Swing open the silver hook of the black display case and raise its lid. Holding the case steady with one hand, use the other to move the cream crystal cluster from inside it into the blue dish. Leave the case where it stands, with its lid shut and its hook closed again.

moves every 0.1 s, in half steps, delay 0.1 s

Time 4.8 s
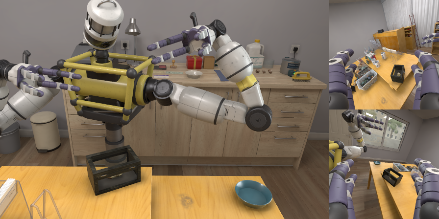C525 R390599511594507467470475408202t529383735i529616735m471616735r471384735e253692566 L514557502441512420426530560202t529617735i529383734m471383734r471617734e621641528

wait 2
L498500499
L496502501500502500500
L491502501503504499500
L487504502503504499500
L484504503503506499500
L480506503504506499500
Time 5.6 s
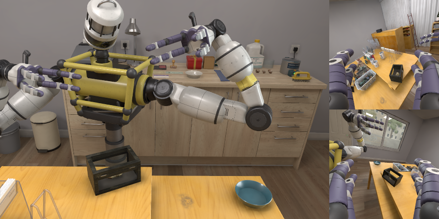C525 R390599511594507467470475408202t529383735i529616735m471616735r471384735e253692566 L511558503439513422427530562202t529617735i529383734m471383734r471617734e621640528

L478508503506508500500
L475508506507510498500
L473508505507510498500e498492493
L470510506507512498500e498498493
L466512507508512501500e499498497
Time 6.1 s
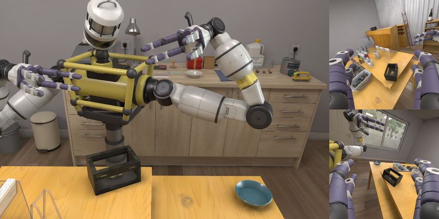C525 R390599511594507467470475408202t529383735i529616735m471616735r471384735e253692565 L504560504433519428433527569202t529617735i529383734m471383734r471617734e622638529

L465512509511514500500e502496501
L462512512511516500500e499496496
L460514511511516500500
L460516511513516500500
L460514516514516503500
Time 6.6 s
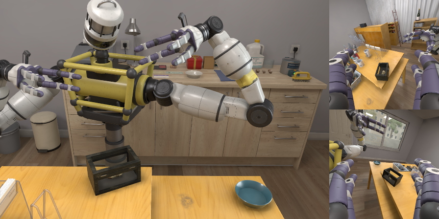C525 R390599511594507467470475408202t529383735i529616735m471616735r471384735e253692566 L493564507425526439442520579202t529617735i529383734m471383734r471617734e622636530

L460512518516516503500e500496494
L460512518518518504500
L459510519520520505500
L459512519521520505500
Re498500499 L458510521521518505500e500492500
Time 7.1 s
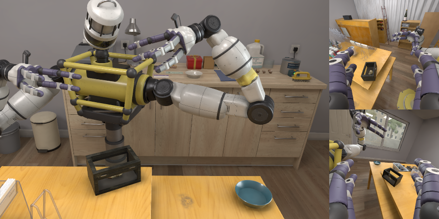C525 R390599511594507467470475408202t529383735i529616735m471616735r471384735e253692566 L482567513416533456455504589202t529617735i529383735m471383735r471617734e623632532

L460506522523518506500e498494499
L460502522525518509500e500496500
L463500521528518510500e499500497
L465496520529516513500e498500495
L467490516529514513500e499502497
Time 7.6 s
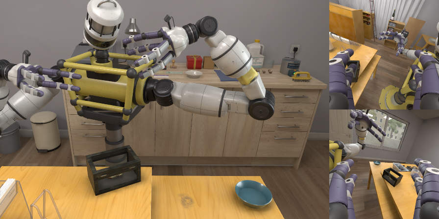C525 R390599511594507467470475408202t529383735i529616735m471616735r471384735e253692566 L471569520409536478470480593202t529617735i529383735m471383735r471617735e625628536

L468486512531514513500
L471482509533512516500
L473478503536510517500
L477474494538510520500
L479468488538508520500e499506496
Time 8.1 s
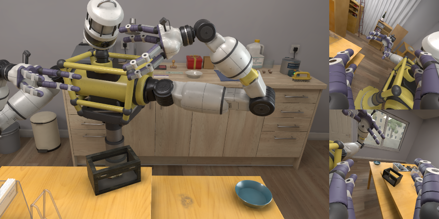C525 R390599511594507467470475408202t529383735i529616735m471616735r471384735e253692566 L463564523404527498484448584202t529617735i529383735m471383735r471617735e626624540

L483466477539504520500e504496508
L485460471541502521500e505496510
L489458458543500524500e506502506
L495458443544498524500e506500513
L501456430548494527500e510496527
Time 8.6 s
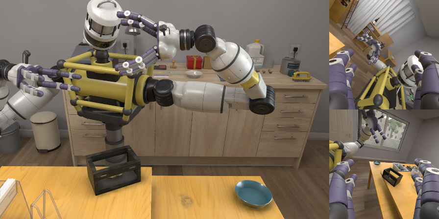C525 R390599511594507467470475408202t529383735i529616735m471616735r471384735e253692565 L459554517401508509499419559202t529617735i529383735m471383735r471617735e627624542

L509462416549490528500e511494536
L516468408548488527500e512494538
L524474396548486526500
L533482382550484526500
L545488374558480529500e512494545
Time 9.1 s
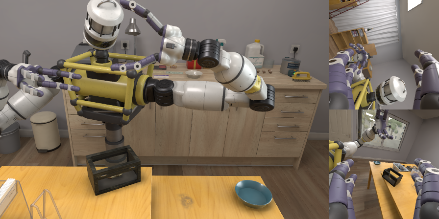C525 R390599511594507467470475408202t529383735i529616735m471616735r471384735e253692566 L463544491402482499518403516202t529617735i529383735m471383735r471617735e628623547

L556484384569480533500e514500552
L565468419576486538500
L565460455577492540500
L559460483575496539500e513496572
L556466492571500540500
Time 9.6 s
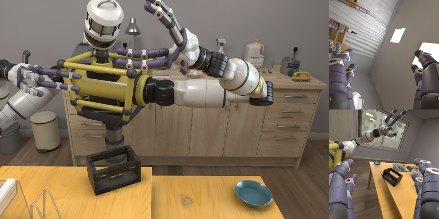C525 R390599511594507467470475408202t529383735i529616735m471616735r471384735e253692566 L479536468412462471548423457202t529617735i529383735m471383735r471617735e631622560

L557472495568502541500
L558482493567504545500
L561494490568504547500
L563512478564500546500
L553528470548492532500
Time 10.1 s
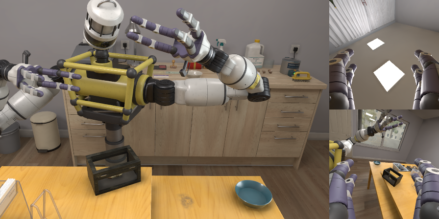C525 R390599511594507467470475408202t529383735i529616735m471616735r471384735e253692566 L496531464429456445564491424202t529617735i529383735m471383735r471617735e633623578

L536546458534486516500e502528505
L521562452524482498500e501528485
L503572455518484485500e502524475
L493580461516486478500e500516475
L483586471516490472500e501514473
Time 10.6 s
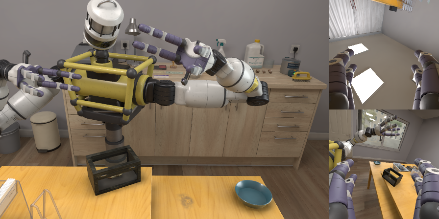C525 R390599511594507467470475408202t529383735i529616735m471616735r471384735e253692566 L503547452439471426574515434202t529617735i529383735m471383735r471617735e634630579

L477592481518496468500e498512470
L471598492518500466500e497508471
L463604502517504464500e500512470
L459604513518510462500e498512463
L457608525518516460500e496508463
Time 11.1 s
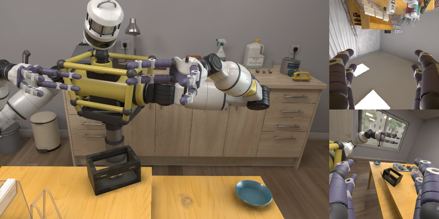C525 R390599511594507467470475408202t529383735i529616735m471616735r471384735e253692565 L496575449436500423577501436202t529617735i529383735m471383735r471617735e634634573

L449614537523522459500e497504454
L441610541533526467500e492496432
L443588529543522481500e487490411
L452556509548514496500e484486401
L459534496550506503500e479480403
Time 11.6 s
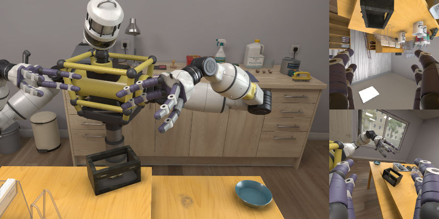C525 R390599511594507467470475408202t529383735i529616735m471616735r471384735e253692566 L482604459427535441563502423202t529617735i529383735m471383735r471617735e632635560

L463524491549500505500e475472408
L463522491545496503500e473472414
L464520494544494501500
L465518496542494500500
L465516496539492499500
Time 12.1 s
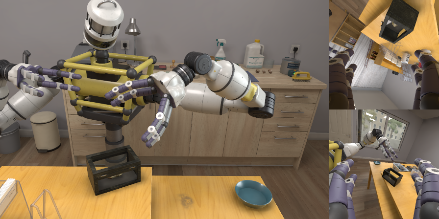C525 R390599511594507467470475408202t529383735i529616735m471616735r471384735e253692566 L472611458426554460564538433202t529617735i529383735m471383735r471617735e625629538

L468518501537492496500e467466437
L469518504536492494500e466460441
L470512506537492492500e464458440
L472514507535490491500e461458444
L474512508531490490500e461460448
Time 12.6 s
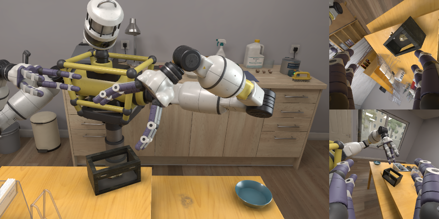C525 R390599511594507467470475408202t529383735i529616735m471616735r471384735e253692566 L463616460431568477570556456202t529617735i529383735m471383735r471617735e616619521

L476510508529490489500e462462452
L478510509530488487500e461460454
L480508510528488487500e462460459
L483506511524488485500e460458463
L483506511522488485500e461460465
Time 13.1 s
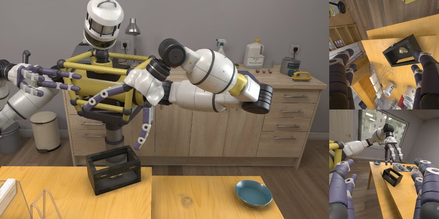C525 R390599511594507467470475408202t529383735i529616735m471616735r471384735e253692566 L458620463441580491580557482202t529617735i529383735m471383735r471617735e606609508

L485504512522488485500e459460466
L487502512522488485500e459458471
L487500512521486484500
L488498511518486485500
L490498511514488484500
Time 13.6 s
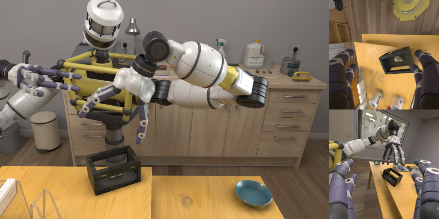C525 R390599511594507467470475408202t529383735i529616735m471616735r471384735e253692566 L455621467454589502589546505202t529617735i529383735m471383735r471617735e596598500

L492500510514488484500e464460483
L492498512514488484500
L494494511512488485500
L495496509512488485500
L495496509510488484500
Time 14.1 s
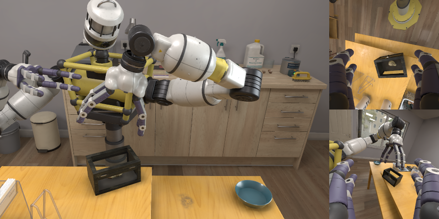C525 R390599511594507467470475408202t529383735i529616735m471616735r471384735e253692566 L454620470467594509593531521202t529617735i529383735m471383735r471617735e586589495

L497494509509488486500e470466494
L497494509509490486500
L497494508507490487500
L496496505507490487500
L497494508506490489500
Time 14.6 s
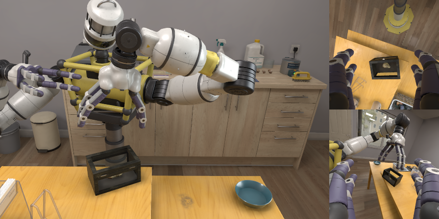C525 R390599511594507467470475408202t529383735i529616735m471616735r471384735e253692566 L453619472478596514593516534202t529617735i529383735m471383735r471617735e578581492

L497492508503492491500
L498494506503492491500
L498496506503492491500e481478500
L499496504503494491500
L499494504503496492500
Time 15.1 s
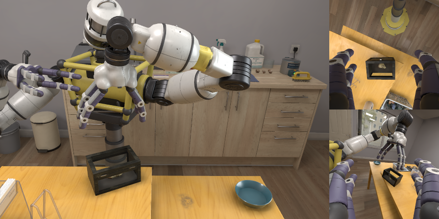C525 R390599511594507467470475408202t529383735i529616735m471616735r471384735e253692566 L453618474485597517590506542202t529617735i529383735m471383735r471617735e573576491

L499496504502496494500
L501498503502496494500
L501498503501496496500
L497498501501496498500
L499498502501498498500
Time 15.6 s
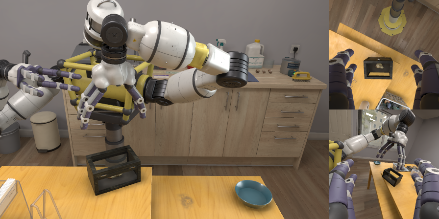C525 R390599511594507467470475408202t529383735i529616735m471616735r471384735e253692566 L453616475489598518589501546202t529617735i529383735m471383735r471617735e569573491

hold
hold
hold
R530522500510508508500t500505500i500495500m500495500r500505500 L495520485t500499500i500501500m500501500r500499500
R558544497519516517500 L490538473t500491503i500513504m500513504r500487504e495510490
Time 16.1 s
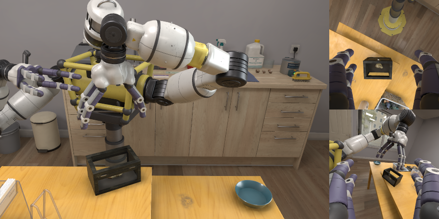C525 R391600511594508466469476408202t529384735i529616735m471616735r471384735e253692566 L453616475490598518589500546202t529617735i529383735m471383735r471617735e569572491

R573554496524520521500t500504500i500495500r500504500 L492550468t500496500i500504500m500504500r500496500e492514487
R570554499524520521500t500502501i500496501m500496501r500504501e516422436 L492546469t500491503i500514504m500514504r500486504e496516488
R568554501524520521500t500511503i500483504m500483504r500517504 L490546469t500502498i500496498m500496498r500504498
R571552498524520521500t500503501i500494502m500494502r500506502 L491546467t500494502i500510503m500510503r500490503
R571552498524518523500t500510502i500484503m500484503r500516503 L492546469t500504498i500493497m500493497r500507497
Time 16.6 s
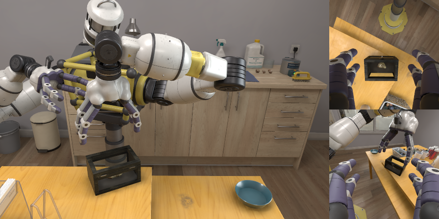C525 R409615509583532455456490411182t529395737i529602737m471602737r471398737e255674552 L450629467491598519589499546191t529610736i529393737m471393737r471607737e567576487

R571554498524518523500t500494498i500510497m500510497r500490497 L493544472
R569552497524518523500 L495526483t500505498
R571554498525518524500
R571552498524518523500t500498499 L502498501
R573554496524518521500e609430437
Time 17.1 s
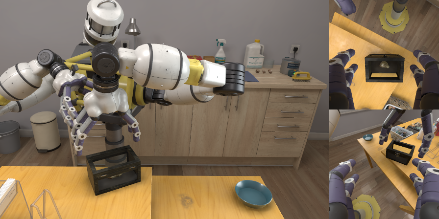C525 R427631508566557452442500419194t529390735i529609735m471610735r471390735e274652532 L449636462491598519589499546199t529613735i529388735m471388735r471612735e565580484

R574556494524520521500
R574558490522518521500
R572564481520516520500
R564568470516512516500
R549564462510506508500
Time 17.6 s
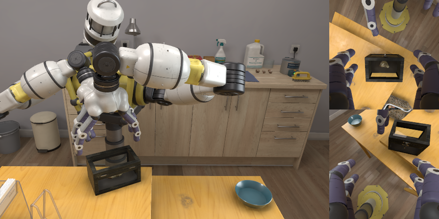C525 R446648504546578457428504430195t529390735i529610735m471610735r471390735e302637518 L449636462490598518589500546199t529613735i529388735m471388735r471612735e565580484

R533554461504502501500
R520540467
R512528477
R506514489
R501506496
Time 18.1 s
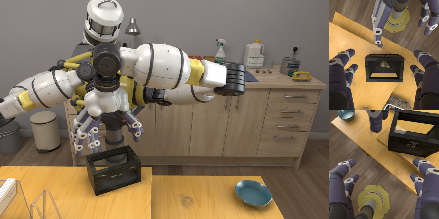C525 R453660496543581459427504432195t529390735i529610735m471610735r471390735e310640516 L449636462490598518589500546199t529613735i529388735m471388735r471612735e566580484

hold
hold
L492522516e500498500
Re504504499 L486542529e503504499
L490546522e503510497
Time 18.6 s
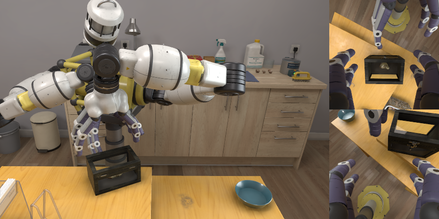C525 R453660496543580459427505432195t529390735i529610735m471610735r471390735e310641516 L448639464490598518589500546200t529613735i529388735m471388735r471612735e566580484

L497542508
L500534500
L500526500
L500514500
hold
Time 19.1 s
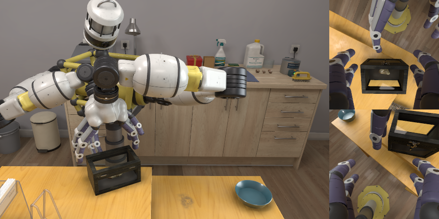C525 R453660496543580459427505432195t529390735i529610735m471610735r471390735e310642516 L447649466490598518589500546200t529613735i529388735m471388735r471612735e567583483

hold
Lt500492500i500506500m500506500r500494500
Lt500486500i500512500m500512500r500488500
Li500512500m500512500r500488500
Lt500493500i500511500m500511500r500489500
Lt500496500i500504500m500504500r500501500
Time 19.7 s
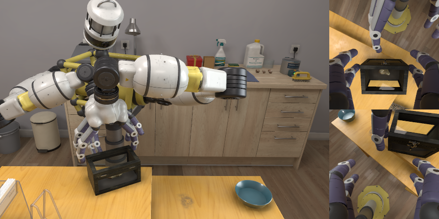C525 R453660496543580459427505432195t529390735i529610735m471610735r471390735e310642516 L447649466490598518589500546175t529600735i529399735m471399735r471602735e567584483

Lt500496500i500504500m500499500
Lt500502500i500501500m500502501r500497501
Lt500500501i500512501m500514502r500484502
Lt500489503i500528503m500530503r500468504
Lt500474503i500543501m500547501r500451502
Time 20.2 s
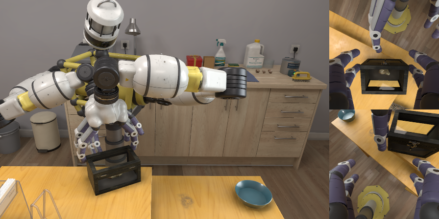C525 R453660496543580459427505432195t529390735i529610735m471610735r471390735e310642516 L447649466490598518589500546165t529598735i529407735m471402735r471601734e567584483

Lt500475502i500538499m500550501r500448502
Lt500486501i500522499m500548501r500450502
Lt500519497i500463499m500505500r500492500
L500500500t500522496i500457499m500506500r500491500
Lm500507500r500489500
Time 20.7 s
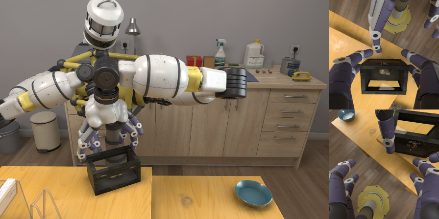C525 R453660496543580459427505432195t529390735i529610735m471610735r471390735e310642516 L447649466490598518589500546107t529576738i529443737m471403735r471600734e567584483

Lm500509501r500487501
Li500496499m500511501r500486501
Lm500512501r500485502
Lm500514501r500484502
Lm500515502r500483502
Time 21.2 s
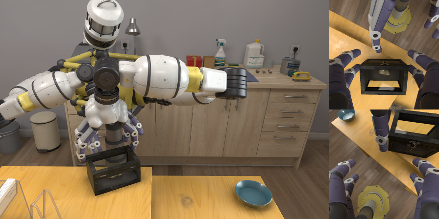C525 R453660496543580459427505432195t529390735i529610735m471610735r471390735e310642516 L447649466490598518588501547159t529592734i529408735m471401733r471599733e568584483

Lm500516502r500481502
Lm500517502r500480502
Lm500519502r500479502
R501500496 Lm500520503r500478503
R507500475 Lm500521503r500477503
R512500455 Lm500523503r500476503
R518502460 Lm500524503r500475503
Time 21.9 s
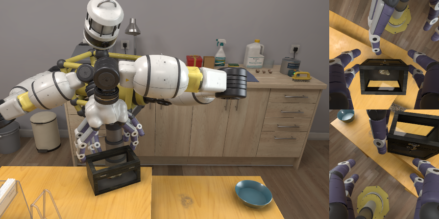C525 R454660492543580459427504432195t529390735i529610735m471610735r471390735e310641516 L447649466490598519588500547159t529592734i529408735m471401733r471599733e568584483

R521502476498502499500 Lm500525503r500473503
R523502489 Lm500526503r500472503
R522502497 Lm500528504r500471504
R520502505 Lm500529504r500470504
R520502509 Lm500530504r500469504
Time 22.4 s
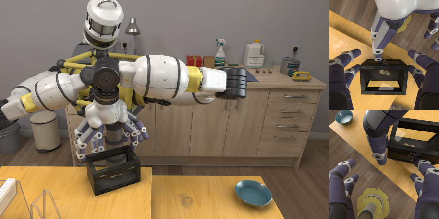C525 R460661487543580458426504433196t529390735i529611735m471610735r471390735e315640515 L447649466490598519588500547159t529592734i529408735m471401733r471598733e567584483

R521500512 Lm500531503r500468503
R519500511500498500500 Lm500532503r500467503
R518500510i500494502e518506498 Lm500533503r500465503
R518498510i500490503 Lm500533503r500463503
R518498509i500487504 Lm500534503r500462503
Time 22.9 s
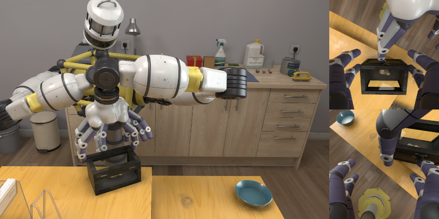C525 R464661490542580458426504433202t529389735i529620731m471610735r471390735e320640514 L447649466490598518589500546159t529592734i529408735m471403734r471600733e568584483

R519498511i500484505 Lm500534502r500460503
R518496510i500481506 L496500499500500500500m500534502r500457503
R516496510i500477507 Lr500455503
Ri500475508 Lr500452503
Ri500473508 Lm500532501r500449502
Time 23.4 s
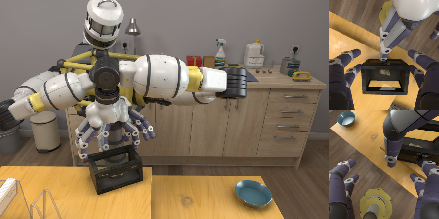C525 R467661491542581458425505435202t529389735i529622730m471610735r471390735e323639514 L448649466491598519589500546159t529592734i529408735m471407735r471604733e568584483

R502500505i500471509 Lr500447502
R497502503i500469509 L493500495r500445502
R489502502i500469508 Lr500443501
R485500505i500471507 Lr500441501
R483498511 Lr500441501
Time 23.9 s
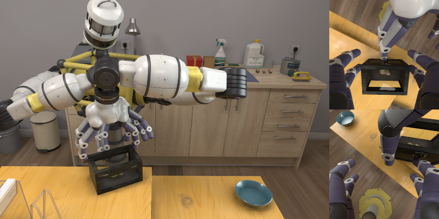C525 R464661491542580458425505434190t529390735i529605736m471610735r471390735e321640514 L448649466491598519589500546159t529592734i529408735m471405734r471602733e568584483

R481496512i500488503 Lm500536502r500442501
R484500509i500514497 Lm500540503r500445500
Ri500521495 Lm500543503r500445500
Ri500519495 Lm500545503
Ri500510497 Lm500547503
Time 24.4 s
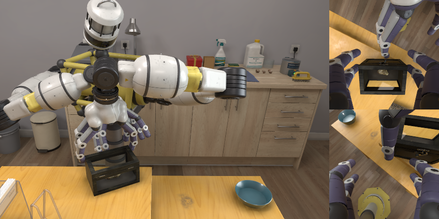C525 R461661493543580458427504432188t529390735i529604736m471610735r471390735e317641515 L447649466490598519589500546159t529592734i529407735m471398733r471594734e567584483

Lm500550503
R494498506 L500498500m500551502
R481492525 L501490498498500499500m500553502r500446499
R465486539498500499500 L501482496496500499500m500555502
R453484536 L501476496494500498500m500557501
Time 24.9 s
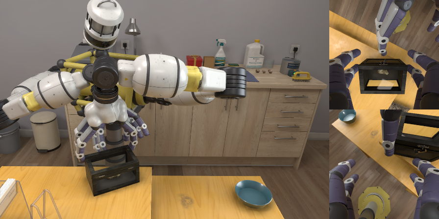C525 R458660496543580458427504432195t529390735i529610735m471610735r471390735e316640515 L447647466491598518589500546159t529592734i529407735m471398733r471594734e567583483

R448486526498500499500t500494500i500507500m500507500r500493500e461500509 L502472494493500495500m500558501
R445484519e458502511 L503464491491500495500m500560501e492470512
R442482515499500502500e454500511 L507456486489500496500m500561501
R440480513497500501500t500499500 L511452481487500493500m500562501
R440484513497500501500 L513456475486500493500
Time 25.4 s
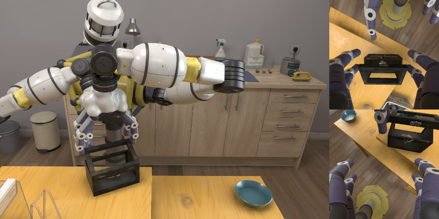C525 R444655503544578455427503432202t529383735i529617734m471617735r471383735e304640518 L449638463494599511589500546159t529592734i529407735m471398733r471594734e565578485

R438482512 L515458469486500493500
R440480513497500503500 L519460464486500493500
R441482511 L521468459486500493500
R450486510499502502500 L524474456486500493500
R473492505 L526480452484500492500e499482510
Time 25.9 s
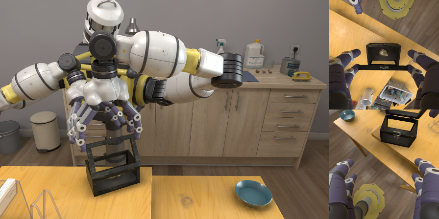C525 R428650506544576453427500432202t529383734i529617734m471617735r471383735e289639523 L454628453500600500589500546159t529592734i529407735m471399733r471595734e563573487

L526488452484500492500
L525496454486500493500
L524502457486500493500
L519506464487500493500
L514508471491500495500
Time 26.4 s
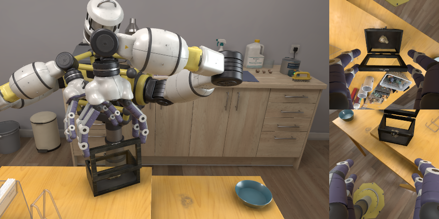C525 R426649507544577453426500432202t529383734i529617734m471617735r471383735e286639524 L460625440506599489589500546159t529592734i529407735m471399733r471595734e563571488

R498500499 L512508477492500497500
L509508486492500497500
L505506491
R500500500 L502504494t500512500i500488500m500551505r500456504
L503504497t500523501i500478501m500537512r500464510
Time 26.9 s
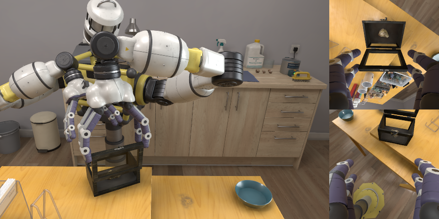C525 R425649507543577453426500432202t529383734i529617734m471617735r471383735e286639524 L463627435508598485589500546160t529593734i529407735m471399733r471595734e563572488

Lt500518501i500479500m500531513r500469511
Lm500527511r500479510
Lt500505499m500525508r500484507
Lt500504499i500499500m500522506r500488505
Lt500502500m500519505r500491503
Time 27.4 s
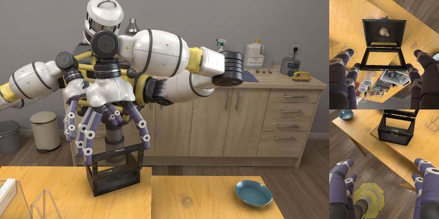C525 R425650507543577453426500432202t529383734i529617734m471617735r471383735e286639524 L463626434509598483589500546202t529616735i529384735m471398741r471598742e564571488

Lm500515503r500494501
Lt500499500m500513502r500497500
L501508503m500510501r500501498
Lm500506501r500504498
Lm500501500r500506497
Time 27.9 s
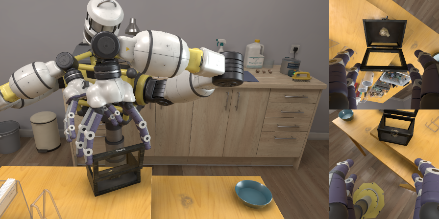C525 R426649507543577453426500432202t529383734i529617734m471617735r471383735e286639524 L463627435508598483589500547202t529616735i529383735m471400741r471601741e564572488

Lm500497499r500507497
Lm500494497r500510496
Lm500492496r500510496
Lm500488496r500508497
Lm500489496
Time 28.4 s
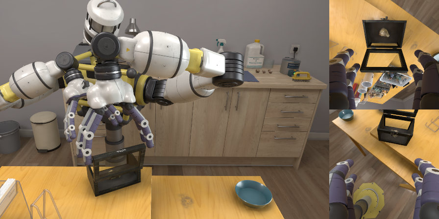C525 R426649507543577453426500432202t529383734i529617734m471617735r471383735e286638524 L463627435508598484589500546202t529616735i529383735m471394738r471614736e564572488

Lm500492498
hold
hold
hold
L497456503500502500500e490478509
L490416509501508503500e482464515
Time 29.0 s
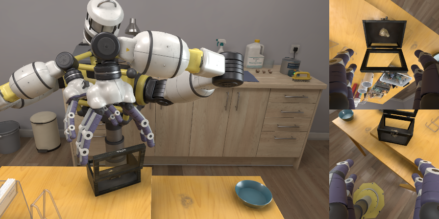C525 R426649507543577453426500432202t529383734i529617734m471617735r471383735e286638524 L463627435508598484589500546202t529617734i529383735m471383735r471616735e564572488

L476426525504520506500e488476509
L467474533507528509500t500493500i500506500m500506500r500494500e499502497
L463502533509534510500t500487500i500512500m500512500r500488500e503514492
L458510536511534512500t500488500i500511500r500489500e501518490
L450534533511532512500t500492500i500511499m500510499r500489499e500526483
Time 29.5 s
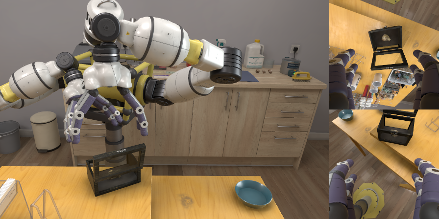C525 R426650506543577453426500432202t529383734i529617734m471617735r471383735e286639524 L456615441500599488596504528193t529609735i529390735m471390735r471610735e562568489

L447566524509528510500t500495500i500511500m500510500r500489500e497536473
Re503508499 L446592515510524508500t500495500i500511500m500511500r500489500e494544468
L447594513509522510500t500494500i500512500m500511500r500488500e494544470
L451600512507520509500t500493500i500511500m500511500r500489500e496550471
L459600507506516508500t500492500i500504500m500510500r500496500e497548473
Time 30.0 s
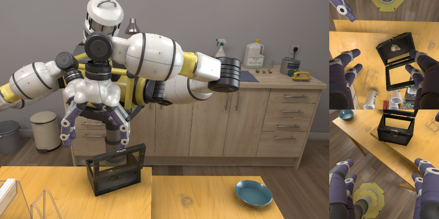C525 R426649507544577453426500432202t529383734i529617734m471617735r471383735e287640524 L442631448490599497599510502164t529597735i529408735m471407735r471592735e560577482

L473600505504510506500t500492500i500505500m500504500r500495500e505546480
L489594502t500492500m500503500e511540487
L499576502t500501500i500505500m500505500r500495500
L502556501t500491501i500520500m500521500r500480500
L500538500t500497500i500501500m500500499r500499500
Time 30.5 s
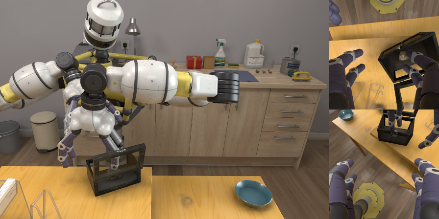C525 R426649507543577453426500432202t529383735i529617734m471617735r471383735e287639524 L435656449487599501599513494144t529586735i529417735m471417735r471583735e560587477

L501526503499502502500t500488500i500512500m500511500r500489500
L499514508499512502500t500501499i500490500m500489500r500510500
L499504515500520500500r500508500
L498502516502524501500t500506500r500511500e498500499
L500502517502526501500r500507499e500500500
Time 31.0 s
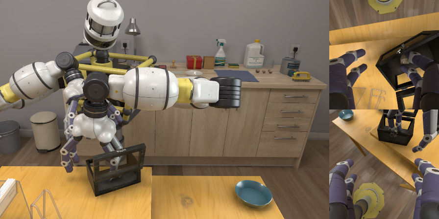C525 R426649507543577453426500432202t529383734i529617734m471617735r471383735e287639524 L435661451486599501598514486135t530581735i529421735m471421735r471579735e561591476

L503502516500524500500t500502500r500505500
L503504516500522500500r500503499
L500502511502514501500
L499502502502504501500
L500502500t499501499r500499500
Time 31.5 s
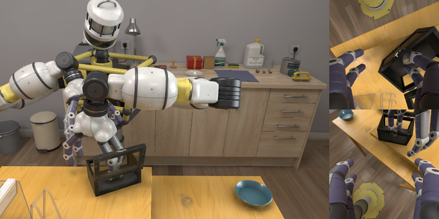C525 R426649507543577453426500432202t529383735i529617734m471617735r471383735e287639524 L435662455487599504593513466140t530584735i529418735m471417735r471586734e561592476

Lr500498501
L500500500t499500500
L500490500r500497501
L500474500t500499500
L500442500t500499500i500501500m500501500
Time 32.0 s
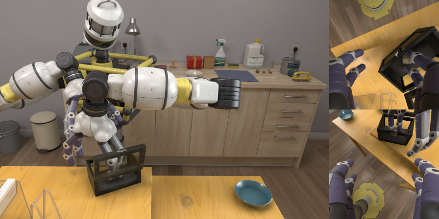C525 R426650507543577453426500432202t529383735i529617734m471617735r471383735e287639524 L436661455487599505593513467141t529584734i529418735m471417735r471584735e561591476

L500418500t500495500i500506500m500506500r500494500e490462511
L505416498501492498500t500492501i500511500m500511500r500490500
R504502495496500499500 L515428495499484496500t500490501i500509500m500508500
R519510464488506492500 L522460491499476496500t500491500i500511500m500511500r500489500
R536520434478514484500 L525492490500470494500i500512500m500512500r500489500
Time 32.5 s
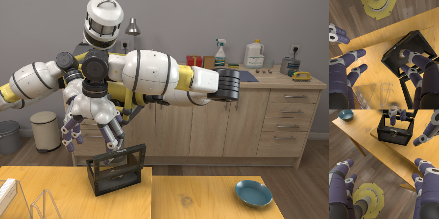C525 R426649506544576452426500432202t529383735i529617734m471617735r471383735e287640524 L437642455487599504595513472124t529576735i529426735m471426735r471575735e560584479

R546524419473518480500 L527508489502466494500t500495500i500512500m500512500r500488500
R546524419471518479500 L529508489502466494500t500492500i500512500m500512500r500488500e512488513
R546524419469518479500 L531504492500468494500t500489500i500512500m500512500r500488500
R546524419469516479500 L526504492498470493500t500488500i500512500m500512500r500488500
R548526413471514479500 L527506490501468492500t500488500i500512500m500512500r500488500
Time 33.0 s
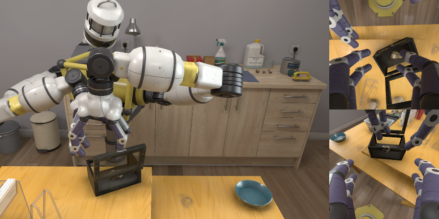C525 R437655484545557431416499445202t529383735i529617734m471617735r471383735e292651523 L445642452491600502600509502094t529563735i529444735m471443735r471558735e563581482

R547526415474512482500 L527508490500468494500t500488500i500513500m500513500r500488500
R541526426483508488500 L527506490500468494500t500488500i500513500m500513500r500487500
R535522438491502495500t500505500i500495500m500494500r500505500 L529506491500468494500t500488500i500513500m500513500r500487500e507488511
R525516454t500503501i500496501m500495501r500505501 L527504489500468494500t500488500i500506500m500506500r500488500
R516510466t500503500i500497500m500496500r500504500 L527504490500470494500t500488500i500506500m500506500r500494500
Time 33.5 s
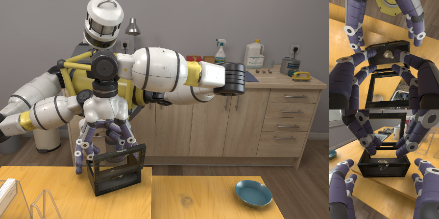C525 R449661462542539418411500454202t529385735i529615735m471616735r471384735e301663522 L452644449497600500594503533055t529544735i529463735m471463735r471539735e566580484

R509506482t500502501i500497501m500498501r500502501 L517504495499482496500t500498499i500504499m500504499r500497499
Rt500505501i500492502m500493502r500507502 Lt500497499i500510498m500510498r500492498
Rt500499500i500499500m500499500r500501500 L500498500i500502499m500503499r500497499
Rt500502500i500495501m500495501r500505501 Lt500494500i500505499m500505499r500494499
Rt500502499i500499498m500500498r500500498 Lt500497501i500498501m500498501r500501501
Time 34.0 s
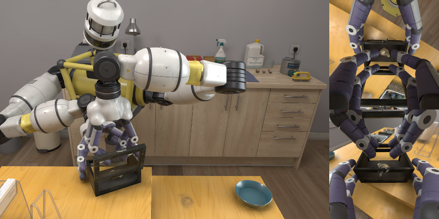C525 R451662458543538418412500453192t529390736i529608736m471608737r471392737e302664522 L456644448500600500588500547036t529534734i529473734m471472734r471528734e567579485

Lt500497501
Rt500503499i500499498m500500498r500500498 Lt500499500i500502500m500502500r500498500
Rt500504499i500496499m500497499r500503499 Li500499500m500499500r500501500
Rt500504500i500495500m500496500r500504500
Rt500504500i500494500m500495500r500505500
Rt500503500i500494500m500495500r500505500
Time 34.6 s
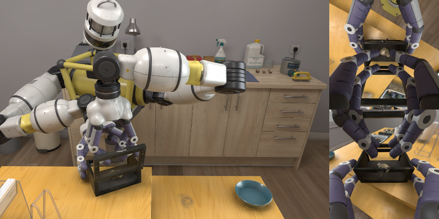C525 R451662458543538418412500453181t529396734i529602734m471604735r471396735e302664522 L456644448500600500589500546032t529529734i529472734m471471734r471528734e566579485

Rt500503500i500494500m500495500r500505500
Rt500498500i500500501m500495500r500499500
Rt500500501i500496501m500498501r500503501
Rt500504501i500491502m500494501r500509502
Rt500508501i500485502m500488502r500515502
Rt500509501i500484502m500486502r500516502
hold
Rr500515503
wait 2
L503532499500488500500
L507564498500478500500
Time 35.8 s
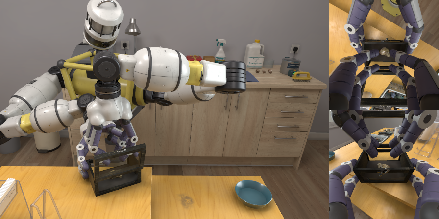C525 R451662458543538418412500453173t529399735i529598734m471598735r471399734e302665522 L456644448500600500589500546033t529529734i529471734m471471734r471529734e566579485

L507578498500484500500e514524496
L503566499e510522495
L499548502e508520494
L500538500e506514496
L500530500e505510498
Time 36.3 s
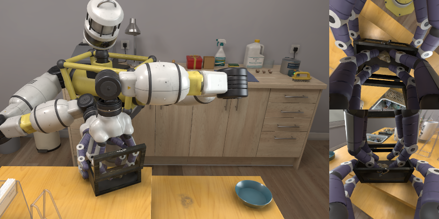C525 R451662458543538418412500453173t529399735i529598734m471598735r471399734e302664522 L457661448500600500583500555033t529529734i529471734m471471734r471529734e569584484

L499522502
L502512501
Li500498501r500502501
Lt500496500i500503501m500504500r500497501
hold
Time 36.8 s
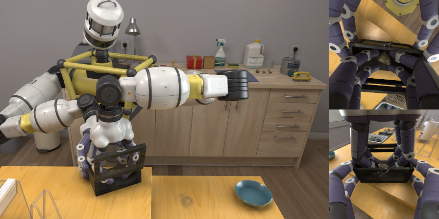C525 R451662458543538418412500453173t529399735i529598734m471598735r471399734e302664522 L457665448500600500583500555032t529529734i529472734m471471734r471527734e569586483

Lt500496500i500505500m500504500r500495500
Lt500496500i500505500m500504500r500495500
Lt500496500i500505500m500504500r500495500
Lt500496501i500500499m500504501r500501500
L500504500t500496500i500499499m500504500r500501499
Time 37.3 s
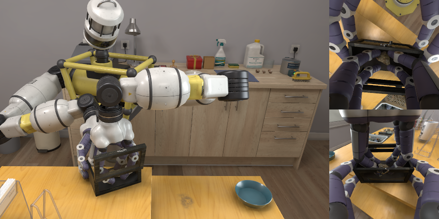C525 R451662458543538418412500453173t529399735i529598734m471598735r471399734e302664522 L457665448500600500583500555021t529523734i529476735m471476734r471523735e570586483

Lt500495500m500505500
Lt500495500m500506500
Lt500496500
Lt500495500m500505500
Lt500495500m500505500
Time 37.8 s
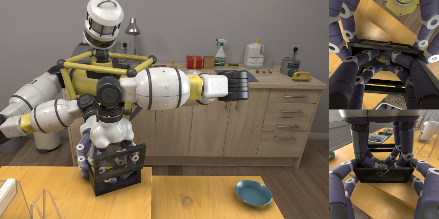C525 R451662458543538418412500453173t529399735i529598734m471598735r471399734e302664522 L457665448500600500583500555016t529516735i529475734m471483735r471524734e570586483

Lt500495500m500505500r500501500
Lt500501500i500499500m500505500
Lt500498499i500504499m500504498r500496499
Lt500495498i500509498m500507497r500491498
hold
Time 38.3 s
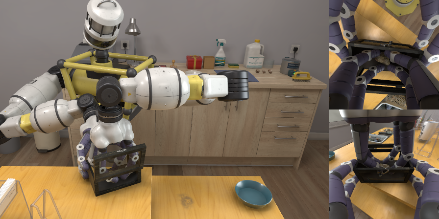C525 R451662458543538418412500453173t529399735i529598734m471598735r471399734e302664522 L457665448500600500583500555011t529512734i529475734m471490734r471524734e570586483

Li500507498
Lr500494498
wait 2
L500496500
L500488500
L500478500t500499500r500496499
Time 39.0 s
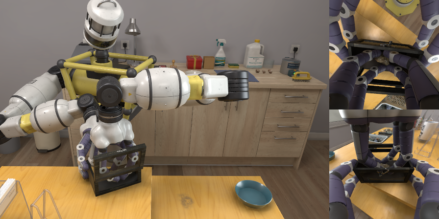C525 R451662458543538418412500453173t529399735i529598734m471598735r471399734e302664522 L457665448500600500583500555005t529508733i529478734m471495732r471520734e570586483

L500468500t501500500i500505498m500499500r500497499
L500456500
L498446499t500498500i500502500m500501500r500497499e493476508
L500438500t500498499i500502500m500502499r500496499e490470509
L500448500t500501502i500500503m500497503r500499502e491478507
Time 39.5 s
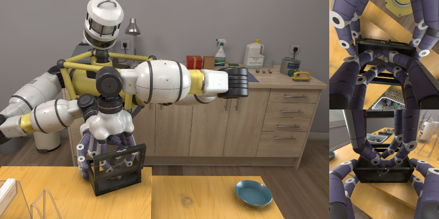C525 R451662458543538418412500453173t529399735i529598734m471598735r471399734e302664522 L457655448500600500583501555000t530507733i529483732m471494732r471518733e569583485

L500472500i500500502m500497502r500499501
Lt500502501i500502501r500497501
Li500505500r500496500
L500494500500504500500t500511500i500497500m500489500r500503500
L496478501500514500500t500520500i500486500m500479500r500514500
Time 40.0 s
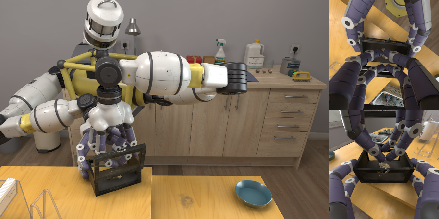C525 R451662458543538418412500453173t529399735i529598734m471598735r471399734e302665522 L457649448500600500583500555000t530509734i529484734m471491734r471516735e568580486

L493470502500520500500i500486500
L493480502
hold
Lm500499500r500501500
hold
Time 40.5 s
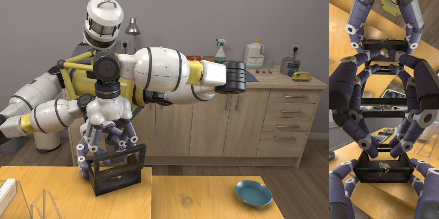C525 R451662458543538418412500453173t529399735i529598734m471598735r471399734e302665522 L456644448500600500588500547032t530529734i529471734m471471734r471529735e567579485

hold
L507536492
L512570485e515528495
L510582489e513528494
L503564497
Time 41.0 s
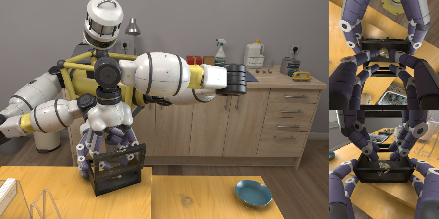C525 R451662458543538418412500453173t529399735i529598734m471598735r471399734e302665522 L457651446500600500588500547033t530529734i529471734m471471734r471529735e568582484

L499544502
L500538500
L500530500
L500522500
L500512500
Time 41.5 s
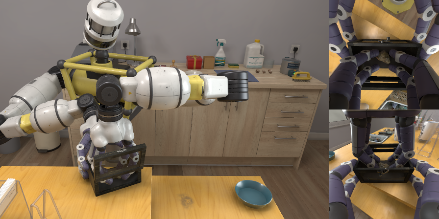C525 R451662458543538418412500453173t529399735i529598734m471598735r471399734e302665522 L458664446500600500588500547033t530529734i529471734m471471734r471529735e569587483

hold
Lt500495500i500504500m500505500r500495500
hold
Li500504500
Lt500496500i500505500m500505500r500495500
Lt500496500m500505500
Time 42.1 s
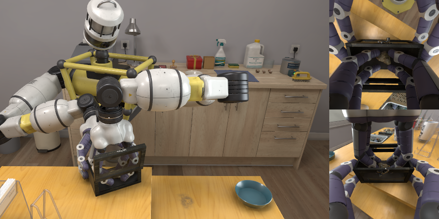C525 R451662458543538418412500453173t529399735i529598734m471598735r471399734e302665522 L458665446500600500588500547025t530524734i529474734m471475734r471525734e570588483

Lt500496500i500500501r500500501
Lt500496500i500499500m500505500r500501500
Lt500496500m500505500
Lt500499500m500505500
Lt500501500m500505500
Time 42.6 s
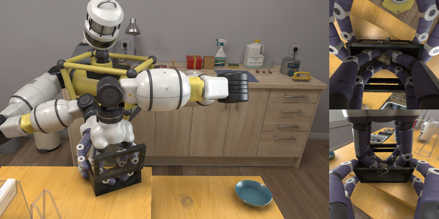C525 R451662458543538418412500453173t529399735i529598734m471598735r471399734e302665522 L458665446500600500588500547018t530519734i529475734m471482735r471524735e570588483

Lm500505500
Lm500505500
Lm500505500
Lt500499499i500503499m500502499r500497499
Lt500496499i500507498m500505498r500493498
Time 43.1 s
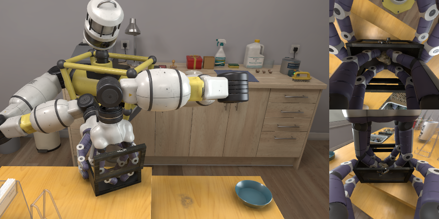C525 R451662458543538418412500453173t529399735i529598734m471598735r471399734e302665522 L458665446500600500588500547018t530519734i529475734m471489735r471524734e570588483

Lt500495498i500508497m500505496r500492497
Lm500504498r500493498
Li500506499m500500499r500496499
Lm500498501
Lt500498500
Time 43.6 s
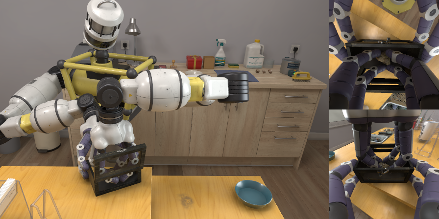C525 R451662458543538418412500453173t529399735i529598734m471598735r471399734e302665522 L458666446500600500588501547014t530516733i529477734m471493732r471521734e570588483

Li500505498
L500502500
L499496502
L499488504i500507498
L498478506m500501500
L497468503t500498499i500507498m500502499r500495498e494478506
L497456503
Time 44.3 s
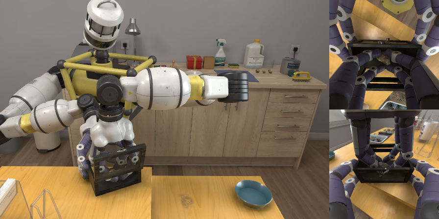C525 R451662458543538418412500453173t529399735i529598734m471598735r471399734e302665522 L457663447500600500588500547012t530515733i529478734m471492732r471521734e570587483

L499444502m500502499
L502438501
L500438500
L498438499e487474506
L498448499e487474506
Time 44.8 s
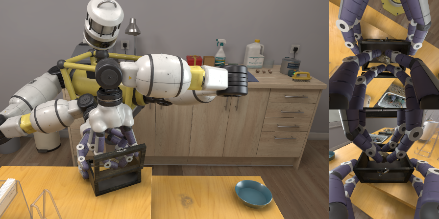C525 R451662458543538418412500453173t529399735i529598734m471598735r471399734e302665522 L457648447499600500588501547011t530515733i529478734m471494731r471520733e568582485

L500458500e490480505
L500472500e492486504
L500488500
L500498500
hold
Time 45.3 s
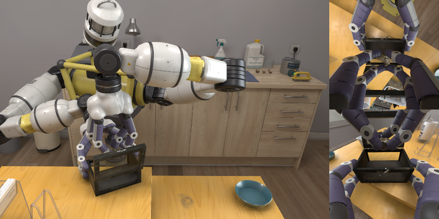C525 R451662458543538418412500453173t529399735i529598734m471598735r471399734e302665522 L457638447500600500588500547011t530515733i529478734m471494731r471520733e566577486

hold
L541498523496498501500
L582496544490500503500
L601494555486500504500i500507497r500496499e609532564
L600496553487500502500e606538567
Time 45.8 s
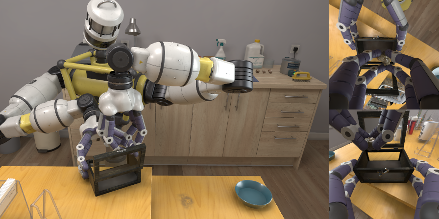C525 R451662458543538418412500453173t529399735i529598734m471598735r471399734e302664522 L468638453499600494588504547011t530515733i529478734m471494731r471520733e575580491

L596500551487500500500e594546563
L599504550488500498500e586550562
L602510547489500496500e581556565
L602512541489500494500
L603516526492498493500
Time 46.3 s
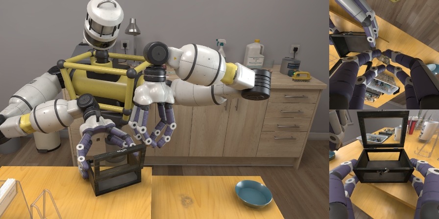C525 R451662458544538418412500453173t529399735i529598734m471598735r471399734e302665522 L495639466497598479588512545011t530515733i529478734m471494731r471521733e603594510

L605518514496498494500
L606522501500498494500
L606524493505498491500
L605524486
L601524485505498491500
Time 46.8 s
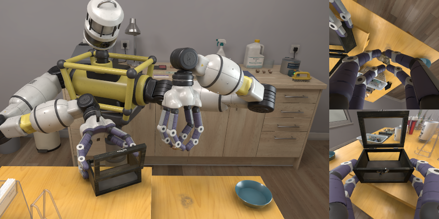C525 R451662458543538418412500453173t529399735i529597734m471598735r471399734e302665522 L523644467500597476588511545011t530515733i529478734m471494731r471521733e619616526

Rt500509502m500488502r500514502 L567518490
L528508493
L507500498
L507500498
L509502499499498496500
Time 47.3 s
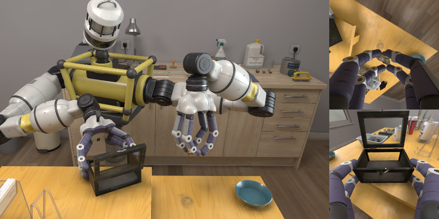C525 R451662458543538418412500453173t529399735i529598734m471598735r471399734e302665522 L536647465502597477588509546011t530515733i529478734m471495731r471521733e623625533

L509502499
L507500498t499500499
L507502498501500498500
L509502499t500499500
L509502499t500499500
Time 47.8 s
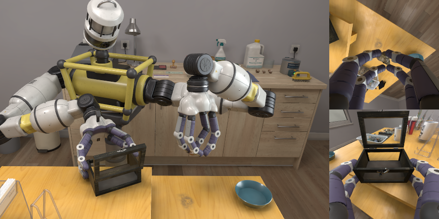C525 R451662458543538418412500453173t529399735i529598734m471598735r471399734e302665522 L538648465504597477588507547011t529515732i529478733m471495731r471521734e623626533

L509500499
L507502498
L507502498
L507502498
L507502498
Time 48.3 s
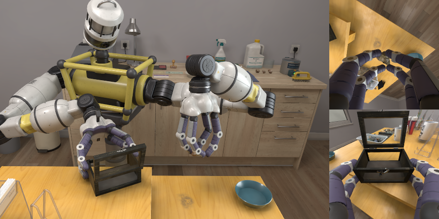C525 R451662458543538418412500453173t529399735i529598734m471598735r471399734e302665522 L540649464504597477588507547011t529515733i529478733m471495731r471521734e624627534

L507502498
L509502499
L509502499
L509500499
L507500498
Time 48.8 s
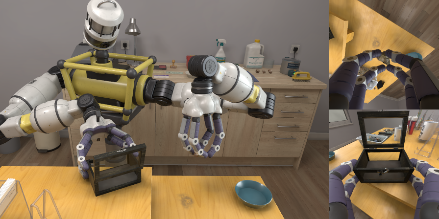C525 R451662458543538418412500453173t529399735i529598734m471598735r471399734e302665522 L542649464504597477588507547011t529515733i529478733m471495731r471521734e625629536

L507502498
L509502499
L509502499501500498500
L509502499
L507502498e501502504
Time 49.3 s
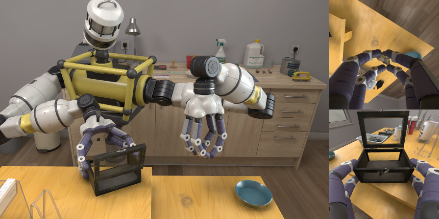C525 R451662458543538418412500453173t529399735i529598734m471598735r471399734e302665522 L545650464505597478588506547011t529515733i529478733m471495731r471521734e625630537

L511502500e502504507
Re501498498 L527504497501500498500e509500522
L543510494e511502534
L561512490501500496500e516502546
Re501498498 L577516487e519504555
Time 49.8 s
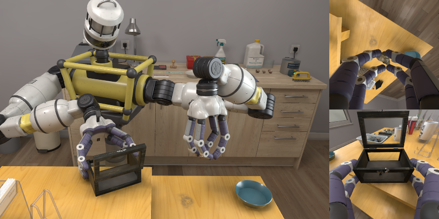C525 R451662458543538418412500453173t529399735i529598734m471598735r471399734e302664522 L548651463505597478588506546011t529515733i529478733m471494731r471521734e626631539

L605524484502498494500
L634530480503498492500
L655526476503498492500
L658530480503498492500
L629532484500498494500e516512567
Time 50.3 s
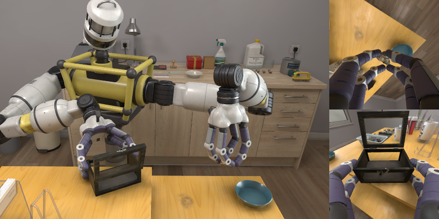C525 R451662458543538418412500453173t529399735i529598734m471598735r471399734e302664522 L574657459508598482588501547011t529515733i529478733m471495731r471521734e630633552

L599530484499498491500
L588540487501498492500
L577552487502498494500
L545552493501500496500
L518546498501500498500
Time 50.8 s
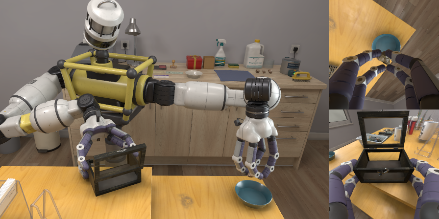C525 R451662458543538418412500453173t529399735i529598734m471598735r471399734e302664522 L599668455510598485588498547011t529515733i529478733m471495731r471521734e633634565

L502536501
L497526501e502508507
L498512499500500500500
L498504499
hold
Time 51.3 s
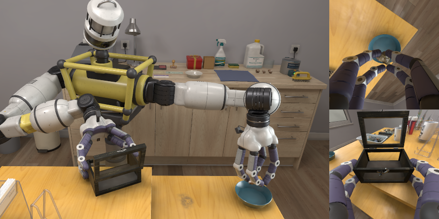C525 R451662458543538418412500453173t529399735i529598734m471598735r471399734e302664522 L600675455510599486588498547011t529515733i529478733m471495731r471521734e633635568

hold
L501540503510500508500
L505580504520500516500
L506584502519500513500
L502560501510500508500
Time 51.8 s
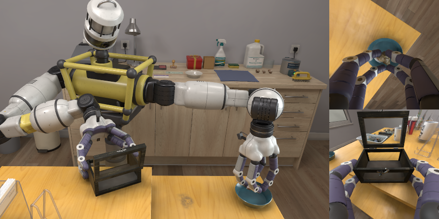C525 R451662458543538418412500453173t529399735i529598734m471598735r471399734e302664522 L600686456503600496588499547011t529515733i529478733m471495731r471521734e633634568

L499534502503500503500
L502526501501500503500e501508503
L502520501
L500516500502500501500t500500501i500505498r500496498
Lt500500501i500502499r500499499
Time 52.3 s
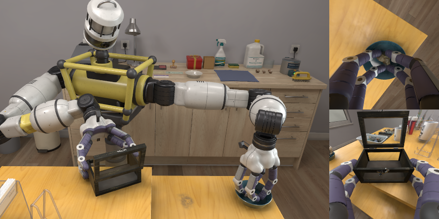C525 R451662458543538418412500453173t529399735i529598734m471598735r471399734e302664522 L600695456500600500588500547011t529515733i529478733m471495731r471521734e633635567

L500504500t500501500i500499500m500499500r500501500
Lt500503499i500496500m500496500r500503500
Lt500506499i500494500m500494500r500505500
Lt500509501i500491501m500484502r500506501
Li500490502m500485503r500506501
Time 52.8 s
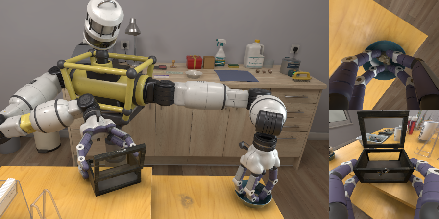C525 R451662458543538418412500453173t529399735i529598734m471598735r471399734e302664522 L600696457500600501588500547017t530520733i529477732m471490731r471525733e633635567

Li500489503m500488503r500507502
Lt500502501i500487503m500494502r500508502
Li500486504m500497501r500508502
Li500485503m500498500r500509501
Li500485503r500510502
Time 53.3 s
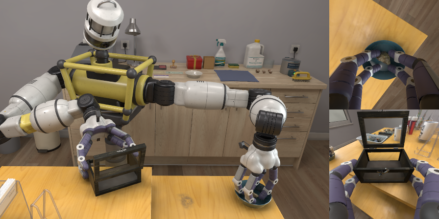C525 R451662458543538418412500453173t529399735i529598734m471598735r471399734e302664522 L600695457500600500588500547026t530526734i529474733m471475735r471525734e633635567

Li500485503
Li500485503r500510502
Lr500510502
Li500486503
Lr500509502
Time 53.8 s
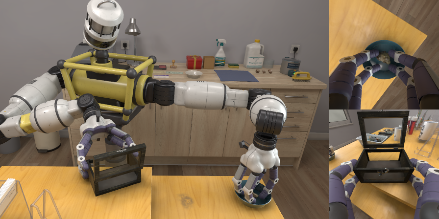C525 R451662458543538418412500453173t529399735i529598734m471598735r471399734e302664522 L600695456499600500588501547030t530526734i529470734m471474734r471529734e633635567

Li500487503
hold
Ri500483503r500515503 Li500490502r500507502
Rt500512502i500480503m500485502r500519503 L500502500r500506502
Ri500479503m500484502 L500486500i500491502
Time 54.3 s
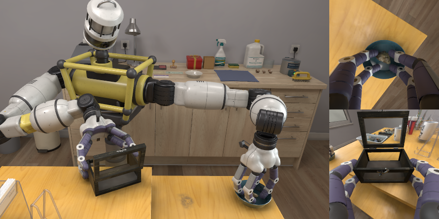C525 R451662458543538418412500453173t529399735i529598735m471598735r471399734e302664522 L600694456499600500588501547034t530526734i529467735m471474734r471531735e633635567

L497452501494498494500i500493501r500504501
Rr500519503 L495414502485498488500i500498500r500497499
L488396504481500487500i500510498r500491498
L476400502483502488500t500505500i500509498m500495500r500496498e500504489
L453410500488500492500t500517500i500495498m500483500r500510499e495504466
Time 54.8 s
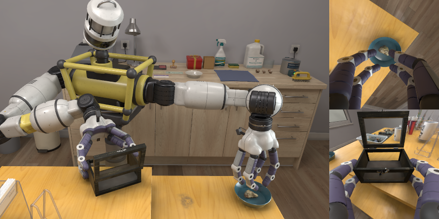C525 R451662458543538418412500453173t529399735i529597735m471597735r471399734e302664522 L598676457507599489588499547036t530526735i529464736m471474734r471531735e633634568

L432422499492500497500t500528500i500479499m500472500r500525500
L418430497t500534500i500467500m500464500r500534500
L414436497499500502500t500535500i500463500m500462500r500537500
L429450496499500504500t500536500i500462500m500462500r500538500
L454468498501502504500t500537500i500462500m500462500r500538500
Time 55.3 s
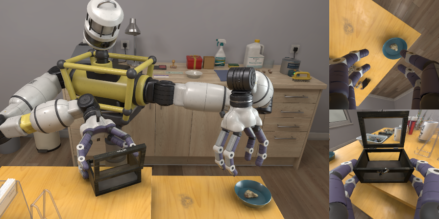C525 R451662458543538418412500453173t529399735i529597735m471597735r471399734e302664522 L579655456510598481588500548117t530572735i529429735m471429735r471570735e631633556

L473482499t500533500i500468500m500468500r500533500e493488478
L476484496i500478499m500477499r500523499e495482485
L475482500t500505500e496482488
L475482500499500502500t500503499e496486488
L477484498e495484490
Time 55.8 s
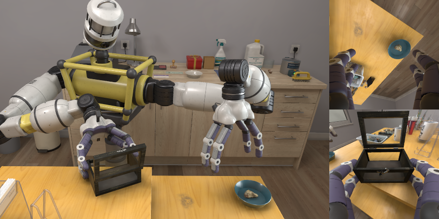C525 R451662458543538418412500453173t529399735i529597735m471597735r471399734e302664522 L571650456509598482588501547194t530609735i529389735m471389735r471611735e629629549

L479484499t500503499e497488490
L481488500499502502500e496488492
L485490499e496488494
L487490500e496486494
L485490499e498490495
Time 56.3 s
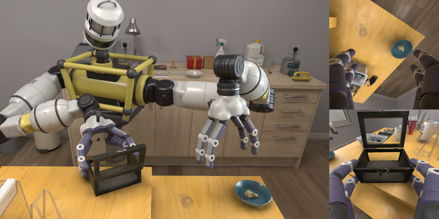C525 R451662458543538418412500453173t529399735i529597735m471597735r471399734e302664522 L566646456508598481588502547198t530612734i529389735m471388735r471612735e628626546

L485490499499500502500e498492495
L487490500e496488494
L487490500e498490495
L485490499e498490495
L485490499499500502500e498492495
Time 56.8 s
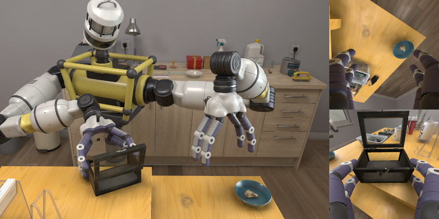C525 R451662458543538418412500453173t529399735i529597735m471597735r471399734e302664522 L563643456507598480588503547198t530612734i529389735m471388735r471612735e627623543

L487490500e496488494
L487490500e496486494
L485490499e498482499
L484488498497500501500e498472506
L481484500e497464508
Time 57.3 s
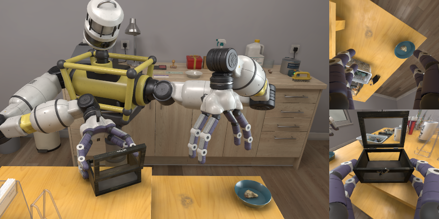C525 R451662458543538418412500453173t529399735i529597735m471597735r471399734e302664522 L559640455507598480588503547198t530612734i529389735m471388735r471612735e626620542

L481484500e497466508
L482484498e498462512
L481486500e498466512
L481484500e497468509
L481486500499502504500e497478508
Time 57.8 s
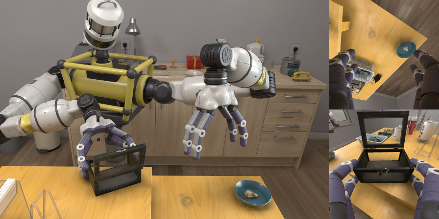C525 R451662458543538418412500453173t529399735i529597735m471597735r471399734e302664522 L553636456507598479588503547198t530612734i529389735m471388735r471612735e625606546

L484486498
L477480500497500503500
L451462500497500503500
L426444499496500505500
L413434499494500504500
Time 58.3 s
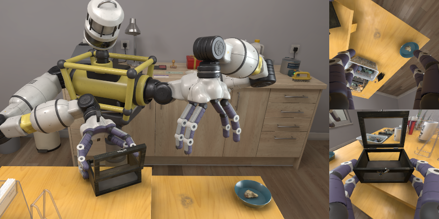C525 R451662458543538418411500453173t529399735i529597735m471597735r471399734e302664522 L544629455506597478588505547198t530612734i529389735m471388735r471612735e621592548

L414436497
L415444493496502505500
L413454488e450434480
L409470481501502504500e444440465
L402484472503502503500e429434460
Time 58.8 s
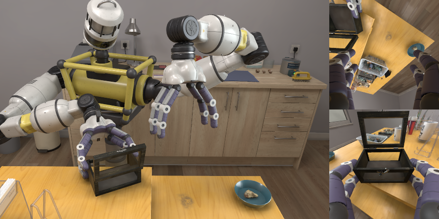C525 R451662458543538418411500454173t529399735i529597735m471597735r471399734e302664522 L520614453506597476588506547198t530612734i529389735m471388735r471612735e605562547

L398492466504502501500
L398494466504502501500
L398494464504502501500
L398496464504502501500
L399498462502500501500
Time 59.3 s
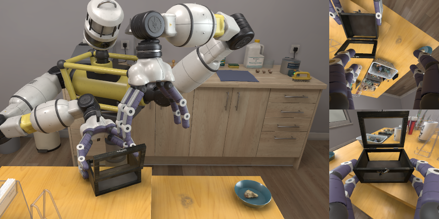C525 R451662458543538418411500454173t529399735i529597735m471597735r471399734e302664522 L492612445508598482588501547198t530612734i529389735m471388735r471612735e580542534

L401502461502500501500
L406518460e436502430
L416534462e464540409
L443552469499502504500e494560411
L469560480e517566428
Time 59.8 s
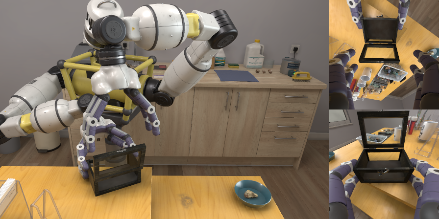C525 R451662458543538418411500454173t529399735i529597735m471597735r471399734e302664522 L467617435510598484588498547198t530612734i529389735m471388735r471612735e557538516

L490552492e531560449
L501542498e532554463
L504522499e524534481
Le513514494
hold
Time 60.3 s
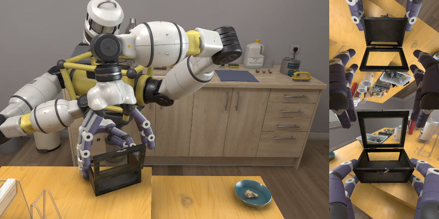C525 R451662458543538418412500453173t529399735i529597735m471597735r471399734e302664522 L464628433509598483589500546198t530612734i529389735m471388735r471612735e560552502

Rt500510502i500483502m500488502r500516503 L500500500t500494500i500505500m500505500r500496500
Rt500504501i500494501m500495501r500506501 Lt500487500i500512500m500512500r500488500
Rt500499500i500501500m500501500r500499500 Lt500488500i500512500m500512500
Rt500497500i500503500m500503500r500497500 Lt500492500i500511500m500511500r500489500
Rt500495500i500504500m500505500r500495500 Lt500495500i500504500m500504500r500501500
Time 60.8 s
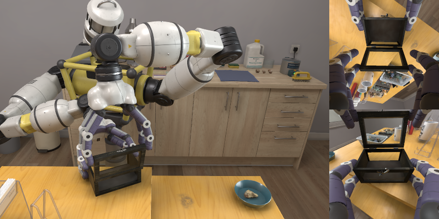C525 R451662458543538418412500453176t529398735i529599734m471599735r471398734e302664522 L464628433508598484589500546173t530599734i529401735m471400735r471601735e561552502

Rt500486500i500517500m500517500r500485500 Lt500496500i500504500m500499500r500502500
Rt500491501i500517500m500516500 Lt500505501i500501500m500503501r500497501
Rt500494500i500511500r500492500 Lt500504501i500507501m500509502r500490502
Rt500498499m500502500 Lt500498502i500513502m500516503r500483503
Rt500498499 Lt500491502i500517502m500521503r500479503
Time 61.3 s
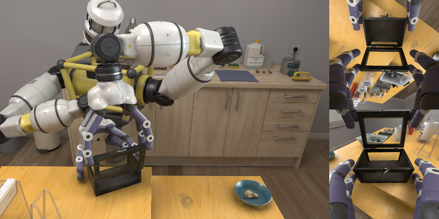C525 R451662458543538418412500453202t529385735i529617734m471617734r471382734e302664522 L464628433508598484589500546166t530600735i529408735m471401735r471601735e561552502

hold
hold
Lt500498500
hold
hold
hold
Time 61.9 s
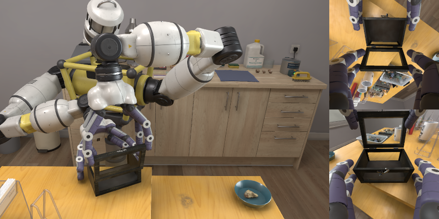C525 R451662458543538418412500453202t529383734i529617734m471617735r471383734e302664522 L464628433508598484589500546142t530590737i529423737m471402735r471600735e561552502

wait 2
R480488538 L495498507
R461474575 L493494513504500501500
R447462583496496501500 L488492523506500502500t500501500m500519502
R449462565494488500500 L486492529507500505500r500481502
R458464523487480500500 L481494536509500505500i500499500
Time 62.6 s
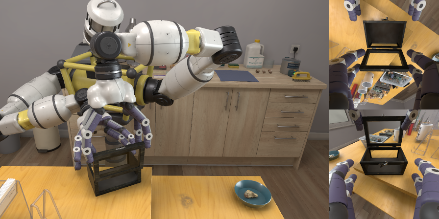C525 R444657470545536418412499452202t529383734i529617735m471617735r471383734e295663524 L463627436507599485589500546142t530590737i529423737m471402735r471600735e561552503

R466464488481474500500t500506500i500495500m500495500r500506500 L476496543511500506500
R469466468479470499500 L475502546513500507500t500501500m500518503r500483503
R470466466479470499500i500495500m500495500r500505500 L474508548514500507500t500502498i500485498m500506500r500492500
R467464467477468498500t500501501i500498501m500498501r500503501 L474516548516500508500m500507500r500490500
R469466468477468498500t500505502i500492503m500492503r500509503 L476522544516500508500t500501498i500488498m500509500r500489500e503516486
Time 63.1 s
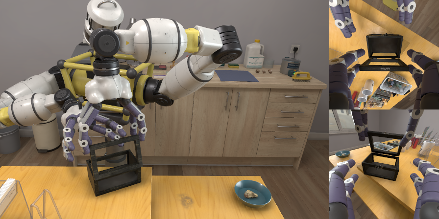C525 R436647469562524425425490434197t529389734i529612735m471611735r471389734e271661535 L457626448502600494589501546147t530592737i529419737m471401735r471600734e561551503

R471466462478468496500t500500501i500497501m500497501r500504501 L476528543514500507500m500510501r500487501e503520484
R475466457478470496500t500504501i500492502m500492502r500509502 L480534539514500507500m500512501r500486501
R490474452484478497500t500497499i500505498m500505498r500496498 L482538534514500507500m500513502r500484502
R505486449491488497500t500498499i500504498m500505498r500494498 L486542529516500508500m500514502r500483503
R515496459i500505498 L489540519514500507500m500515502r500482503
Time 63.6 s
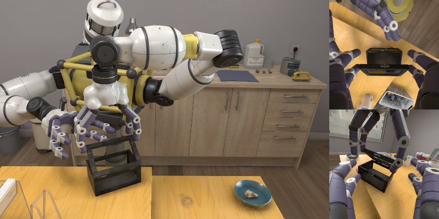C525 R431638459580510441444477420187t529392736i529605737m471605737r471397736e254651546 L450635460497600506589500546160t530593735i529407735m471401733r471599733e562555500

R513498471 L491538514511500506500m500517502r500481503
R505500487 L495530509509500505500m500518502r500480503
R501500496 L498522506507500505500m500519503r500478504
L499516502m500520503r500477504
L499512502504500501500m500521503r500476504
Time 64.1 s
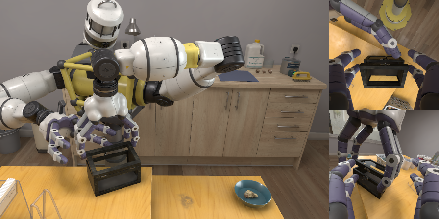C525 R434638453581509442446476420195t529389735i529610735m471611735r471390734e257650543 L448644464492599515589500546160t530593735i529407735m471401733r471599733e563560497

L499510502m500523503r500475503
L500508500501500503500m500525503r500474503
L500506500501500503500m500526503r500473503
L500506500m500527503r500472503
L498506499m500528503r500471503
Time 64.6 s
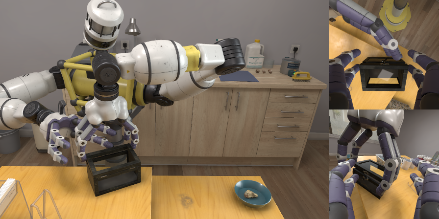C525 R434638453581509442445476420195t529389735i529610735m471611735r471390734e257651543 L448646464491598517589500546160t530593735i529407735m471401733r471598734e564561496

L500504500501500503500m500530504r500470503
L500504500m500531504r500469503
L500506500m500532504r500468503
L500504500m500533503r500467503
L500504500502500501500m500534503r500466503
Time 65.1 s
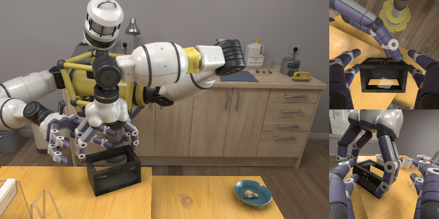C525 R434638453581509442445476420195t529389735i529610735m471611735r471390734e257651543 L448648464491598518589500547160t530593735i529407735m471401734r471598734e564562496

L500506500m500536503r500465503
Lm500537503r500464502
L500502500m500538502r500463502
Lm500539502r500462502
Lm500540502r500461502
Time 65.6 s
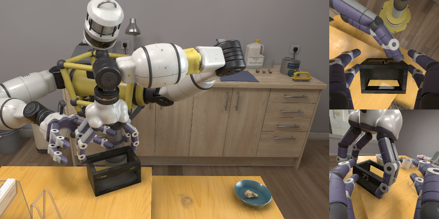C525 R434638453581509442445476420195t529389735i529610735m471611735r471390734e257651543 L448648464490598518589500547160t530593735i529407735m471401734r471598734e564563495

Lm500541502r500459502
R501500498 Lm500542502
R504502489 Lm500543502r500458502
R509504480 Lm500544502r500456502
R511506476 Lm500545502r500455502
R510506478 Lm500546501r500454501
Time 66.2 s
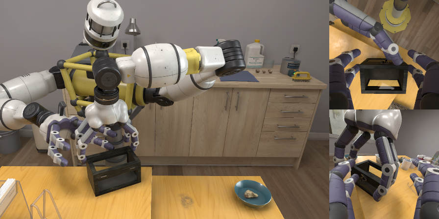C525 R435638450581509442446476420195t529389735i529610735m471611735r471390734e258650542 L448649464491598518589500547160t530593735i529407735m471401733r471598734e564563495

R503510484 Lm500548501
R498516493 Lm500549501r500452501
R495518496 Lm500550501
R497516497e497506503 Lm500551501r500450501
R497516497e497502503
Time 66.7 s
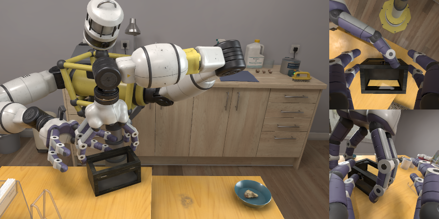C525 R435641447581509442446476420195t529389735i529610735m471611735r471389734e260652541 L448649464490598518589500547160t530593735i529407735m471402733r471598734e564563495

R497518497e501512503 Lm500553500r500449500
R501518498e506520500 Lr500448500
R507518498r500503501e510522497 Lm500554500
R505514498e511526498 Lm500555500r500447500
R499510496r500506503e506522500
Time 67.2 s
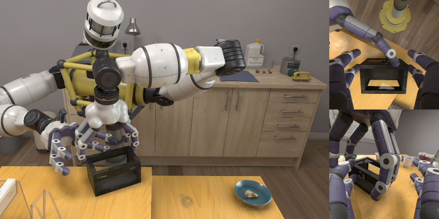C525 R437645447581509443446478419195t529389735i529610735m471611735r471386733e261656541 L448649464490598518589500547160t530593735i529407735m471402733r471598734e564562495

R490504492r500507503e496508505 Lm500556500r500446500
R482502490r500508503e489494507 Lm500557500r500445500
R477498488r500509503e487486508 Lr500445500
R477498488r500511503e487486508 Lm500559500r500444500
R485496488r500514504e492486504
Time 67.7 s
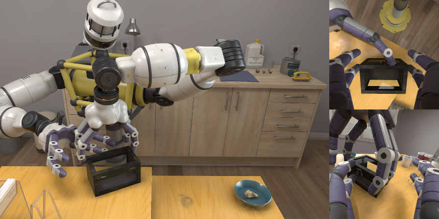C525 R434646446581509442446476420195t529389735i529610735m471611735r471382732e260657542 L448648464490598518588500547160t530593735i529407735m471401733r471598734e564563495

Rr500516505e497496501 Lr500443500
Rr500511503 Lr500442500
R502496501r500508502
R509498505
R518498509
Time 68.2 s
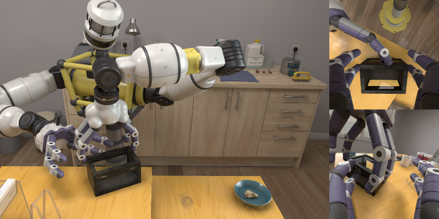C525 R432646445582509443446475419195t529390735i529610735m471611735r471393735e258654543 L448649464491598518589500546160t530593735i529407735m471402733r471598734e564562495

R523496512r500504501
R524494517r500500501 Lm500558500
R521490524r500496500
R519488530r500492499
R515490524r500489497
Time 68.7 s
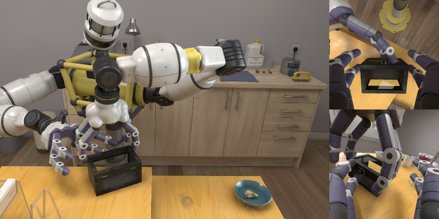C525 R436646449581510443447473420195t529390735i529610735m471611735r471401738e260657542 L448648465491598518589500546160t530593735i529407735m471403734r471599733e565562495

Rr500488496
Rr500495498
hold
R499498502503502499500
R495494509506514500500
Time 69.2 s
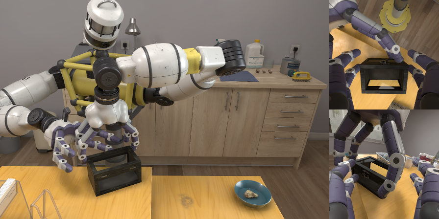C525 R438645451581509442445476420195t529389735i529610735m471611735r471389735e262661542 L448649465490598518588500547160t530593735i529407735m471403734r471599734e565562495

R487490512511526500500
R483486511513532498500
R482482504513532498500
R482486496511526500500
R486494493509520499500
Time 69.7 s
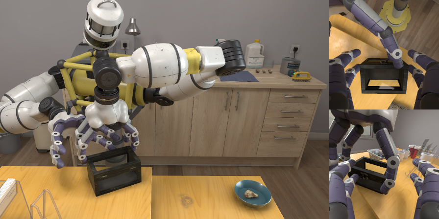C525 R433642453566516426428484432195t529389735i529610735m471611735r471389735e269670539 L448649464490598518588500547160t530593735i529407735m471403734r471599734e564562495

R491504490e512498491
R496510494
R497512497
R498512499
R500514500r500501500
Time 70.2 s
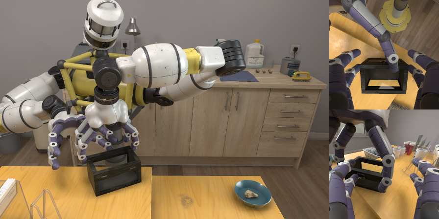C525 R431643451561517423424487437195t529389735i529610735m471611735r471389734e271671538 L448649464490598518588500547160t530593735i529407735m471403734r471599734e564563495

R499516497
R499516497
R497516497
R498516495
R496514494r500502501
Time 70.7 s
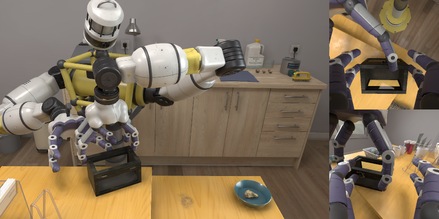C525 R431646451562517423424489436195t529389735i529610735m471611735r471387734e271673539 L448649464490598518588500547160t530593735i529407735m471403734r471599734e564563495

R496512494r500504502
R494510494r500507503
Rr500509503
Rr500511504
Rr500513504
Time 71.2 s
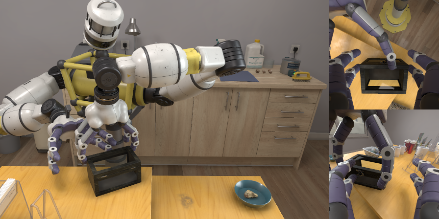C525 R430647450562518423424488436195t529389735i529610735m471611735r471383732e270674540 L448649464490598518588500547160t530593735i529407735m471403734r471599734e564563495

Rr500514505
Rr500515505
Rr500516505
Rr500517505
R496504492r500518505
R497506490r500518505
R495508490r500519505
R491506488r500519505
R489504490r500520505
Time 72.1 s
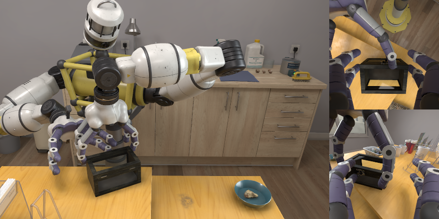C525 R430648450562518424424488436195t529389735i529610735m471611735r471386733e270674540 L448649464490598518588500547160t530593735i529407735m471402734r471598734e564562495

R489500490r500520505
R489496490r500520505
R489496488r500521505
R489496488
R491494488r500521505
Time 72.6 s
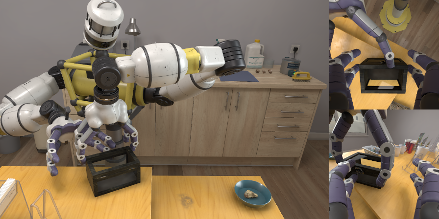C525 R429649449562518424425486436195t529389735i529610735m471611735r471388734e269673541 L448648464490598518588500547160t530593735i529407735m471401734r471597734e564562495

Rr500506502
Rr500502501
Rr500499501
Rr500498500
Rr500496499
Rr500495499
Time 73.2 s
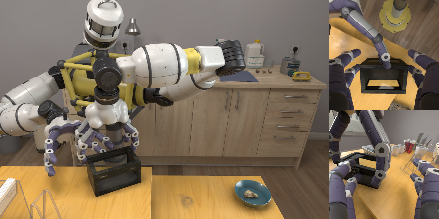C525 R427649448562518424425486436195t529389735i529610735m471611735r471399738e268672541 L448649464491598518589500546160t530593735i529407735m471401734r471597734e564563495

R502498501r500494498
R495500502r500493498
R487500506501504498500r500492497
R486498514r500492498
R491496520
R507490524r500499500
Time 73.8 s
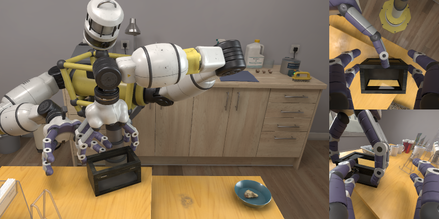C525 R425648449561518422424486437195t529389735i529610735m471611735r471391735e267673542 L448649465490598518588500547160t530593735i529407735m471401734r471597734e564563495

R522482521
R532480511
R531480502
R520488490
R510498484
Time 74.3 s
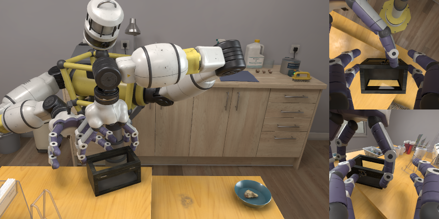C525 R430644453560518422423486437195t529389735i529610735m471611735r471389735e271672538 L448649465491598518588500547160t530593735i529407735m471401734r471597734e564562495

R500508483
R495512485
R489514488
R489514488
R489516490r500504501
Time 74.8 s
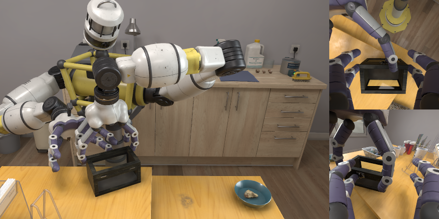C525 R431645450561518423423487437195t529389735i529610735m471611735r471387734e272673538 L448649464490598518588500547160t530593735i529407735m471401734r471597734e564563495

R491514490
Rr500507502
R495508496r500509503
Rr500511504
Rr500512504
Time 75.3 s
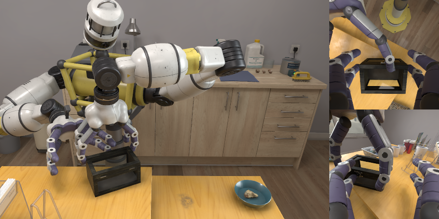C525 R430647448561518423423489437195t529389735i529610735m471611735r471383732e271675539 L448649464491598518588500547160t530593735i529407735m471401734r471597734e564562495

Rr500513504
Rr500514504 L501500503
Rr500515504
hold
Rr500516505
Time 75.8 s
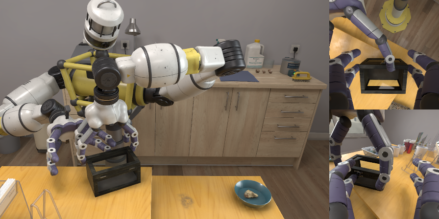C525 R430647449561518423423489437195t529389735i529610735m471611735r471385733e271675539 L448649464491598518589500547160t530593735i529407735m471401734r471597734e564562495

hold
R494504494r500517505
R491506490
R489506490r500517505
R489506490e488488504
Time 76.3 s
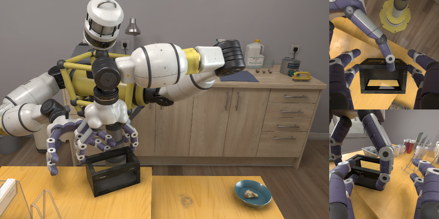C525 R429648448561518423423489437195t529389735i529610735m471611735r471387734e271675540 L447649464491598518589500546160t530593735i529407735m471400734r471596734e564562495

R489504490r500518505 Le507508498
R489504490
Rr500519505
Rr500520505
hold
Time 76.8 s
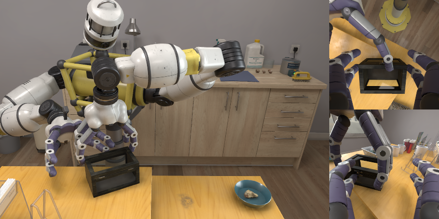C525 R429648448562518423424489436195t529389735i529610735m471611735r471387734e270673540 L447648464491598518589500546160t530593735i529407735m471398733r471594735e564563494

Rr500521506
Rr500522506
hold
Rr500523506 Lr500447499
hold
Rr500523506
R494504494r500524506
R498502499
R502502505r500524506
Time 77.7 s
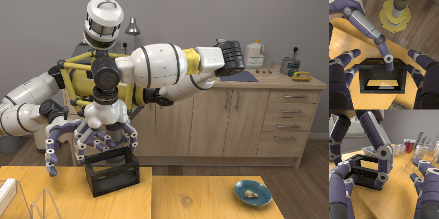C525 R429648448562518423424489436195t529389735i529610735m471611735r471389734e270673540 L447648464491598518589500546160t530593735i529407735m471398733r471594735e564563494

R507500509r500522505
R509500512
R509500516r500515503 Lr500447499
R505500523r500511502
R495496537r500506501
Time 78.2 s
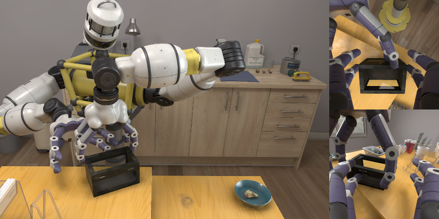C525 R431648452561518423423488437195t529390735i529610735m471611735r471403738e272674539 L448649464491598518589500546160t530593735i529407735m471398733r471594735e564563494

R481488553t500494500i500507500m500506500r500493501 Lt500512500i500488500m500551506r500459505
R464476570r500483499 Lt500523500i500478500m500537512r500466509
R452466583r500480497e448476528 Lt500519500i500479499m500532512r500470510
R443462588r500487496e437464533 Lt500510500m500527510r500479510
R448466581r500492497 Lt500505499i500496500m500525507r500483507
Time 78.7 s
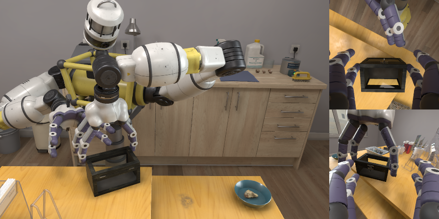C525 R423642470560517422423486437202t529383735i529617735m471617735r471388737e265673543 L448647464490598518589500546202t530614735i529385734m471399740r471596740e565563495

R458474566 Lm500521506r500487505
R474480544 Lt500501500m500518505r500490503
R488490521 Lm500514503r500493501
Lm500511502r500497500
Lt500499500m500508501r500501499
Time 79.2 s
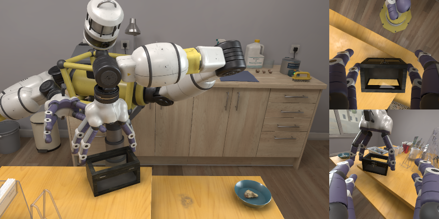C525 R414637483560518422423486437202t529383735i529617735m471617735r471383735e255668549 L448648464490598517589501546202t530618735i529383735m471399741r471599742e565563495

Lm500505500r500504498
Lm500501500r500506498
Lm500497499r500508497
Lm500494498r500511496
Lm500491497r500510496
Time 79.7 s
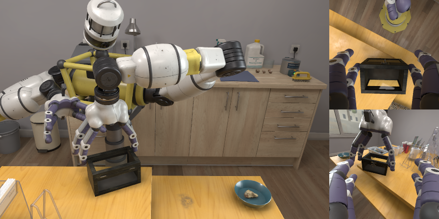C525 R415637482560518422423486437202t529383735i529617735m471617735r471383735e255667549 L448649464490598518589500546202t530617735i529383735m471398740r471607739e565563495

Lm500488496r500508497
Lm500489496
Lr500502499
hold
hold
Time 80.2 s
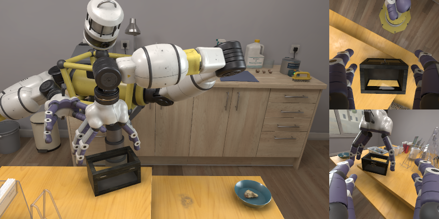C525 R415637482560518422423486437202t529383735i529617735m471617735r471383735e255667549 L448649464490598519589500547202t530617734i529383735m471384735r471616735e565563495

L500454500
L502410505
L509392518
L517400529e511474529
L525406538
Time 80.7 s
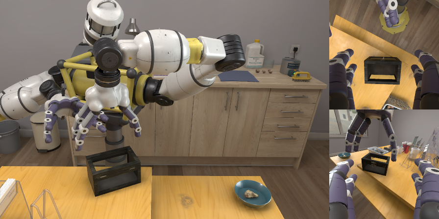C525 R414637482560518422423486437202t529383735i529617735m471617735r471383735e255667549 L449631467490598518588500547202t530617734i529383735m471384735r471617735e565558499

L528414546
L523426542
L518444532
L512472515
hold
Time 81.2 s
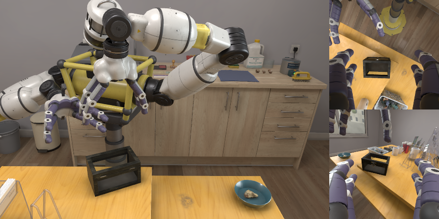C525 R414637482560518422423486437202t529383735i529617735m471617735r471383735e255667550 L455611477490598517588501547202t530617734i529383735m471384735r471617735e570553508

hold
hold
L499500502
hold
hold
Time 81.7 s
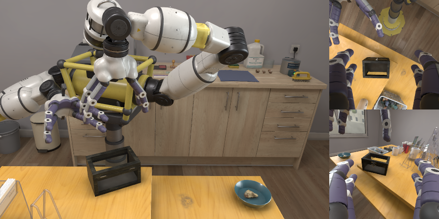C525 R415637482560518422423486437202t529383735i529617735m471617735r471383735e255667549 L455611477490598519589500547202t530617734i529383735m471384735r471617735e569553508

hold
hold
hold
hold
hold
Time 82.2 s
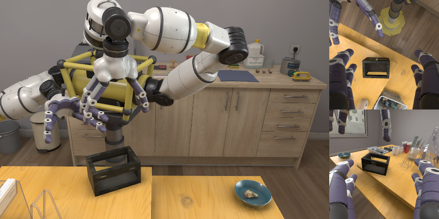C525 R415637482560518422423486437202t529383735i529617735m471617735r471383735e255667549 L455611477490598519589500546202t530617734i529383735m471384735r471617735e569553508

done
